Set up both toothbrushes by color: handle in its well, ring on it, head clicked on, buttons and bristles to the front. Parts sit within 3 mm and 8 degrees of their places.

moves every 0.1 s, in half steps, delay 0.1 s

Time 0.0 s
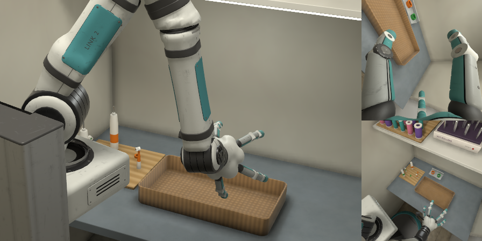C525 R535676572534547581593474476158t500410647i585472647m553573647r447573647l415472647e484549523

hold
B504499500
B514495500
R501500502 B527491500
B536489500
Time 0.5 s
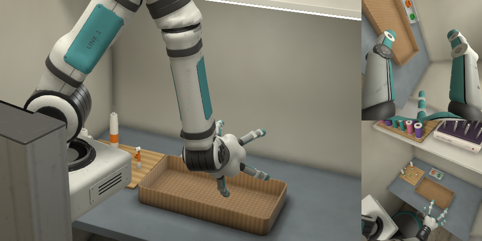C525 R539675575535547581593474475158t500410647i585472647m553573647r447573647l415472647e489549526

B537488500
B531490500
B520493500
hold
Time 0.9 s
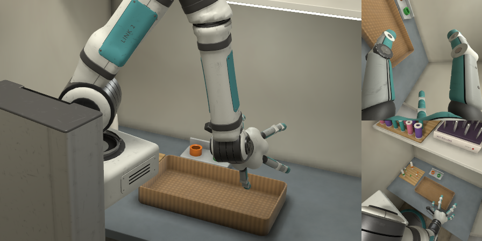C525 R552676585534547581594474476158t500410647i585472647m553573647r447573647l415472647e500549535

hold
hold
hold
hold
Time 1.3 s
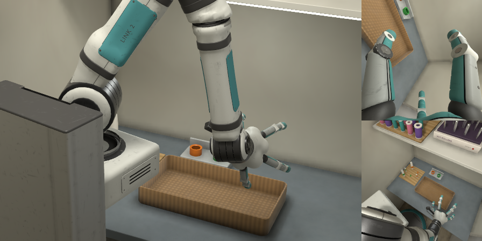C525 R551675583534547581593474475158t500410647i585472647m553573647r447573647l415472647e500549535

hold
hold
hold
hold
R499502498
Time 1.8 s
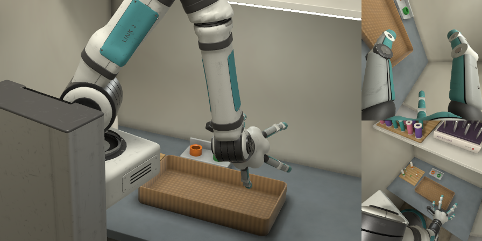C525 R551676584534547581593474476158t500410647i585472647m553573647r447573647l415472647e500549535

R500514500e500514500
R500526500e498528501
R498536501e500538500
R497546499e509544499
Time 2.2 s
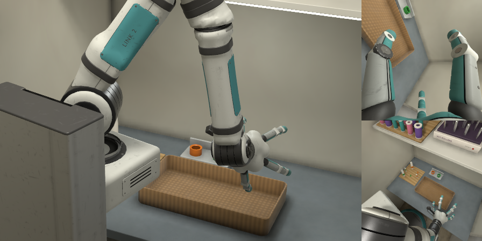C525 R551680584534547581593474476158t500410647i585472647m553573647r447573647l415472647e501555535

R499550498e512548500
R500544500e504544500
R500538500e498540501
R497538499e497540499
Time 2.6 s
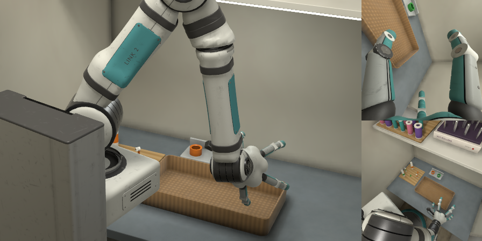C525 R551691584534547581593474475158t500410647i585472647m553573647r447573647l415472647e502565535

R497538499e497540499
R499540498e498540501
R500540500e498540501
R500540500e500542500
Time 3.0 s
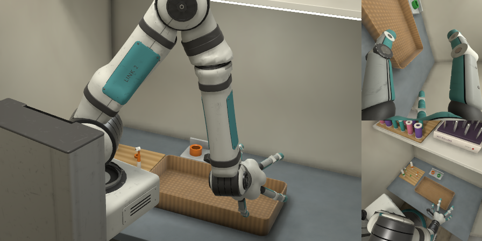C525 R551700584534547581593474476158t500410647i585472647m553573647r447573647l415472647e502574535

R498538501e498540501
R497538499e498540501
R499538498e500540500
R499538498e500540500
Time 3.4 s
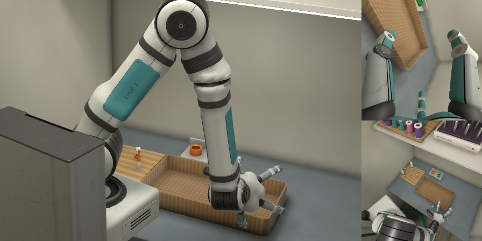C525 R551708584534547581593474476158t500410647i585472647m553573647r447573647l415472647e502580535

R500536500e496538500
R500526500e484532501
R498514501e487518501
R497504499
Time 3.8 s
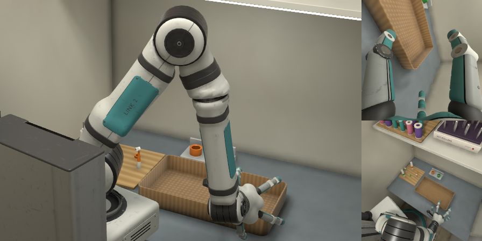C525 R551716584534547581593474476158t500410647i585472647m553573647r447573647l415472647e500589535

hold
hold
hold
hold
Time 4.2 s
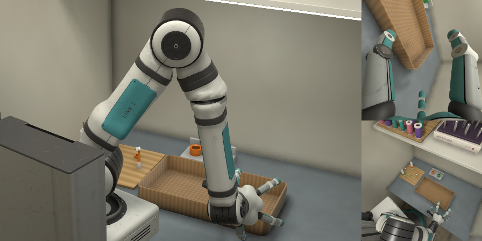C525 R551716584534547581593474476158t500410647i585472647m553573647r447573647l415472647e500589535

R486494519493492504500t500503500i497501500m498497500r502497500l503501500
R469490541485482510500t500507500i493502500m496494500r504494500l507502500
R452484566476470518500t500509500i491503500m495492500r505492500l509503500
R439480583472462523500t500510500i491503500m494492500r506492500l509503500
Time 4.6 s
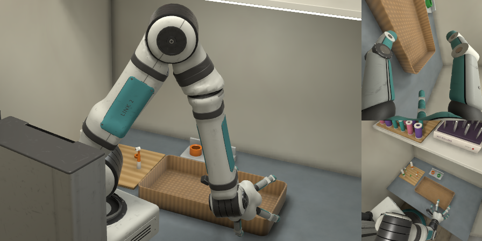C525 R548715588527552581596476483156t500414647i582473647m550569647r450569647l418473647e495587538

R431478593473456524500t500509500i491503500m494492500r506492500l509503500
R430480594477452527500t500507500i490503500m494492500r506492500l510503500
R427480594480452524500t500505500i490503500m494492500r506492500l510503500
R423480591485452521500t500505500i490503500m494491500r506491500l510503500
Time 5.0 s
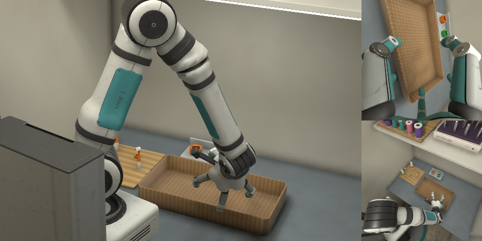C525 R531711610487571569598497522128t500427647i568478647m542558647r458558647l432478647e484583549

R415480587491454515500t500506500i490504500m493491500r507491500l510504500
R410480583495458510500t500507500i490504500m493491500r507491500l510504500
R407480580499460506500t500508500i489504500m493491500r507491500l511504500
R406480576501462502500t500509500i489503500m494491500r506491500l511503500
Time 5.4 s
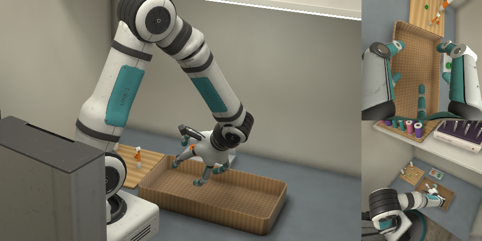C525 R511707629460573555585508552105t500435647i556482647m534547647r466547647l444482647e482583558

R404480573504464500500t500509500i489503500m494491500r507491500l511503500
R401478572504464500500t500508500i489503500m493491500r507491500l511503500
R400478570504464495500t500509500i489504500m493491500r506491500l511504500
R399480569504464491500t500510500i495502500m496495500r503495500l505502500
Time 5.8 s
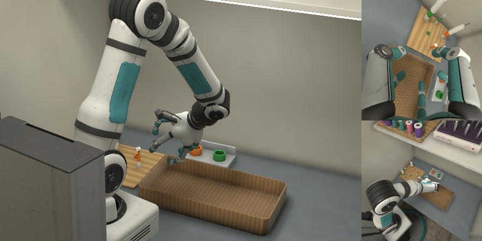C525 R490702646447574542568506573080t500446647i543486647m526536647r474536647l457486647e476584565

R396478564502466485500t500510500i496501500m498497500r502497500l504501500
R391476560501468476500
R388476555496468464500t500506500
R387478550491468456500t500503499i497501499m498497499r502497499l503501499
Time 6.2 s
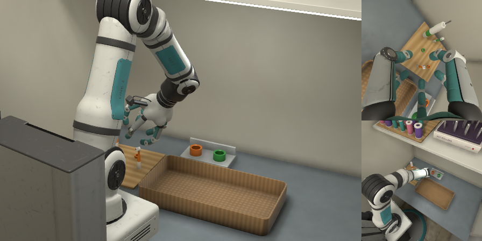C525 R469699658449580530550499587066t500456647i538487647m523532647r476532647l462487647e469583568

R390478546489468453500t500508498i490504497m493491497r507491497l510504497
R392478542487468449500t500502500i500500499m500500499r500500499l500500499
R397482539483470451500i503499501m502503501r498503501l497499501
R407488536485472457500
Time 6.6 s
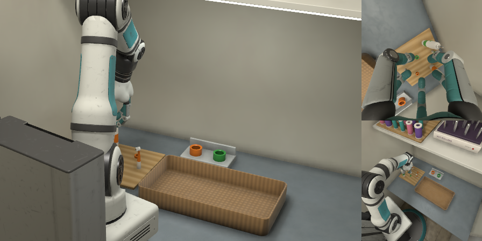C525 R443694670480597510522494597056t500462646i533489645m520528645r479528645l467489645e454585575

R432500524488480470500
R461508513491488482500i501500500l499500500
R485508502495494492500
R496502498
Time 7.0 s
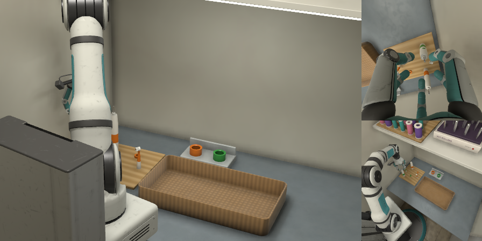C525 R430695675500600500508500600062t500461647i537488647m523532647r477532647l463488647e447590583

R501498497
hold
hold
hold
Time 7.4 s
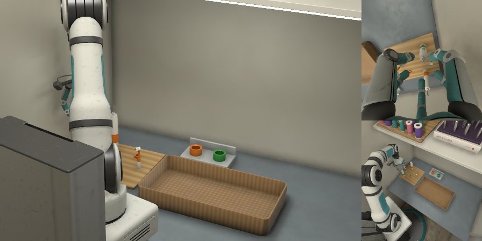C525 R430695675500600500507500600062t500461647i537488647m523532647r477532647l463488647e447590584

R500496496
R501496494
hold
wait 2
R496516498t500504500i497501500m498497500r502497500l503501500
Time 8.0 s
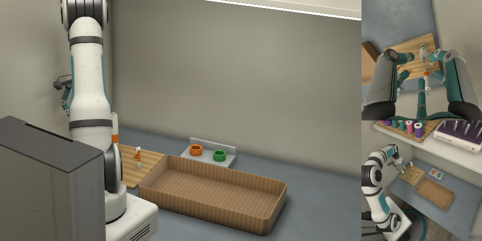C525 R430695675500600500507500600062t500461647i537488647m523532647r477532647l463488647e447590583

R494534499t500505500i495501500m497495500r503495500l505501500
R494552499t500506500i495501500m497495500r503495500l505501500
R496564498502500499500t500505500i495502500m497495500r504495500l505502500
R498564497t500505500i495502500m496495500r504495500l505502500
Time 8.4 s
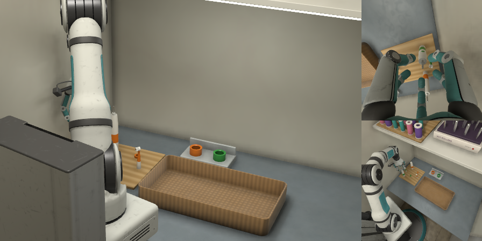C525 R429704675500600500507500600051t500467647i533489647m520527647r480527647l467489647e446593588

R501554497t500505500i495502500m496495500r504495500l505502500
R501538497t500505500i495502500m496495500r504495500l505502500
R502524496t500505500i495502500m496495500r504495500l505502500
R501510497t500505500i495502500m496495500r504495500l505502500
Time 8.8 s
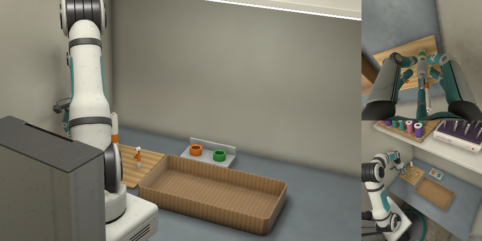C525 R429715675500600500507500600039t500472647i527491647m516522647r484522647l472491647e445596591

R501502497t500505500i495501500m496495500r504495500l505501500
Rt500505500i495501500m496495500r504495500l505501500
Rt500505500i495502500m496495500r504495500l505502500
Rt500501500i495502500m499498499r501498499l505502500
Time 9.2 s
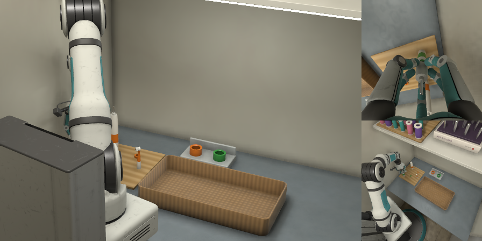C525 R429716675500600500507500600025t500479647i521493647m512516648r488516648l479493647e445596592

Ri494502500l506502500
Rt500505497i495502497m495493496r505493496l505502497
Rt500512494i487504492m490486491r511486491l513504492
Rt500517491i479506486m485480486r515480486l521506486
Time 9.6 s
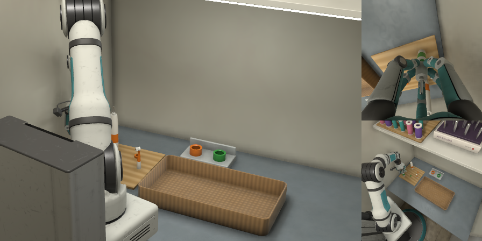C525 R429716675500600500507500600022t500480647i519494647m511515647r489515647l481494647e445596592

Rt500518491i477507486m485479485r515479485l522507486
Ri478507486
Rt500517491
R501494497r515480485
R503480498
R508464502
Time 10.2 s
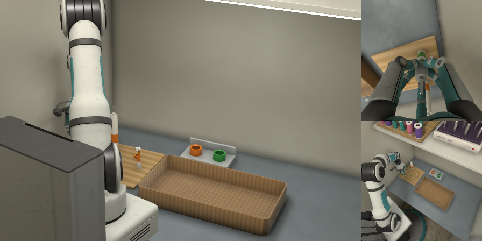C525 R429716675500600500507500600021t500480647i518494647m511514647r489514647l482494646e445596591

R529456512500496500500
R551454525500494500500
R574454538500492500500
R590456545500490500500
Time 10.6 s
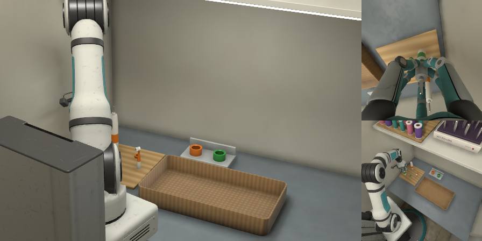C525 R437707679500600500504500600021t500480647i518494647m511514647r489514647l482494646e450595591

R602460545500490500500
R607462541500490500500
R610468535502488499500
R613472528502488499500
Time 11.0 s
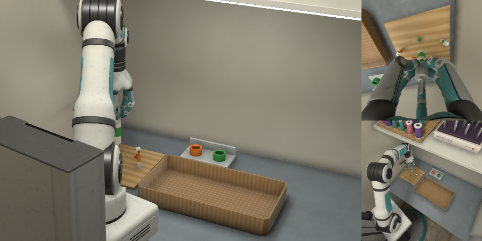C525 R459698689500600500496500600021t500480647i518494647m511514647r489514647l482494646e458598595

R615480522500488500500
R619484517500488500500
R621490511502488499500
R620494507502488499500
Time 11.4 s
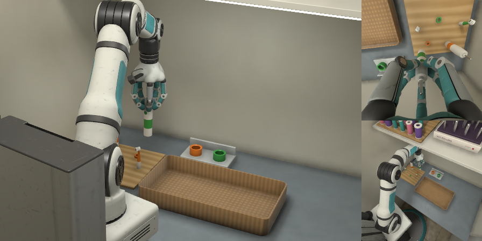C525 R485695695499600500487500599021t500480647i518494647m511514647r489514647l482494646e469602599

R619502498502488499500
R620508491502488499500
R618514484501488497500m485481486r515481486l522508486
R615518479499488498500
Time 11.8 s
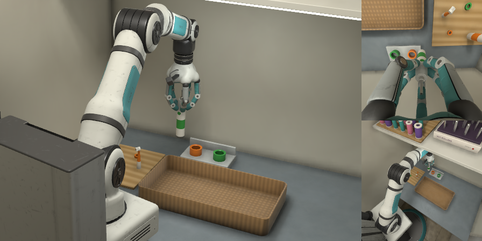C525 R508696695499600501479499598021t500480647i518494647m511514647r489514647l482494646e477607601

R607524475500490500500
R597528474502492499500
R573528480502494499500
R544526487500496500500
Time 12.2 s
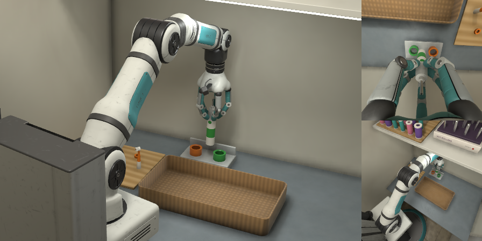C525 R534702690499600501471499596021t500481647i518494647m511515647r489514647l482494646e489614602

R519514493
hold
hold
hold
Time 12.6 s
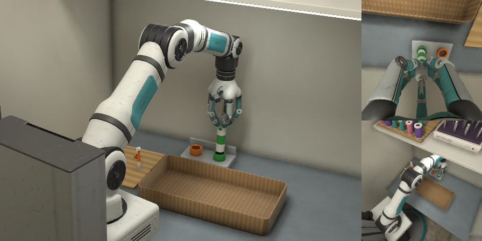C525 R538705689499600500469499595021t500481647i518494647m511515647r489514647l482494646e491615602

R501498497
R502502499502498499500
R500506500
R497508499499498498500
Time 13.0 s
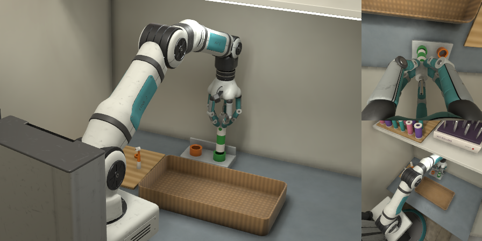C525 R538706689500600501468499595021t500481647i518494647m511515647r489514647l482494646e491616602

R499510498
R501510497
R501508497
R500508496
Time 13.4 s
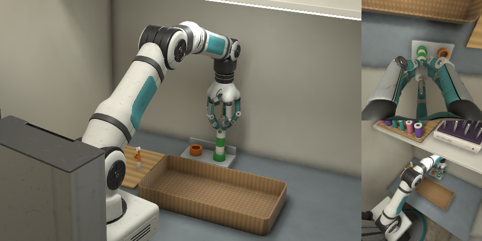C525 R538709689500600500468500595021t500481647i518494647m511515647r489514647l482494646e491617603

R501508497
R501508497
R501508497
R501508497
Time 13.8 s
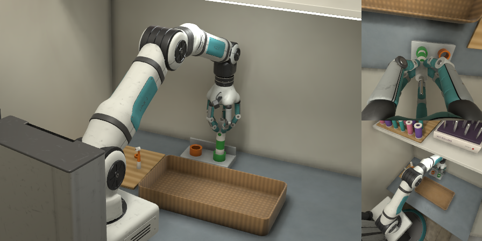C525 R538711689500600500468500595021t500481647i518494647m511515647r489514647l482494646e491617603

R501508497
R501508497
R500508496
Ri477507485l522508485
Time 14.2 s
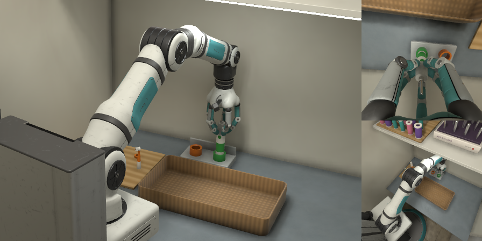C525 R538713689500600500468500595021t500481647i518494646m511515647r490514647l482494646e491618604

R501498497
hold
hold
hold
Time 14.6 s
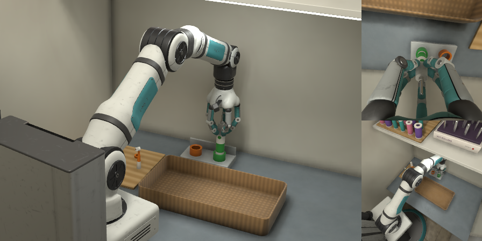C525 R538713689500600500468500595021t500481647i518494646m511515647r490514647l482494646e491618604

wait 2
R501496497t500511495i486505492m491488493r510488493l514505492
Rt500502499i497501499m498498499r502498499l503501499
Rt500499500i501500500m500500499r500500499l499500500
Rm500500499r500500499
Rt500499499i500500499m500500499r500500499l500500499
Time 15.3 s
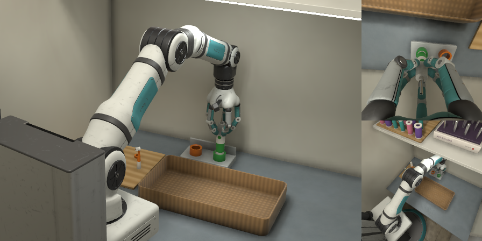C525 R538713689500600500468500595024t500479647i520494647m512516648r488516648l480494647e491618604

R500494496i500500499l500500499
R500474496502500496500t500496500i503499500m502503500r498503500l497499500
R500448496502500489500t500493500i508497499m506508499r494508499l492497499
R498426497503498475500t500490500i510496500m507509499r493509499l490497500
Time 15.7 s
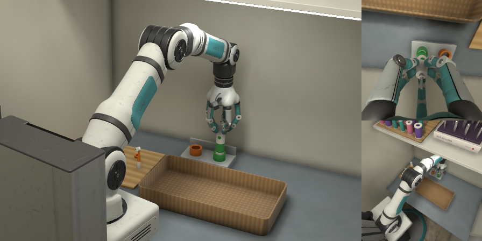C525 R538708689504600501468500595032t500475647i523493646m514519647r486519647l477493646e490614602

R496416498504500462500t500490500i511496500m507509500r493510500l489496500
R491412496505504456500t500490500i511497500m507509500r493509500l489496500
R482416495509510454500t500493500i507498500r495507500l492497500
R464428487518522458500m503504500
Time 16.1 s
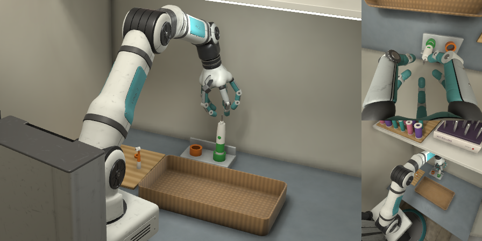C525 R537690689535594505472505596058t500462647i535489646m522530646r478530646l465488646e478602595

R444438483527534464500
R433448481536542470500
R431458480542544476500
R431462480544542479500
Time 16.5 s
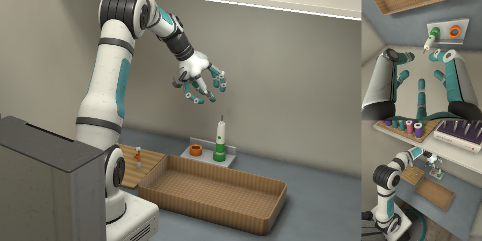C525 R523678686558580513500484599062t500461647i536488646m523531646r477532646l463488646e466591584

R430464483544540484500
R428470487547540489500
R428476491552540496500
R430484497553538502500
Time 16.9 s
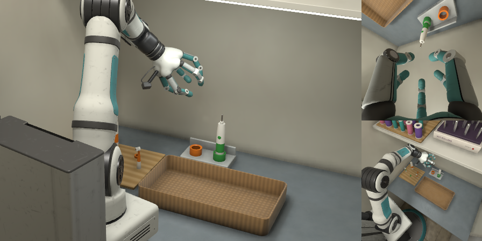C525 R508671684570568521524450583062t500461647i537488646m523531646r477532646l463488646e458587578

R432490501552536507500
R431492503551534513500
R430496506551534517500
R432500508551534520500
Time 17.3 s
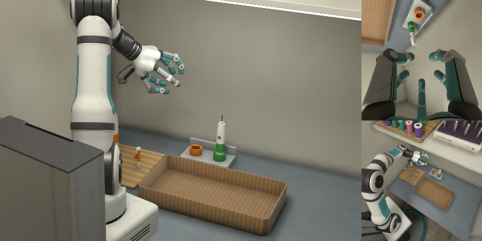C525 R492670685571564528548427548062t500461647i537488646m523531646r477532646l463488646e453586576

R434502511550534523500
R433504514546534528500
R434508516540536534500
R437514521532536539500
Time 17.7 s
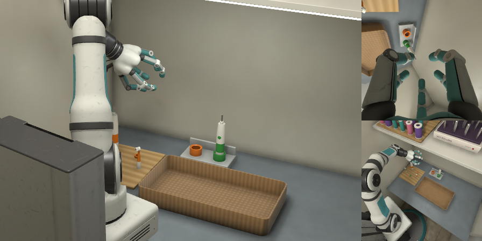C525 R477671689566568532570429507062t500461647i537488646m523531646r477532646l463488646e450586577

R442518525525536543500
R448522526516538547500
R454524529506538551500
R458528531500536552500
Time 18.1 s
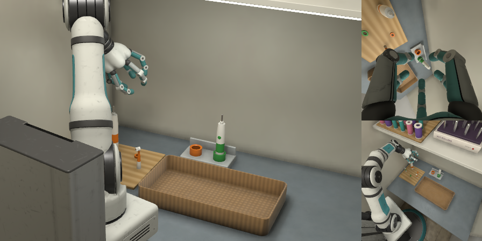C525 R464677695548585524587458476062t500461647i537488646m523531646r477532646l463488646e449590584

R458530531494536551500
R458530531492538550500
R460532530489540547500
R465540527486538542500
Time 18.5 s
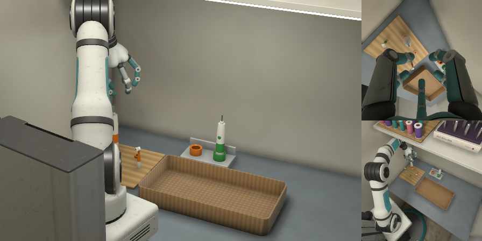C525 R454684702518598509586488451062t500461647i537488646m523531646r477532646l463488646e451600597

R470548524486532535500
R481550515491520523500
R490544504496510512500
R496524498
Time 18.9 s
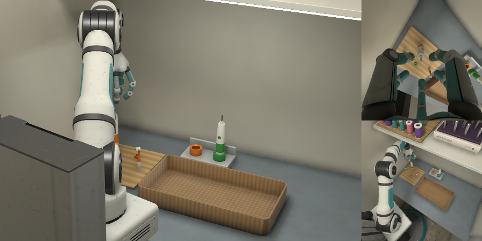C525 R449694706501600500578499438062t500461647i537488646m523531646r477532646l463488646e453609606

hold
R501498497
hold
R502502496500502500500t500502500i499500500m499499500r501499500l501500500
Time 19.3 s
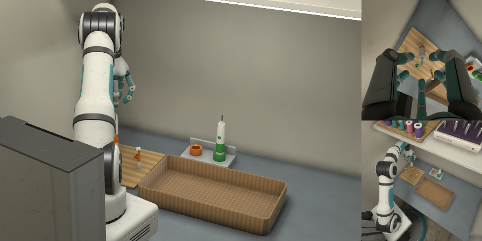C525 R449696706500600500578500437062t500461647i537488646m523531646r477532646l463488646e453610607

R502524499500512500500t500505500i496501500m497496500r503496500l504501500
R502550499500524500500t500505500
R502570499503532501500t500505500i496501500m497496500r503496500l504502500
R501576497503532501500t500505500i496501500m497496500r503496500l504502500
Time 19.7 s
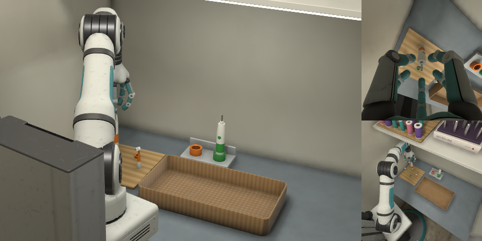C525 R449707707500600500567500426052t500466647i533489646m520527646r480528646l466489646e453613609

R501560497500522500500t500505500i496501500r503496500l504502500
R501540497500510500500t500505500i496501500m497496500r503496500l504501500
R501516497t500505500i496502500m497496500r503496500l504501500
Rt500505500i496502500m497496500r503496500l504501500
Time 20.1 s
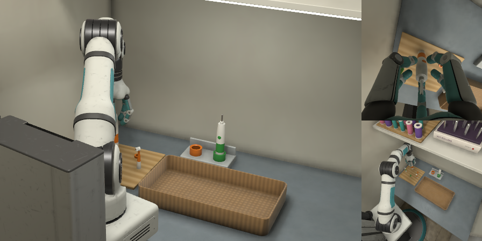C525 R449717707500600500558500419040t500473647i528491646m517523647r483523646l471491646e453616612

Rt500505500i496502500m497496500r503496500l504501500
R501498497t500505500i496501500m497496500r503496500l504501500
Rt500505500i496501500m497496500r503496500l504501500
Rt500505500i496501500m497496500r503496500l504501500
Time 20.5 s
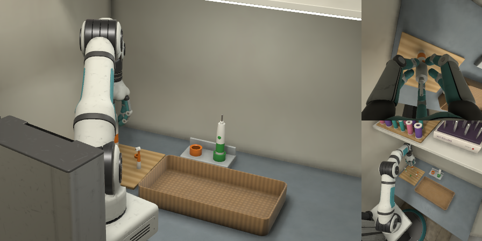C525 R449717707500600500559500419028t500479647i524492646m514518647r486519647l475492646e453616612

Rt500505500i496501500m497496500r503496500l504502500
Rt500500499i496501500m497496500r500499500l504502500
Rt500500499i495501500m500500499r500500499l504502500
Rt500500499i495502500l505501500
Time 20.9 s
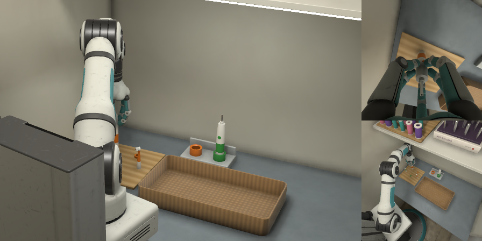C525 R449717707500600500559500419026t500480647i519494647m512516647r487517647l480494647e453616612

Ri498501500l500499500
Rt500506497i493502496m493491496r506492496l508502496
Rt500512494i484505490m488484491r511485491l516505490
Rt500516491i478507485m485480486r514481486l522507486
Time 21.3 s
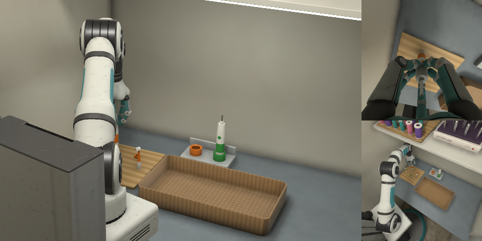C525 R449717707500600500559500419023t500481646i517494646m511515646r488516646l481494646e453616612

R501494497i480507487m486481487r514482488
R502478496500498500500l521507487
R507460496500492500500r513483488
R517454494500478500500
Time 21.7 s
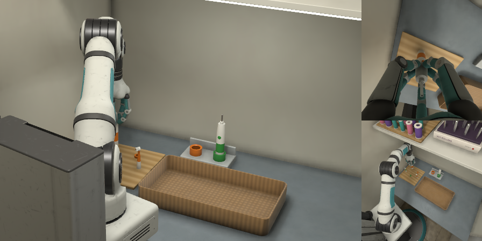C525 R450713707500600500561500421021t500481646i517494646m511515646r488516646l481494646e453614610

R529458493500462500500
R540462491500448500500
R547464492501440502500
R548466491500438500500
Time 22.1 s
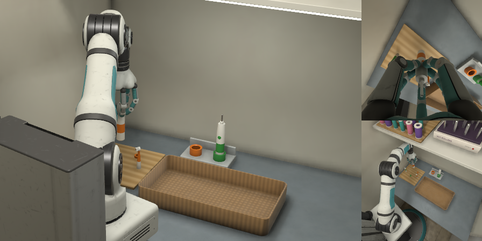C525 R458705705500600500585500448021t500481646i517494646m511515646r488516646l481494646e457611608

R547468489502436499500
R548468491502436499500
R548472491500436500500
R548478491500436500500
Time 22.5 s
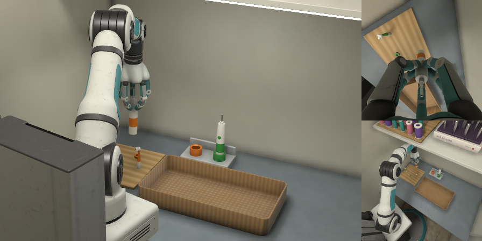C525 R468699704500600501600500494021t500481646i517494646m511515646r488516646l481494646e461608605

R547482489500436500500
R549484488500436500500m486481486r513482487l521506488
R548488491500434500500
R548490491500434500500
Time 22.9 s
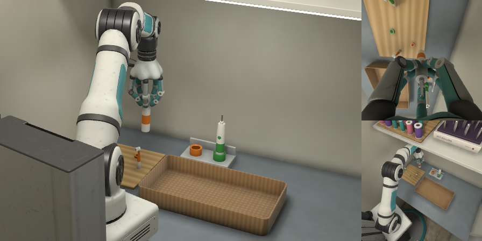C525 R478696702499600501593500536021t500481646i517494646m511515646r488515646l481494646e464607604

R548492491501436497500
R548492491502436499500
R548492491500436500500
R548494491500436500500
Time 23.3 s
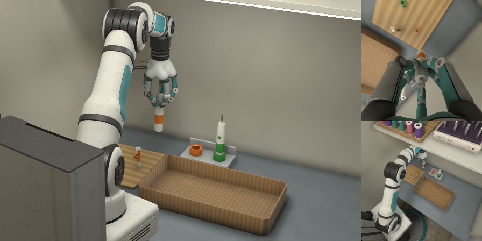C525 R489695701499600501561500580021t500481646i517494646m511515646r488515646l481494646e469607603

R547498489500436500500i481506489
R547502489502436499500
R550506490501436497500
R548510491499434498500
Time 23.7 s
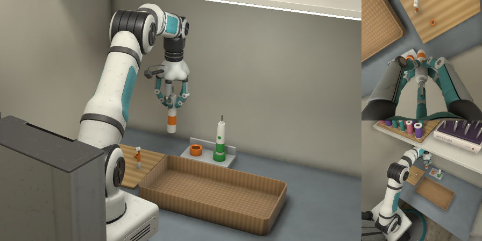C525 R500696699500600501516499599021t500481646i517494646m511515646r488515646l481493646e474608603

R548514491500434500500
R548516491502436499500i481506488m486480485l520506488
R547516489502436499500
R546518490500438500500
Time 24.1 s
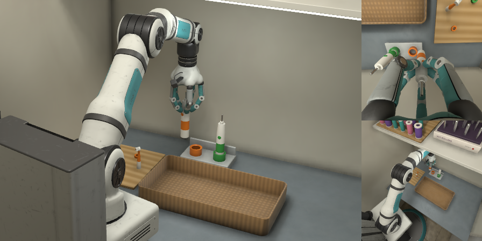C525 R511700698499600501467499594021t500481646i517494646m511514646r488515646l481493646e479611604

R544520491500444500500
R532524491500458500500
R520522494502472499500
R510514496502486499500
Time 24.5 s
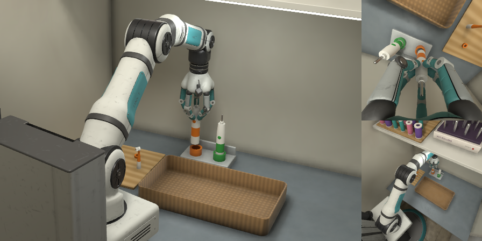C525 R518705697499600501438499579021t500481646i517494646m511514646r488515646l481493646e482614605

hold
hold
hold
R500500496500498500500
R500504496
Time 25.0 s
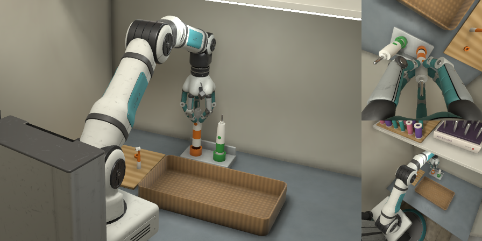C525 R518706697499600501436499577021t500481646i517494646m511514646r488515646l481493646e482614605

R499506498500498500500
R499508498
R501508497
R501508497
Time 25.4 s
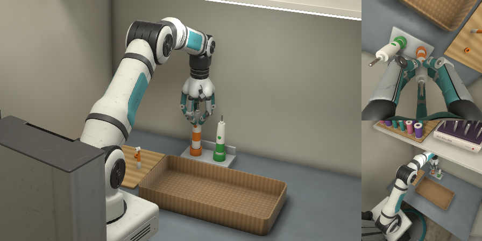C525 R518708697499600501436499577021t500481646i517494646m511514646r488515646l481493646e483615606

R501508497
R501508497
R501508497
R500508496
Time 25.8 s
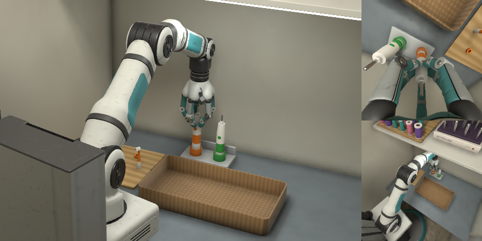C525 R518711697499600501436499577021t500481646i517494646m511514646r488515646l481493646e483616606

R500508496
R501508497
R501510497
R501506497i482506489m486479484l520505489
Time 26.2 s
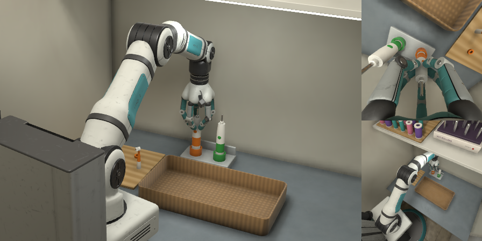C525 R518713697499600501436499577021t500481646i517494646m511514646r488515646l481493646e483617607

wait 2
R501500497t500515492i487504492m489483488r510486490l515504492
Rt500503499i497501499m493489493r506491495l504500499
Rt500482506i534489508m509513505r491513505l469490508
Rt500449506i572477499m525536507r470543506l426477497
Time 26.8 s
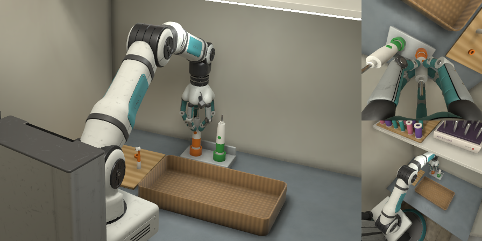C525 R518714697499600501436499577023t500479647i519493647m512514646r488515646l480492647e483617607

R500500496t500440501i586473483m536552502r467547504l421476488
Rt500456496m532545496r469543495l437480475
Rt500476493i530491482l471491483
Rt500490496i513496489m509513495r491513495l485495489
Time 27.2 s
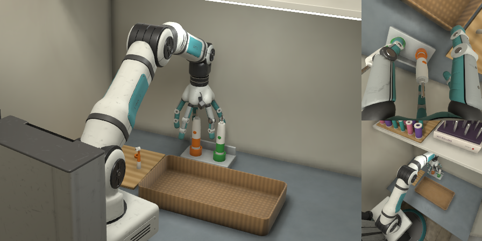C525 R518714697499600501436499577145t500418650i604466637m547564650r453564650l397466637e483617607

Rt500495498l493498494
Rm502503499
Rt500498500
Rt500499500
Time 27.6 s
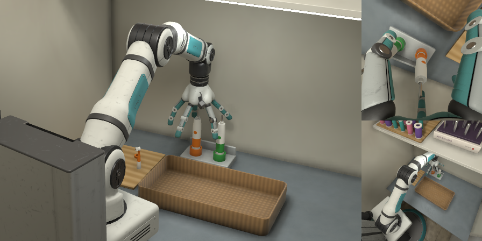C525 R518714697499600501436499577158t500411647i612463629m553573647r448572647l387463629e483617607

hold
hold
hold
hold
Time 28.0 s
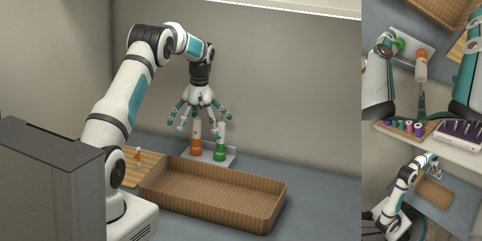C525 R518714697499600501436499577158t500410647i612463629m553573647r447572647l387463629e483617607

R501476497501500497500t500503500m498497500r502498500
R499454498501500490500t500507500m496494500r504495500
R496438498498500475500t500509500m495492500r505493500
R496432498497500462500t500510500m494492500r506492500
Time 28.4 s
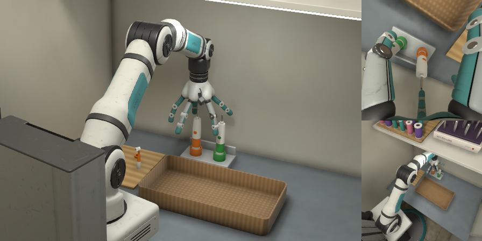C525 R518708697505600501436503577153t500415647i612463629m550568647r451568647l387463629e480612605

R496430498498500456500t500509500m494492500r506492500
R493434497499500453500t500507500m494492500r506491500
R479440497501500452500t500505500m494492500r506491500
R461446494502498454500t500505500m494492500r506491500
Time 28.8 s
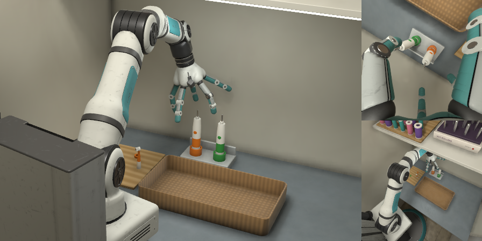C525 R517693697538593499440525576128t500426647i612463629m542558647r458558647l387463629e469605601

R440450491505498452500t500506500m494492500r506491500
R424460492508498450500t500507500m494491500r506491500
R411492490509496459500t500508500m493491500r507491500
R406528491510496475500t500508500m493491500r507491500
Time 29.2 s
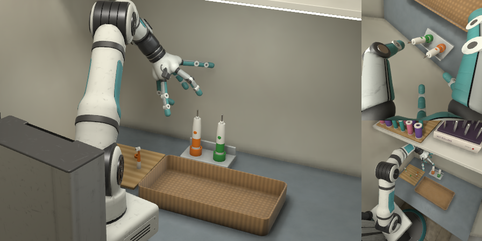C525 R504684696568573504451541577106t500434647i612463629m535548647r465547647l387463629e456600598

R413560489508496497500t500508500m493491500r507491500
R423582490505496518500t500508500m493491498r507491497
R435594491500498538500t500508500m493491494r507491493
R445600492494500551500t500509499m493491490r507491489
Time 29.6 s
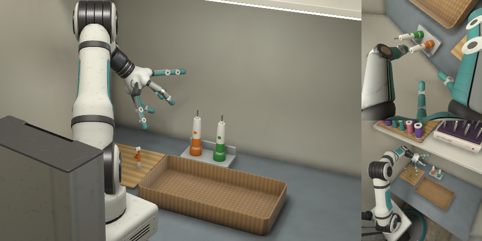C525 R485699694566575510448536577080t500445647i613463629m526537646r474536645l387463629e451602600

R457600492491500560500t500510500m494491489r506491489
R464596495491498565500t500511496m494492492r506492493
R470592498490500563500t500511492m494492496r506492497
R473590498491500558500t500511489m498497498r502497499
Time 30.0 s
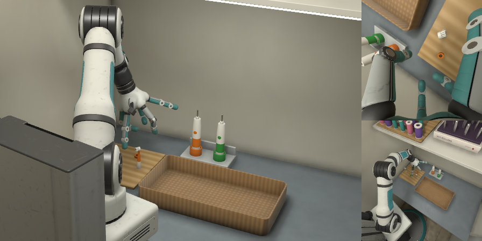C525 R474721693528596504437515576053t500458645i613463629m518525634r482525634l387463629e457608605

R480574498495500544500t500510490m499498499r502497499
R489552498497500528500t500510493m498497499r501498499
R496524498500498514500t500509497
R501506497t500497503i500500501m499498499r501498499l501500501
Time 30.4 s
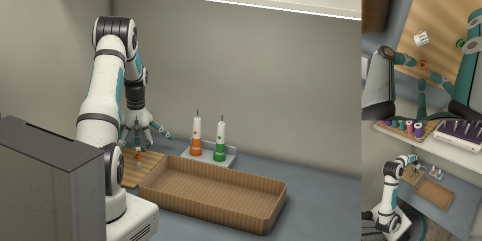C525 R469736693501600499434501576038t500472633i613463629m515521633r485521633l387463629e462614610

R501498497501500502500t500494502m499499500r501499500l501500500
Rt500498499l501500500
R502500499t500505497l499500499
R502512499t500500499l499500499
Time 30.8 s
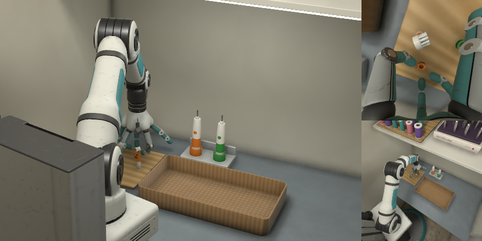C525 R469737693500600500434500575037t500468634i613463629m514520632r486520632l388464630e462614610

R502526499t500503498i498501501m498497499r501498499l501500501
R502528499502502499500t500504500i500500499m501500500r499500500l500500501
R502522499t500503499i501500500m500499499r501499499l500500501
R499514498t500504499i498501502m499498499r502498499l503501503
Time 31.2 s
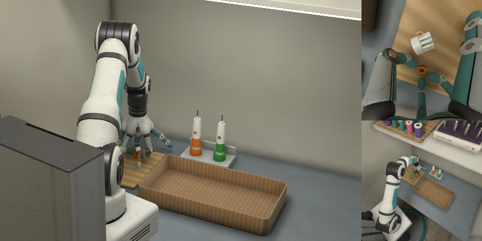C525 R470741693500600500435500576033t500473632i611464630m513519632r486519632l388463629e462617612

R501510497t500501501i501500500m500501501r500501501l501500500
R501506497t500501501l499500499
Rm501502501r498502501l497499498
Rt500499501m501502501r498502501
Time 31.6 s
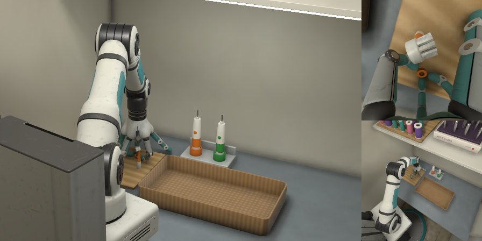C525 R470744693500600500435500576030t500476632i613464629m513518632r487518632l391464632e462618613

Rl497499497
Rt500501501m500500501r500500501
Rt500504501m498497501r502497501
hold
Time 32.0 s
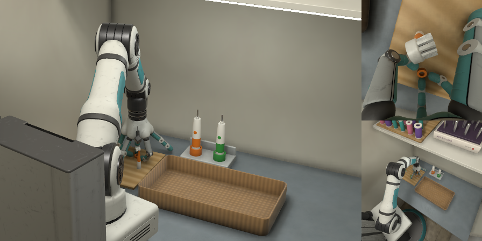C525 R470744694500600500435500576030t500477632i613464629m514518632r487519632l387463629e462618613

Rt500504501m497497501r502496501
Rt500504500m497497500r503496500
Rt500504500m497497500r503496500
Rt500504500m497496500r503496500
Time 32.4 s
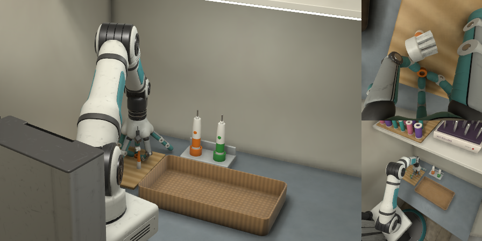C525 R470744694500600501435500576019t500483632i613464629m511514632r490514632l387463629e462618613

Rt500499500m500500501r500501500
Rt500501498i499500501m499499498r501499498l502501502
Rt500504497i496501503m498497497r502497497l506502505
Rt500505497i493502506
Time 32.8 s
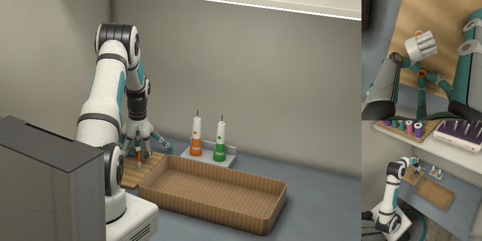C525 R470744694500600501435500576018t500483632i613464630m510514632r490513632l387463629e462618613

Rl506502505
Ri494502505l506502505
Ri494502505l506502505
Rl506502504
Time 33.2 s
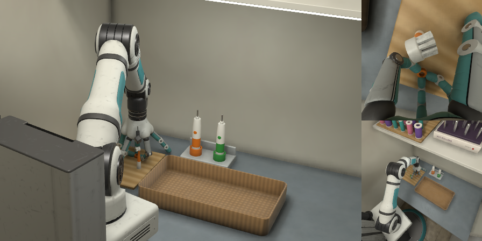C525 R470744694500600500435500576017t500484631i609465633m510514631r490513631l396466636e463619613

R502498496i494502505l506502504
R503482498l507502504
R507460500i494502505m498496498l507502504
R517436504i494502505l506502503
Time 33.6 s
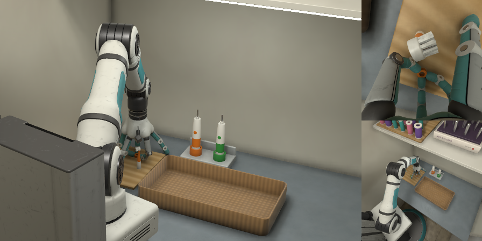C525 R470742694500600500435500576017t500484631i605466637m510514632r490513632l403469641e463617612

R528420511t500503498l505502503
R538408519l504502502
R546402521
R555398520
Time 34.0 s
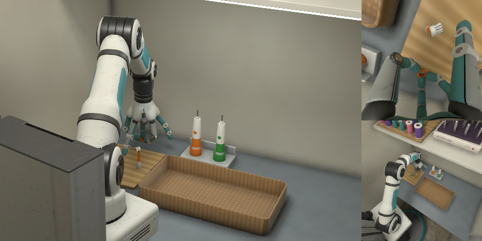C525 R477724697500600500435500576017t500484631i600468640m510513632r490513632l410471645e465611607

R561402518
R570406513501500502500
R579414509
R588428501
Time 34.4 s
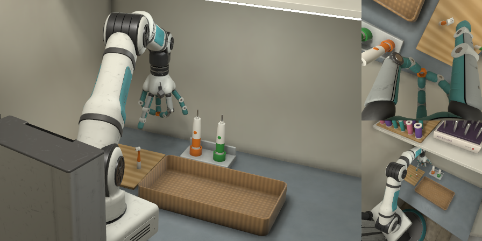C525 R491703701499600501435499576017t500484631i600468640m510513632r490513632l411471645e471610605

R596448494
R595478482
R587504476
R562522478
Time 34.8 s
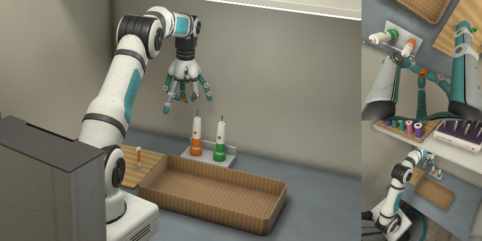C525 R509694700499600501435499576017t500484631i600468640m510513632r490513632l411471645e478611604

R538528485
R516518492
R504504495
hold
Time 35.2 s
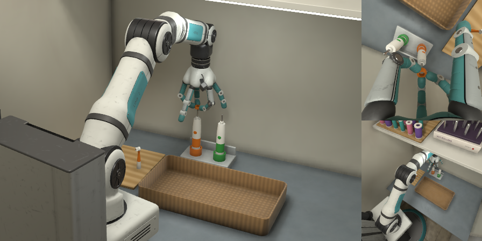C525 R519699697499600501435499576017t500484631i600468640m510513632r490513632l411471645e482613604

hold
hold
R501502497498502501500
R499508498m497497497r503497498
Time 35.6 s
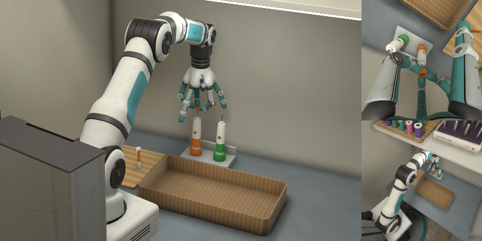C525 R518699697499600500435499576017t500484631i600468640m510513632r490513632l411471645e482613604

R499510498498502501500
R498510497
R500510496
R501508497
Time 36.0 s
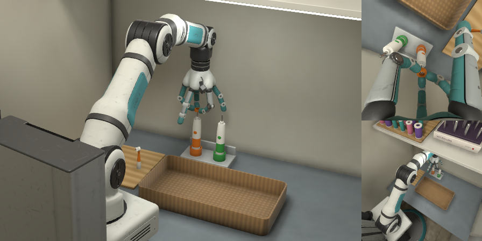C525 R518702697499600499436500577016t500484631i600468640m510513631r491513632l411471645e482614605

R501508497
R501508497500500500500
R501510497
R501510497
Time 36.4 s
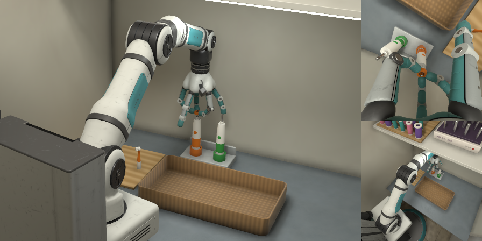C525 R518705697499600499436500577016t500484631i600468640m510513631r491513632l411471645e483615606

R500510496
R500508496
R501508497
R501510497
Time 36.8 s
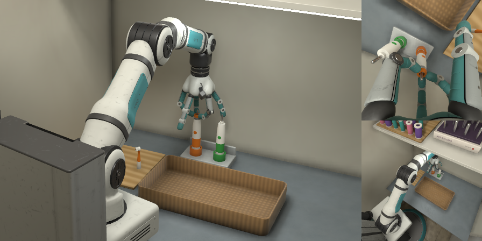C525 R518707697499600499436500577016t500484631i600468640m510513631r491513632l411471645e483616606

R501510497
R501506497
hold
hold
R501498497
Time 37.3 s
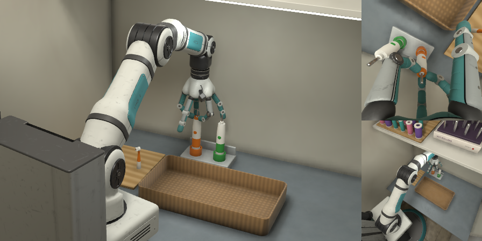C525 R518709697499600499436500577016t500484631i600468640m510513631r491513631l411471645e483616607

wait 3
Rt500503499r501497499
hold
Rt500502499m499498499r501498499
R501496497t500500499m500499500r501500500
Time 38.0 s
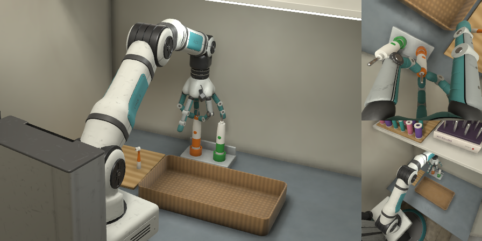C525 R518708697499600499436500577017t500483632i600468640m510513631r491513632l411471645e483616607

Rm500501500r500501500
Rt500499500m500501500
Rm500501499r499501499
Rt500498499m501501499r499501499
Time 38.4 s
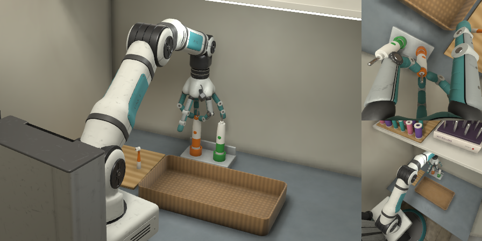C525 R518708697499600499436500577019t500482632i600468640m511515632r490514632l411471645e483616607

R500484496501500497500t500495500i501500499m503504500r497505500l498499499
R500462496500500496500t500494501i507498495m504505501r496505501l488496493
R498438497500500486500t500496501i508497494m503504501l487495492
R498422497500500474500i508497494r498502501l487495492
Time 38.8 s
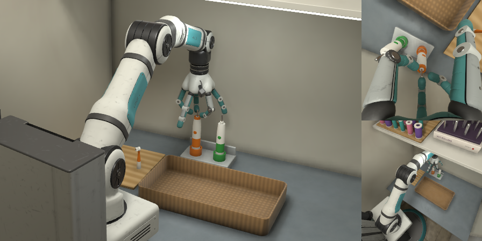C525 R518701697504600499436503577031t500476632i605466636m514519632r487518632l402468640e481613605

R487426494501500464500i505498496l489496492
R470448490503498456500i504499496l490497492
R453470485503498448500i504499496
R435490480503498441500i504499496
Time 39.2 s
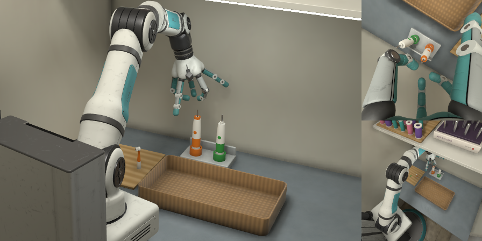C525 R513689696536593501440522576032t500476632i610465632m514520632r486519633l389464631e469603599

R418510476506496439500
R404526471507494441500
R396538466511494453500l499500499
R396550466512492471500
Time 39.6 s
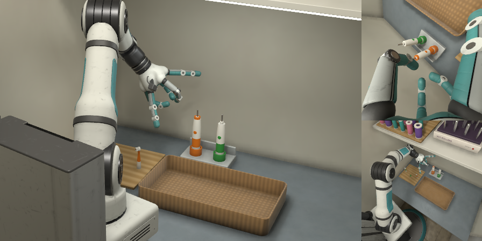C525 R496693691568573506449541576032t500476632i612464629m514520632r486519633l388464630e457599597

R399560467509492492500
R403568467505494508500
R410572470500494526500
R416574473493494545500
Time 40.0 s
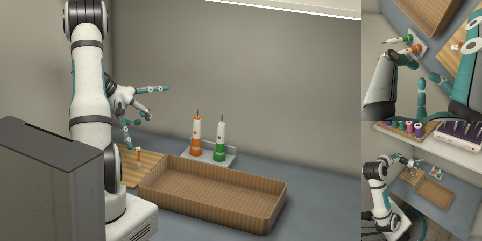C525 R472709684567573515445536575032t500476632i613464629m514520632r486519633l387464629e445600596

R427572475487496558500
R441568478485498562500
R450562484484498565500
R455560488484498565500
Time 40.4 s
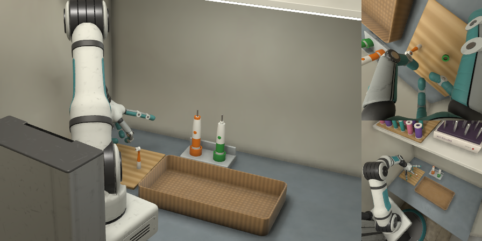C525 R456725679530595507431517571032t500476632i613464629m514520632r486519633l387464629e448600597

R464554492487498554500
R475546494493498538500
R486530497498500523500
R495512496499500510500
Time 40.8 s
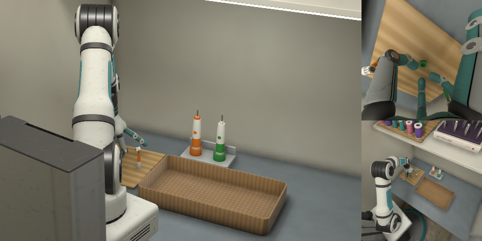C525 R449736678502600500428501570032t500476632i613464629m514520632r486519633l387464629e452604602

hold
hold
hold
R503514501
R503528501
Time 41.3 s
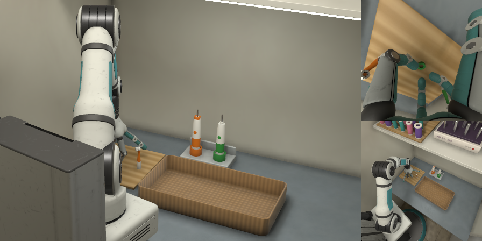C525 R449737678500600500428500569032t500476632i613464629m514520632r486519633l387464629e453605603

R502530499
R502522499501500502500
R502516496
R502512496
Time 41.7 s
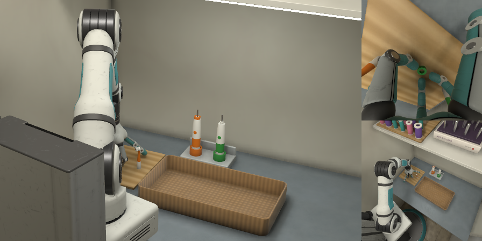C525 R449743678500600500428500569032t500476632i613464629m514520632r486519633l387464629e453608606

hold
hold
Rt500501501m499499501r501499501
Rt500504501m497497501r503497501
hold
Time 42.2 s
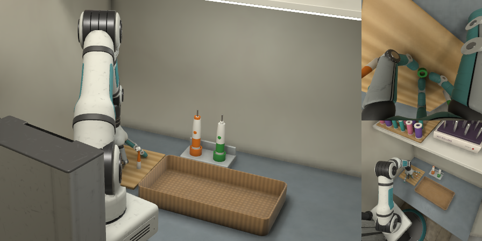C525 R450744678500600501428499569031t500476632i613464629m514519632r486519632l387464629e453609606

Rt500504500m497496500r503496500
Rt500504500m497496500r503496500
Rt500504500m497496500r502496500
Rt500504501m498496501r502496501
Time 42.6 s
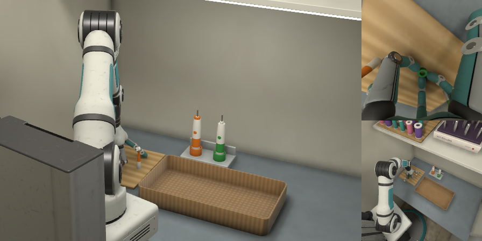C525 R450744678500600501428499569020t500482632i613464629m511515632r490515632l387464629e453609606

Rt500499500m501500500r499500500
R500504496t500501498i498500502m499499498r501499498l502500502
Rt500503497i495501504m498497497r502497497l506502505
Rt500504498i494502505
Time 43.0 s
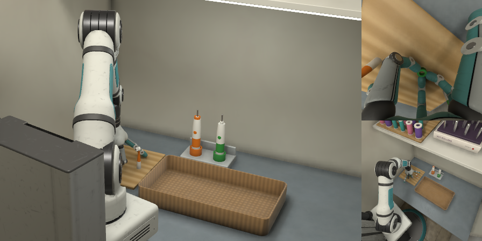C525 R449744678500600501428499569017t500483631i612464630m510514632r491513632l388464630e453609606

Rt500504498i494502505l506502505
Ri494502505l506502505
Ri494502505r502497498l506502505
Ri494502504l506502505
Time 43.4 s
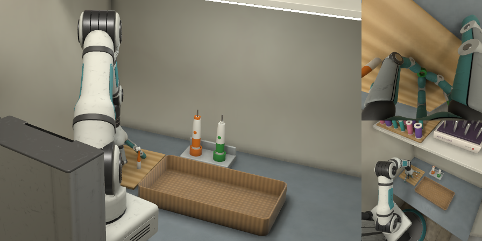C525 R450744678500600501428499569016t500483631i604466636m510513631r491513631l392465633e453609606

R501498494i494502504l506502505
R503482493498502501500i494502504
R508464490i493502504l506502505
R524444478498504501500i493502504l506502505
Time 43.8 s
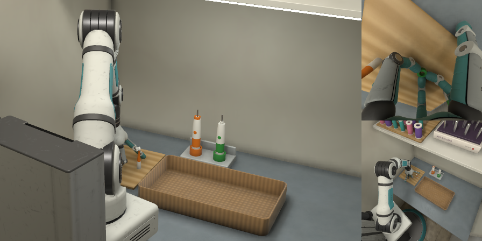C525 R450742678500600500429500570016t500483631i597468641m510514632r491513631l396467637e453606604

R539432464498508501500
R552424451501512502500i496501502l502500502
R562420444500512500500
R565416442500512500500
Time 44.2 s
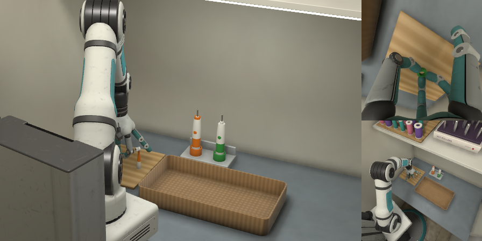C525 R459727669499600501433499575016t500483631i591470644m510514632r491513631l400468640e458595591

R565416442500514500500
R572418445497514499500
R579420452497516499500
R586424464497518499500
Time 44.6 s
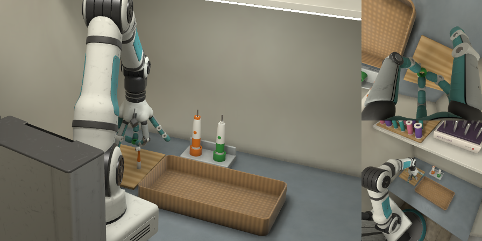C525 R474709658499600500442499581016t500483631i590470645m510514632r491513631l401468641e462585574

R593428474499520498500
R600434489499522498500
R605440502499522498500
R607452520500524500500
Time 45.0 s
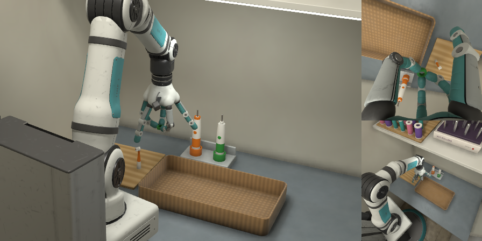C525 R495694654499600500455499589016t500483631i590470645m510514632r491513631l401468641e467583569

R606466532500526500500
R601484552499524498500
R595498568499522498500i499501500m498496498r503498499
R584514580500520500500
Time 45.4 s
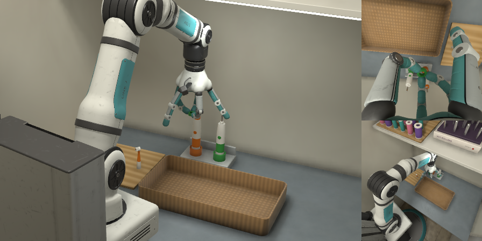C525 R518688663499600500472500596016t500483631i590470645m510513632r491513631l401468641e477591580

R572526584502520499500
R562532584502518499500
R554532577502514499500
R540532555502510499500
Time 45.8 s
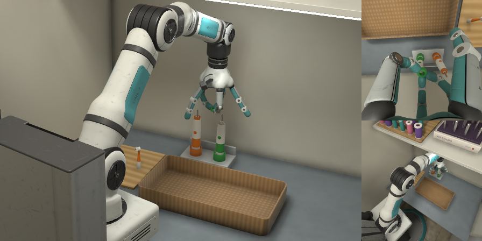C525 R533694682498600499486501599016t500483631i589471645m510513632r492513632l401468641e488608597

R523530533502506499500
R510516515
hold
hold
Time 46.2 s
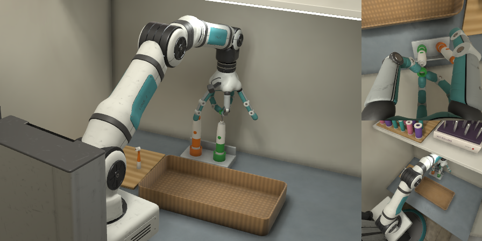C525 R538699689499600499490500600016t500483631i589471645m510513632r492513632l401468641e491615602

hold
hold
R501502497502502499500
R501508497m497497497r501497497
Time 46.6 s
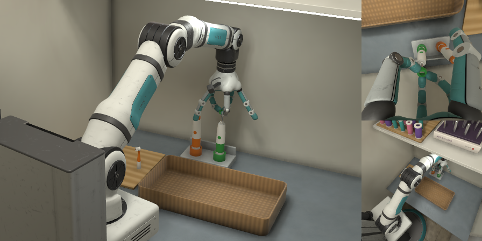C525 R538699689499600500491500600016t500483631i589471645m510513632r492513632l401468641e490614601

R501510497
R501510497
R501508497
R500508496
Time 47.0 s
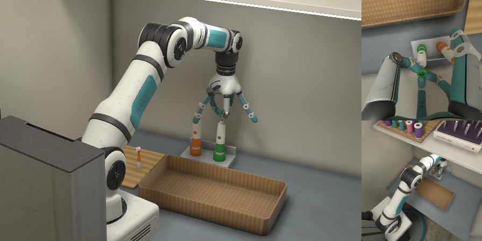C525 R538702689499600500491500600016t500483631i589471645m509513631r491512631l401468641e491615602

R501510497
R501510497
R501510497
R500508496
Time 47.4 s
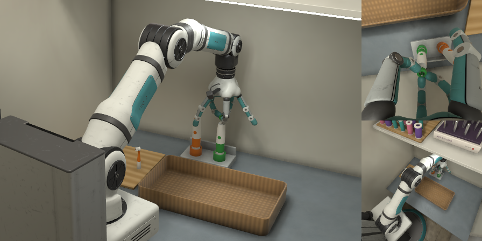C525 R538705689499600500491500600016t500483631i589471645m509513631r491512631l401468641e491616602

R500508496
R501510497
R501510497
R501510497
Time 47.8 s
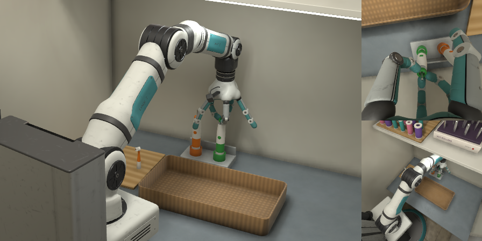C525 R538707689499600500491500600016t500483631i589471645m509513631r491512631l401468641e491616603

R501508497
R501504497
R501500497
hold
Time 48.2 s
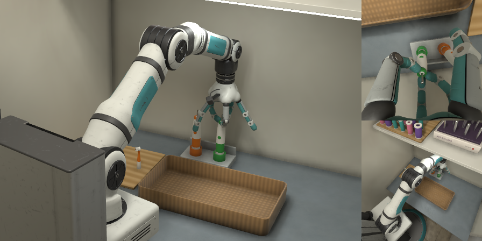C525 R538709689499600500491500600016t500483631i589471645m509513631r491512631l401468641e491617603

hold
Rt500501500m500498500r501500501l500500499
Rt500489510i499500501m508510511r495508508l503501502
Rt500461519i498500501m522529520r479529520l507502503
R500502496t500441516i497501501m538552516r462552515l509503503
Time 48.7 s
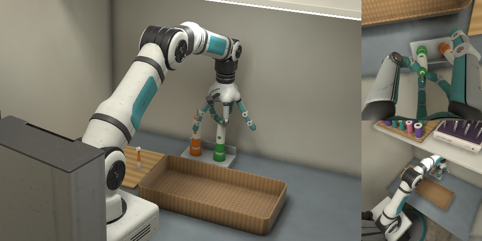C525 R538708689499600500491500600042t500469643i588471645m517523643r484522642l406469644e491617603

Rt500449506i497501501m532545506r467545506l507502502
Rt500468497m520528497r479529497
Rt500482496m511515496r488515496l501500500
Rm506508497
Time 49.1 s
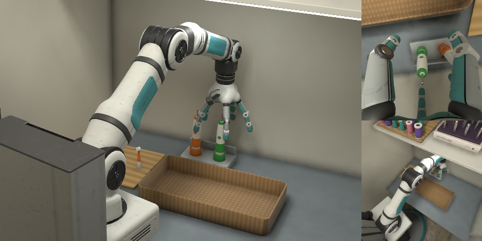C525 R538709689499600500491500600153t500415648i586472646m550568649r450568648l414472646e491617603

Rt500496499
hold
R501488497499500498500t500506500i496501501m499498500r502498500l503501500
R501466497498500494500t500510500i493502501m496495500r504495500l507502500
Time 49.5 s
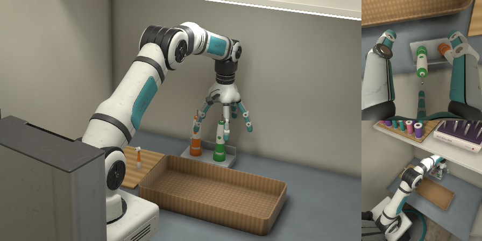C525 R538708689500600500491500600158t500412647i585472647m552572647r447572647l415472647e491617603

R498446497499500487500t500511499i491503500m495493499r506493499l509503499
R498436497497500476500t500509499i490503499m494492499r506492499l509503499
R488438500496500467500t500506499i490503499m494492499r506492499l509503499
R474448507497500462500t500505500i491503500m494492500r506492500l509503500
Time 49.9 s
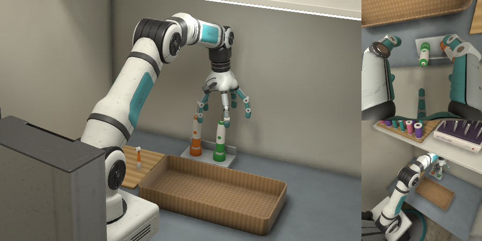C525 R537696689517599498491504600135t500425646i572476647m545561646r455561647l427476646e485610601

R455458512499500453500t500504500i491503500m494492500r506492500l510504500
R438464518499500446500t500505500i490504500m494491500r506491500l511504500
R420466520501498442500t500506500i489504500m493491500r507491500l511504500
R405472518505498440500t500508500i489504500m493491500r507491500l511503500
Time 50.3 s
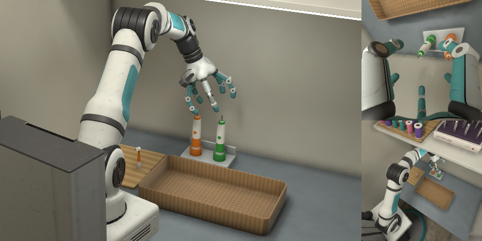C525 R525687693553585498493507599114t500432646i560481647m537551646r463551647l440481646e470604600

R393482511507496448500t500508500i489503500m493491500r507491500l511503500
R387502498510496463500t500508500i489503500m493491500r507491500l511504500
R389520482511496484500t500508500i489503500m493491500r507491500l511504500
R395536469510496508500t500509500i489504500m493490500r507491500l511504500
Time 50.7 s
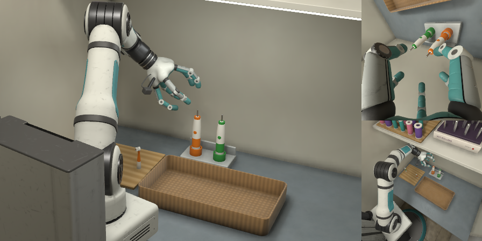C525 R501687694574567505491502600089t500442646i547485647m529540646r471540647l453485646e455601598

R408548459505496530500t500510500i489504500m493490500r507490500l511504500
R423556454499498548500t500510500i489504500m493490500r507490500l511504500
R438560454494500558500t500510500i489504500m494491500r507490500l511503500
R452560454492500562500t500511500i495502500m497496500r503496500l504501500
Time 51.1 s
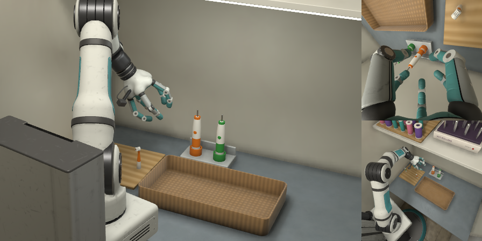C525 R484698686556583507490499599065t500453646i535489647m522530647r478530647l464489646e453596593

R461558456491500565500t500511500i496501500m498496500r502496500l504501500
R465556460492500562500t500511500
R472552468494500554500t500503499i491503497m495493498r505492497l508503498
R482546476496500538500t500500501i499500500m499500500r501499500l501500500
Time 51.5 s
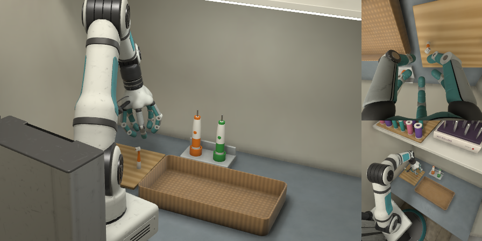C525 R473713677510599501490500599046t500467646i529491646m518524646r482524646l471491646e460595591

R490532485498500523500t500502500m500501500
R496514493t500506498i493502497m496494497r504495497l507502497
R501502497500500504500t500501500i501500501m501501501r499502501l499500501
Rt500500501r498503501
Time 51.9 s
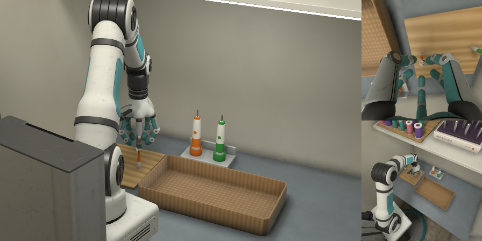C525 R472718675500600500490500599039t500470645i525492645m516521645r485521645l475492645e462596592

Rl496499502
R501508497t500502500i498501500m499498500r501498500l502501500
R501528497t500505500i495502500m497496500r503496500l505502500
R502550496t500505500i494502500m497496500
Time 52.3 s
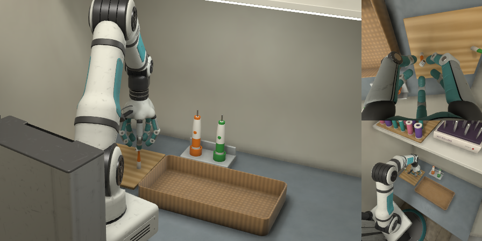C525 R472721675500600500490500599041t500471647i526492647m516522647r483523647l474492647e462597594

R502562496t500505500i495501500m497496500r503496500l505501500
R501560497t500505500i494502500m497496500r503496500l505501500
R501544497t500505500i494502500m497496500r503496500l505502500
R501524497t500505500i494502500m497496500r503496500l505502500
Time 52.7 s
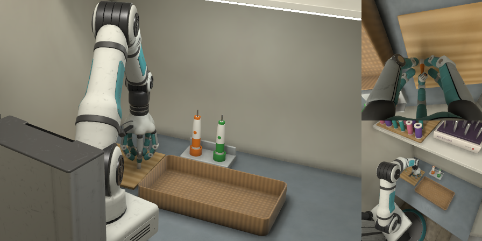C525 R472733675500600499490500599029t500477647i519494647m513518647r487518647l479493647e463602600

Rt500505500i494502500m497496500r503496500l505502500
Rt500505500i494502500m497495500r503496500l506502500
Rt500505500i494502500m496495500r503496500l506502500
Rt500505500i493502499m496495500r503495500l506502500
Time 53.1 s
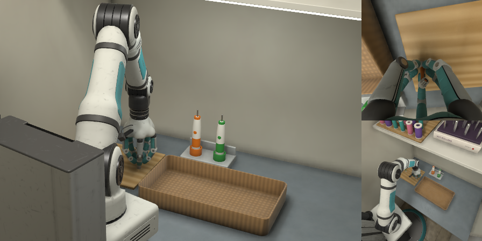C525 R472734675500600500490500599017t500483647i513496648m510513647r490514647l485495647e463603600

Rt500505500i493502499m496495499r503495500l506502499
Rt500505500i498501499r504495499l506502499
Rt500506500m499499499r501499499l502500499
R501500497t500506499
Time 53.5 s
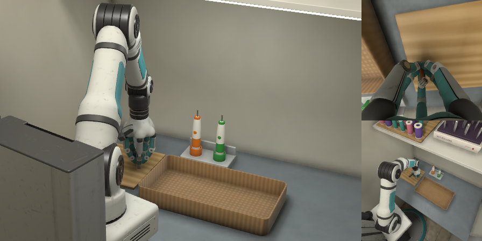C525 R472734675500600500490500599010t500488648i511497648m508511648r492511648l488496648e463603600

Rt500507499
Rt500508495i487504493m492489493r508489493l513504493
Rt500516489i476507484m485479484r515479484l524508484
Rt500522483i468510474m480472474r520472474l531511475
Ri470510475r520473475
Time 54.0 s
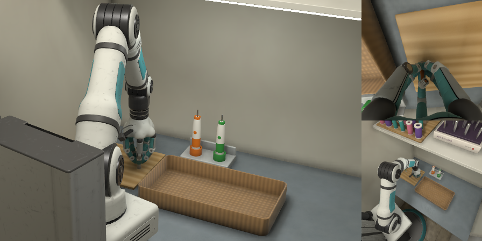C525 R472734675500600500490500599007t500491647i509497647m508510647r492510647l491496647e463603600

Rt500521485m480474475l529512476
R501490497r519474476
R501472497i471511476
R504456500
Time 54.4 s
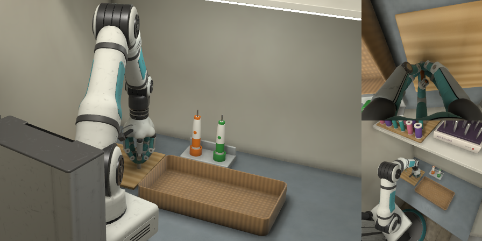C525 R472733675500600500490500599006t500492646i509497646m507510647r492510647l491496646e463602599

R515446505502496499500
R529438512503488501500
R548428519501478502500
R564420526500472500500l528513477
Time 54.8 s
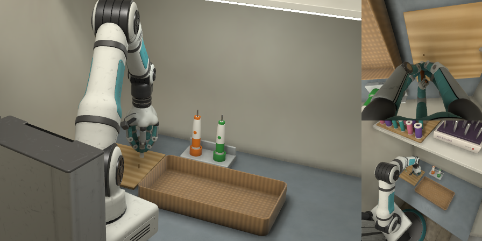C525 R476721677499600501483499599006t500492646i509497647m507510647r492510647l491496646e465598594

R571420531502470499500
R575422533502468499500
R578426533502466499500
R582430536502464499500
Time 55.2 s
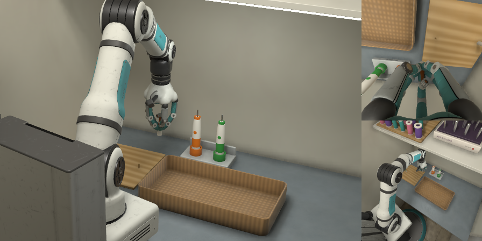C525 R492704685499600502460498592006t500492646i509497647m507510647r492510647l491497646e471599594

R586434538502462499500
R585444536502464499500
R578456533502466499500i472512477m479474475r520474476l528514477
R564472526502472499500
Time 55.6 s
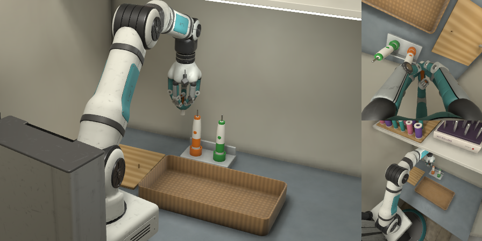C525 R511691693499600502437498577006t500492646i509497647m507510647r492510647l491497646e478605599

R541492517502482499500
R523504507502490499500
hold
hold
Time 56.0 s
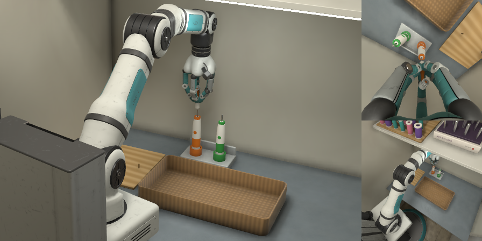C525 R519690697499600503427497569006t500492646i509498647m507510647r493510647l491497647e482609602

hold
R501500497
R501504497500498500500
R501508497t500519486m479474474l527514477
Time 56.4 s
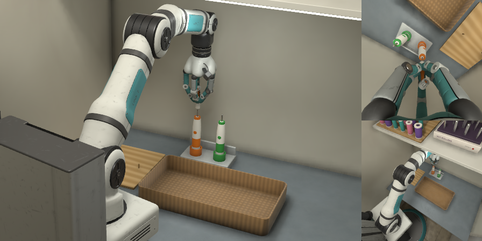C525 R519690697499600503427497569006t500492646i509498647m507510647r493510647l491497647e482610602

R500510496
R500510496
R501498497
hold
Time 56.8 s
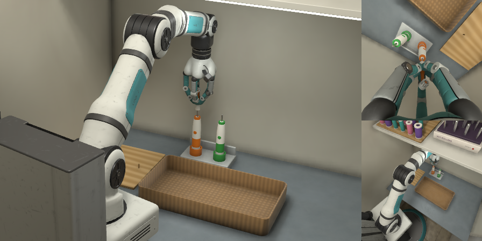C525 R519691697499600503427497568006t500492646i509498646m507510647r492511647l491497646e482610602

hold
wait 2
Rt500518487i473512477r520473474l527514477
R500498496
R501496494
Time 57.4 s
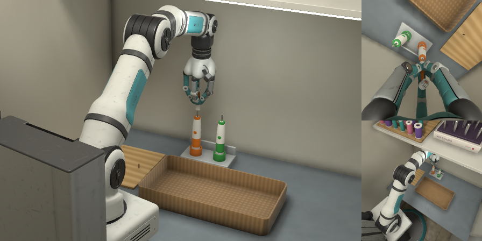C525 R519691697499600503427497568006t500492646i509498646m507510647r492510647l491497646e482610602

R501494494
R500496496
R500500496
R501504497
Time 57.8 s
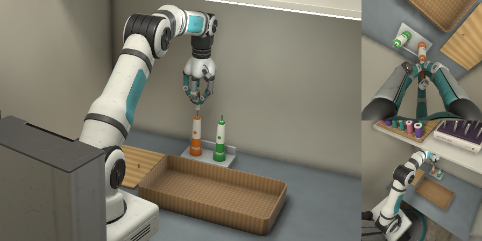C525 R519691697499600503427497568006t500492646i509498646m507510647r492510647l491497646e481609601

R501506497
R501510497
R500510496
hold
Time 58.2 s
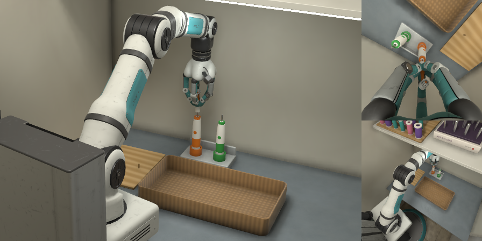C525 R519693697499600503427497568006t500492646i509498646m507510647r492510647l491497646e482610602

Rt500517488i474513478m479473473r521473474l527515477
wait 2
R501510497501498502500
R501520497
R501526497
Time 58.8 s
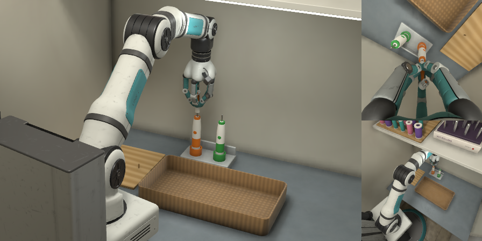C525 R519694696499600503426497567006t500492646i509498646m507510647r493511647l491498646e482610602

R501526497
R500532496
R501534497498498501500
R500528496t500520486i470509476m481474476r519473476l530509476
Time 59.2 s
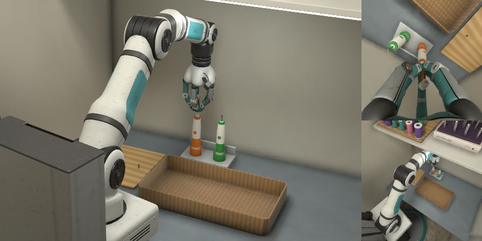C525 R519697697499600504426496567006t500492646i509498646m507510647r492511647l491498646e482611603

R500526496
R500514496
R501506497
R501504497
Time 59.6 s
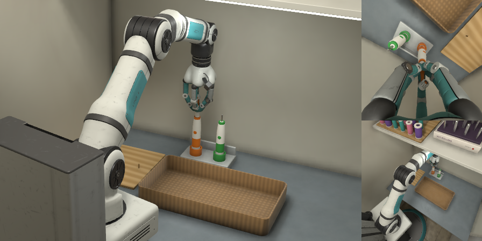C525 R519697697498600504426496567006t500492646i508497646m507510647r492510647l491496646e482611603

R500504496
hold
hold
R500502496t500516489i477508483m485480483r515479483l523508483
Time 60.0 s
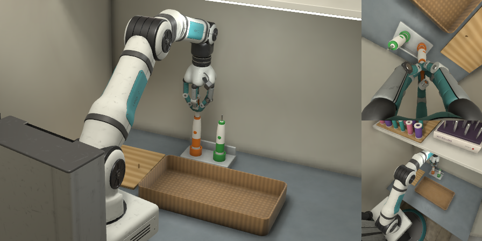C525 R519697697498600503426497567006t500492646i509497646m507510647r492510647l491496646e482611603

Rt500506497i492503495m495493495r506492495l508503495
Rt500499500i500500499m500501500r500501500l499500500
Ri500500499
Rt500500499i500500499m500500499r500500499
Rt500500499m500500499r500500499l500500499
Rt500498500i502499500m501502500r498502500l498499500
Rt500494500i506498500m504505500r496505500l495498500
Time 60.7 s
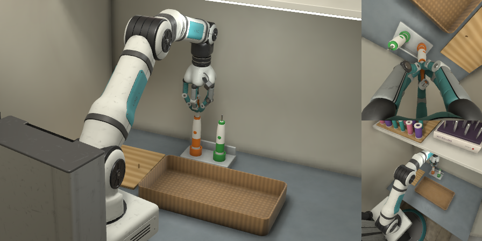C525 R519697697498600503426497567011t500489646i511497646m509512647r491512647l489496647e482611602

Rt500490500i509497500m506508499r494509499l492497500
R501494497t500488500i510496500m507509500r494509500l490497500
R501482497t500490500i509497500l491497500
R502470496504500502500m502503500r498502500
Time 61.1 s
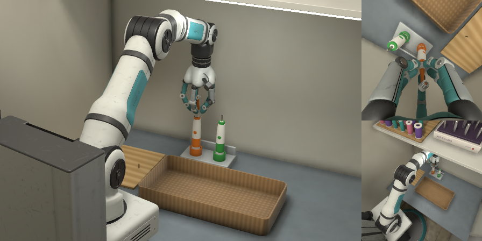C525 R519697697498600503426497567032t500478647i520493646m515520646r485520646l480493647e482611602

R502464496508500509500t500498500
R501464494512500516500r501499500l498500500
R502464496516500518500
R502464496517500520500
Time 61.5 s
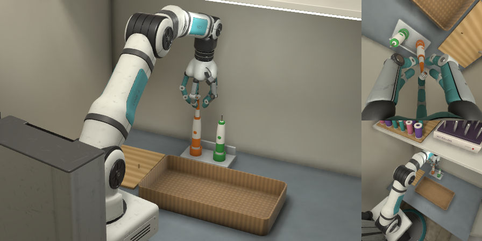C525 R519690696490599510426486566036t500474647i524492646m516521646r484521646l476492646e484607598

R503464493518500522500
R503464493518500522500
R504464495518500522500
R502466496518500522500
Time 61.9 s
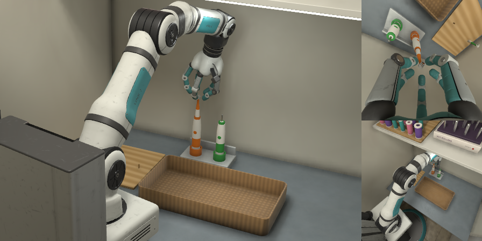C525 R519682697475594523430466563036t500474647i525492646m516521646r485521647l475492647e487604593

R500466496518500522500
R497468495518498522500
R475476494519496526500
R448490493518494529500
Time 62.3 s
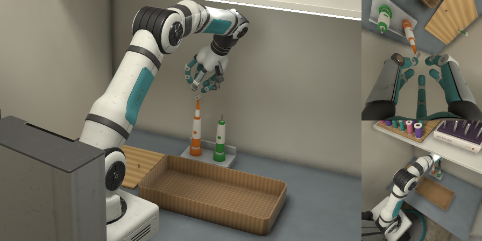C525 R517675697460585535437447556036t500474647i525492646m516521646r485521647l475492647e489601589

R419508492517490527500
R400524492514486526500
R390536491509486522500
R390542491505486516500
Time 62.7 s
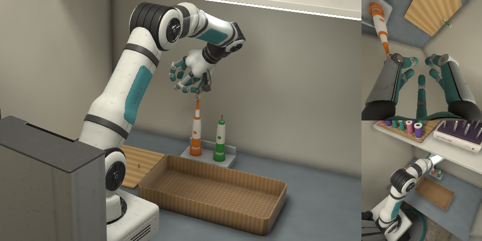C525 R498678696441570540446429544036t500474647i525492646m516521646r485521647l475492647e485599588

R389544492502486511500
R390546491498486508500
R392548490494486502500
R393550492493488493500
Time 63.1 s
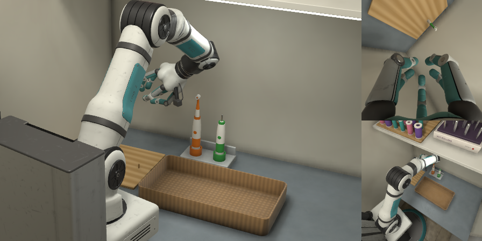C525 R473688694432565534447425539036t500474647i525492646m516521646r485521647l475492647e478599591

R391552493490488480500
R394552494487488468500
R400552492483490454500
R406550493482492445500
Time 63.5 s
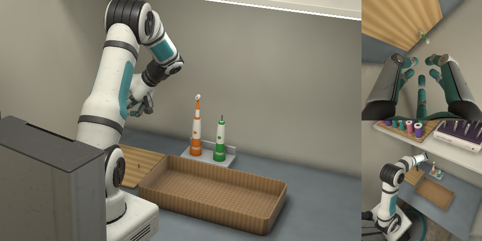C525 R450701693443580521431440540036t500474647i525492646m516521646r485521647l475492647e465598594

R414548495484492444500
R427548497486494448500
R447542498489496460500
R467534497493498474500
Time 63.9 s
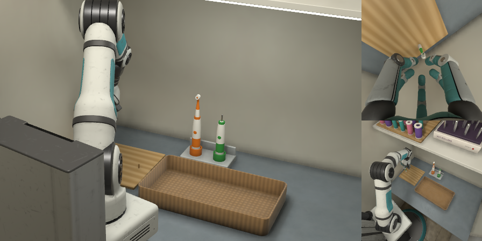C525 R433713692478597508411477540036t500474647i525492646m516521646r485521647l475492647e451602599

R488518496497498488500
R498504497
R502498496500500500500
R501498497
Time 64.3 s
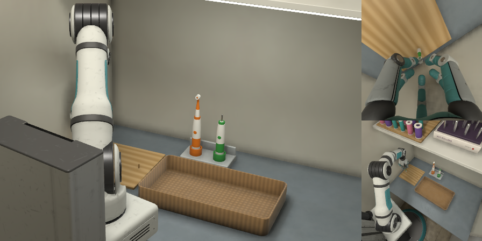C525 R430716692487599506409485540036t500474647i525492646m516521646r485521647l475492647e449603601

R501502497
R501522497
R501544497500502500500
R501562497
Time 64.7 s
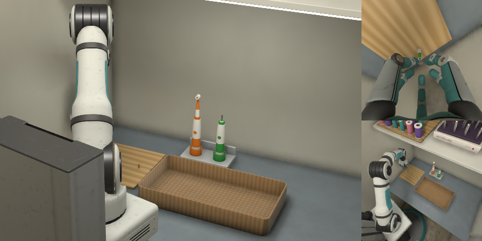C525 R430719692487599506409485540036t500474647i525492646m516521646r485521647l475492647e449604601

R501568497
R501556497499500498500
R502534496
R501514497
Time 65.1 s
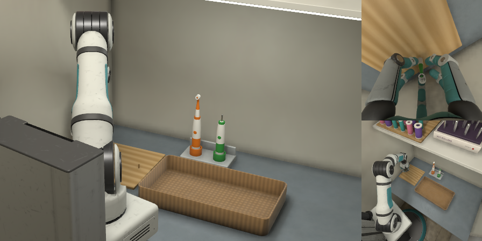C525 R430733692487599504410487541036t500474647i525492646m516521646r485521647l475492647e448611607

hold
R501498497
hold
Rt500502500i499500500m499499500r501499500l501501500
Rt500505500i496501500m498497500r503496500l505502500
Rt500505500
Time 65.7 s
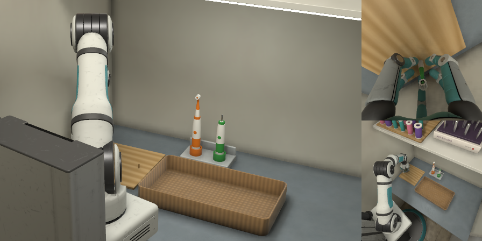C525 R431735692487599505410487541034t500475647i524492646m515521646r485520647l476492647e448611608

Rt500505500i496501500m497497500r503496500l505501500
Rt500505500i496502500m497497500r503496500l505501500
Rt500505500i496502500m498497500r503496500l505501500
Rt500505500i496502500m498496500r503495500l505502500
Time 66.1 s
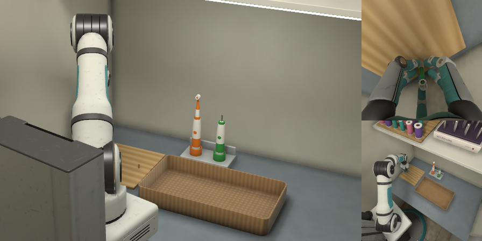C525 R431735692487599505410487541023t500482647i519494646m512517646r489515647l482494647e448611608

Rt500505500i495501500m498496500r503495500l505502500
Rt500505500i495501500m497496500r503495500l505502500
Rt500505500i495501500m497496500r504495500l506502500
Rt500501500i495502500m497496500r501499499l504501500
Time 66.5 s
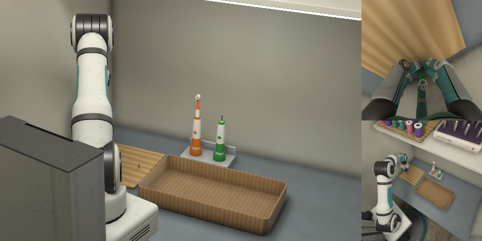C525 R431735692487599505410487541012t500487647i514495647m510513647r492511648l487496647e448611608

Rt500500499i495502500m497496500l501500499
Rm497496500
Rt500506497i493502496m496495497r505493496l509503495
Rt500515492i482506487m490486488r513483488l521507487
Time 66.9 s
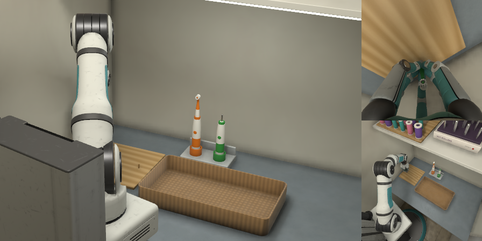C525 R430734692487599505410487541009t500488647i511496648m507510647r492511647l487496647e448611608

Rt500521487i474509479m485479480r518476480l530509479
Rt500517490i478508484m487481484r515479483l525508483
Rt500518489i476508482m485480482r517477480l527508481
Rt500520487i474509479m483478479r518475477l529508478
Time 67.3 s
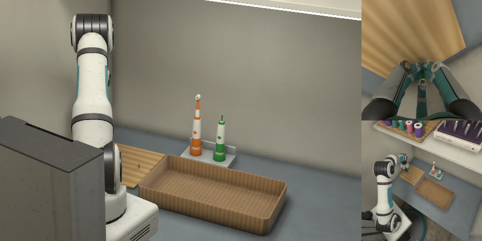C525 R431734692488599505410487541006t500490646i509497646m507509646r493510647l490497647e448611608

Rt500521485i473510477m483477477r519474475l530509476
hold
Ri473510478
Rt500520486i474510479l530508476
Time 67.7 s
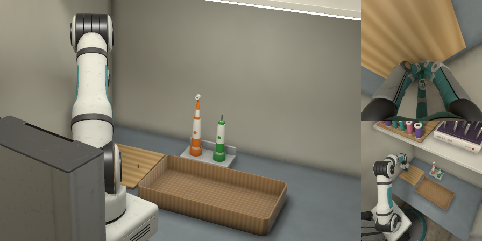C525 R430734692488599505410487541005t500491646i509497646m507509646r493510647l490498647e448611608

R501496497
R501478497
R504460495
R515454483501504502500
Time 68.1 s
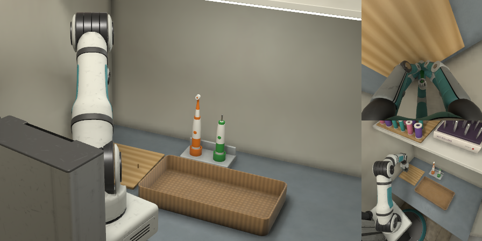C525 R431732692488599505410487541005t500491646i509497646m506509646r493510647l490497647e448610607

R529458467500510500500
R552458448499516498500
R571462429499520498500t500518488i478510483m485479481r518476478l528507479
R585464418499524498500t500515491i483508488m488484486r515480483l523506484
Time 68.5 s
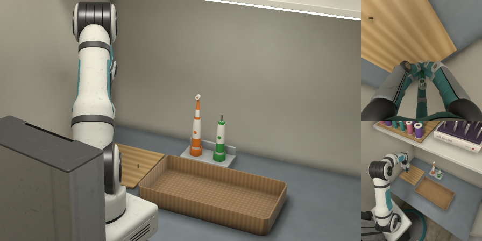C525 R441722682488599506415487551005t500491646i509497646m507509646r493510647l490497647e453599596

R591464416497526499500
R597460425497526499500t500517489i479509485m486481484r516477480l526507482
R601458436496528498500t500519487i477510482m484479481r518475477l528508479
R608458450496530498500t500521485i474511479m483477478r519473474l530508476
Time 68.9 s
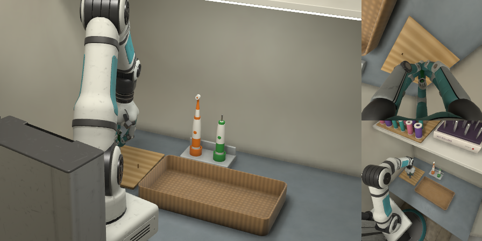C525 R460715667490599507425488565006t500491646i510497646m507509646r494510647l490497647e459590584

R615458465496532498500
R619456479498534497500i475511480
R621454492499534498500t501521485
R619454508499532498500
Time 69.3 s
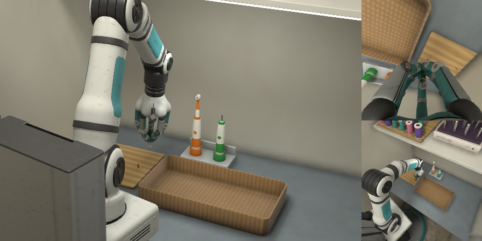C525 R488704661493599508446489583005t500491646i510497646m507509646r494510647l490497647e467586575

R618456522499532498500
R613458537499532498500
R608460550501530497500t501518487i479510484m484479481r518475477l527507479
R602462563501528497500t501520486i477511482m483478479r519474475l529508477
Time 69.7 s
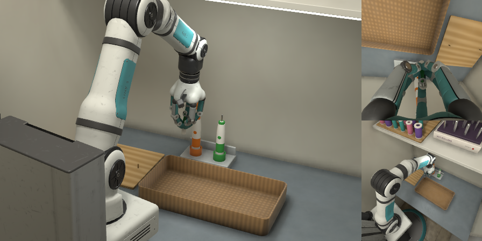C525 R513695669495600509467490594005t500491646i510497646m507509646r494510647l490497647e476590580

R596464569501526497500t501521485i475511480m483477478r520473473l530508476
R590468571501524497500t501521485
R579476566502522499500t501521485i476511481
R556490547502516499500
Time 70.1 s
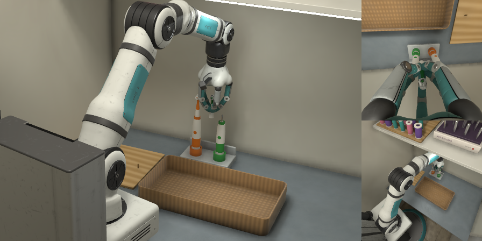C525 R533689685498600509485491598005t500491646i510497646m507509646r494510647l490498646e486602592

R534502528502510499500
R516502511
Rt501516490i483509488m487483485r516478481l524506483
Rt501515490i485509489m487484486r515479482l523506484
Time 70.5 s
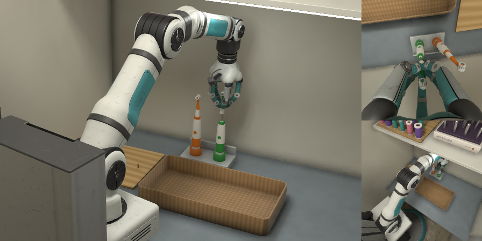C525 R538690689498600509489491599006t500491646i510497646m507510646r494510647l490497647e489607596

Rt501515490i484509488
Rt501515490r516478481
R502500499499500498500t501515490
R502500499496502498500t501515490i484509489
R501502497t501515490
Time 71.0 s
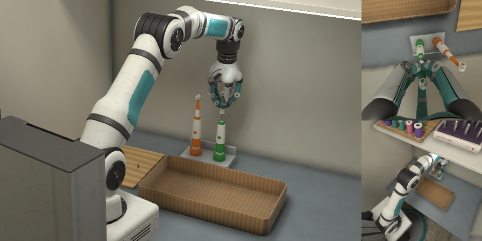C525 R538690689499600509489491599006t500491646i510498646m507510646r494510647l490497647e489608597

R500502496t502515490
R500504496t502515490
R501508497t502515490
R501510497t502515490
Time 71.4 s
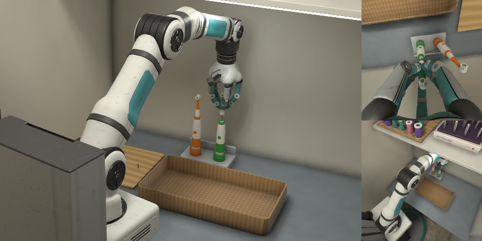C525 R538691689500600508490492599006t500491646i510498646m507510646r494510647l490497647e489608597

R501510497t502515490
Rt502515490l522506484
Rt502515490
Rt502517489i481510487m486481484r518476478l525507482
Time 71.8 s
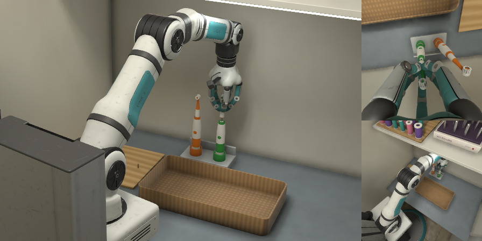C525 R538693689500600508490492599006t500491646i510498646m507510646r494510647l490498646e489608597

R501500497t502517489
Rt502520486i478511483m483478480r520473473l528508478
R501506497t502521484i476511481m482477478r520472471l530508476
R501516497t502521484
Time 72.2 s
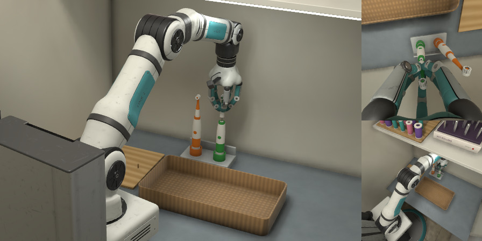C525 R538693689500600508490492599005t500491646i510498646m507510646r494510646l491498646e489609597

R500524496t502521485i477511483r520472472
R501526497t502521485i479510484l529508477
R501528497t502521485
R501536497498500501500t502521485l527507479
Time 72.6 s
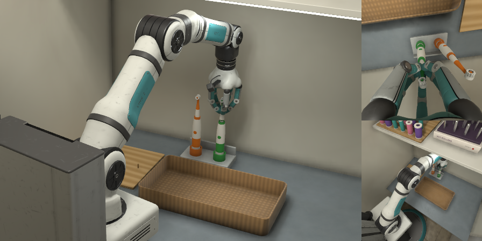C525 R538696689500600508490492599005t500491646i509498645m507510646r494510646l492498645e489609598

R501534497i473508478m483476477r517474476l528508477
hold
R500520496
R501510497
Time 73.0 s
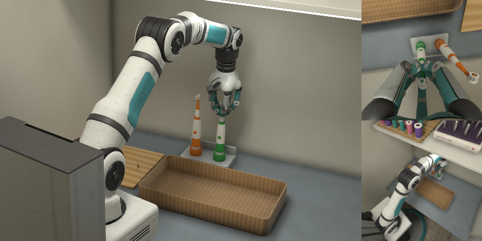C525 R538697689500600508490492599006t500491646i509498645m507510646r494510646l492499645e490610598

R499504498
hold
hold
R500504496t500520486i474508480m484477479r517475478l527507479
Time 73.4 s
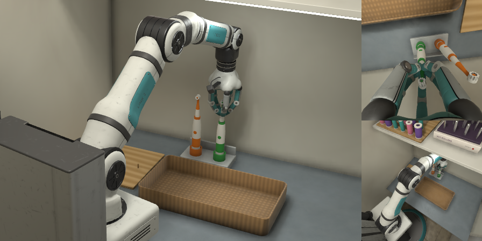C525 R538697689500600507490493599005t500491646i509498645m507510646r494510646l492499645e489610598

R501502497t500510494i487504491m491488491r509487491l514504491
Rt500500499i500501500m499500500r500499500l501500500
Rt500499500i501500500m500501500r500500499l499500500
Rr500500499
Rt500500499i501500500m500500499r500500499l499500499
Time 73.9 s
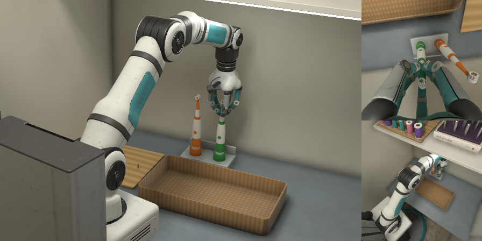C525 R538697689500600507490493599010t500488647i509498645m508512647r493511647l490498646e489610598

Rt500499499i502499500m501500499r499500499l499499499
Rt500495499i506498500m503503499r497503499l495498499
Rt500492500i512495501m505506500r494506500l490496500
Rt500489500i517494501m506509500r493508500l485494500
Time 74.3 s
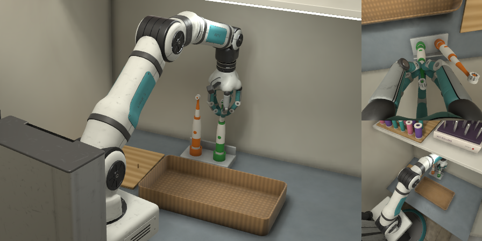C525 R538697689500600507490493599018t500483646i515496645m511514646r491514646l485496645e489610598

R500494496t500488501i514495502m507510501r493509501l487495502
R500482496502500499500t500488500i511496501m507510500r493509500l489496501
R501472497503500498500t500489500i509497500m507510500r493509500l490496501
R501466497508500495500t500490500i509497500m506509500r493509500l491496500
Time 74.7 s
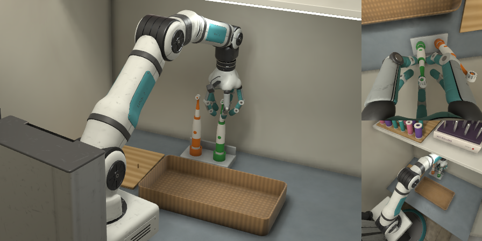C525 R538694689500600508490492599047t500468646i530490646m519526646r482525646l470491646e489608597

R500464496515500490500i506498500m504505500
R498464494519500488500
R498466494520500487500r499501500
R500466496523502488500
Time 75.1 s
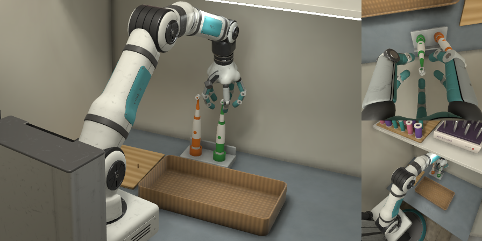C525 R538687689509597521489480597060t500462646i536488646m522531646r478531647l464488646e484599589

R500466496523502488500
R500466496522500486500
R498466494520500487500
R498464494520500487500
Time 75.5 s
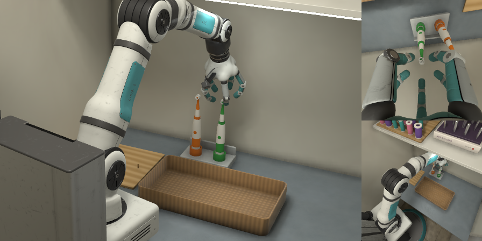C525 R538680689518591537487465593060t500462646i536488646m523531646r478531646l464488646e479592581

R496466490521500489500
R490470473524496501500
R485476450525494517500
R483488432521492529500
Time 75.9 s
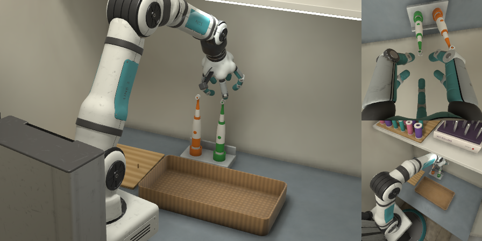C525 R536673684516583553486449585060t500462646i536488646m523531646r478531646l464488646e475585569

R477500427515488535500
R475506426512486542500
R471508421514484548500
R472506423513484546500
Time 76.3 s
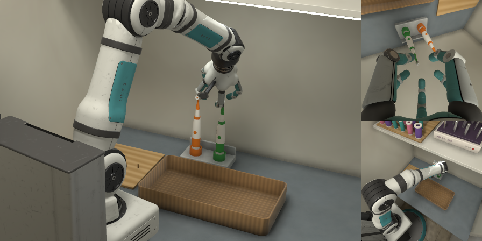C525 R529674668486577562495437578060t500462646i536488646m523531646r478531646l464488646e476583561

R478504436511488536500
R485504457508492523500
R493502481503494512500
hold
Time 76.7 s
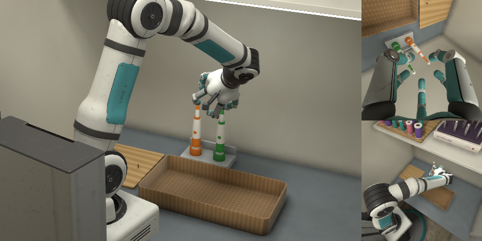C525 R525675659469569565503432573060t500462646i536488646m523531646r478531646l464488646e478583559

hold
hold
hold
hold
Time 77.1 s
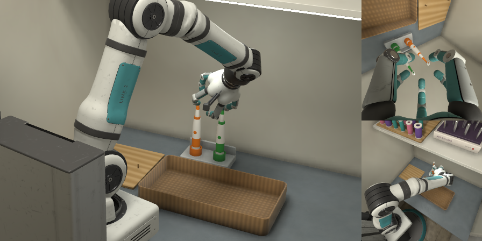C525 R525675659468569565503433574060t500462646i536488646m523531646r478531646l464488646e479583559

hold
hold
hold
hold
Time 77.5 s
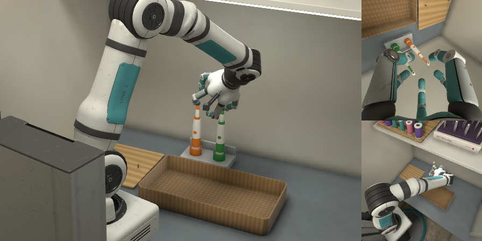C525 R525675659468569564503433574060t500462646i536488646m523531646r478531646l464488646e479583559

hold
hold
hold
hold
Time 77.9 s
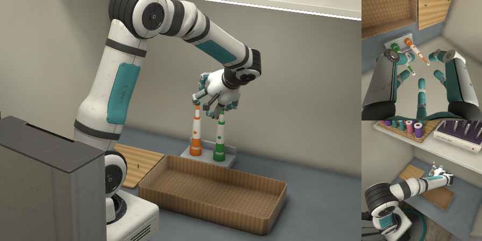C525 R525675659468569564503433574060t500462646i536488646m523531646r478531646l464488646e479583559

done
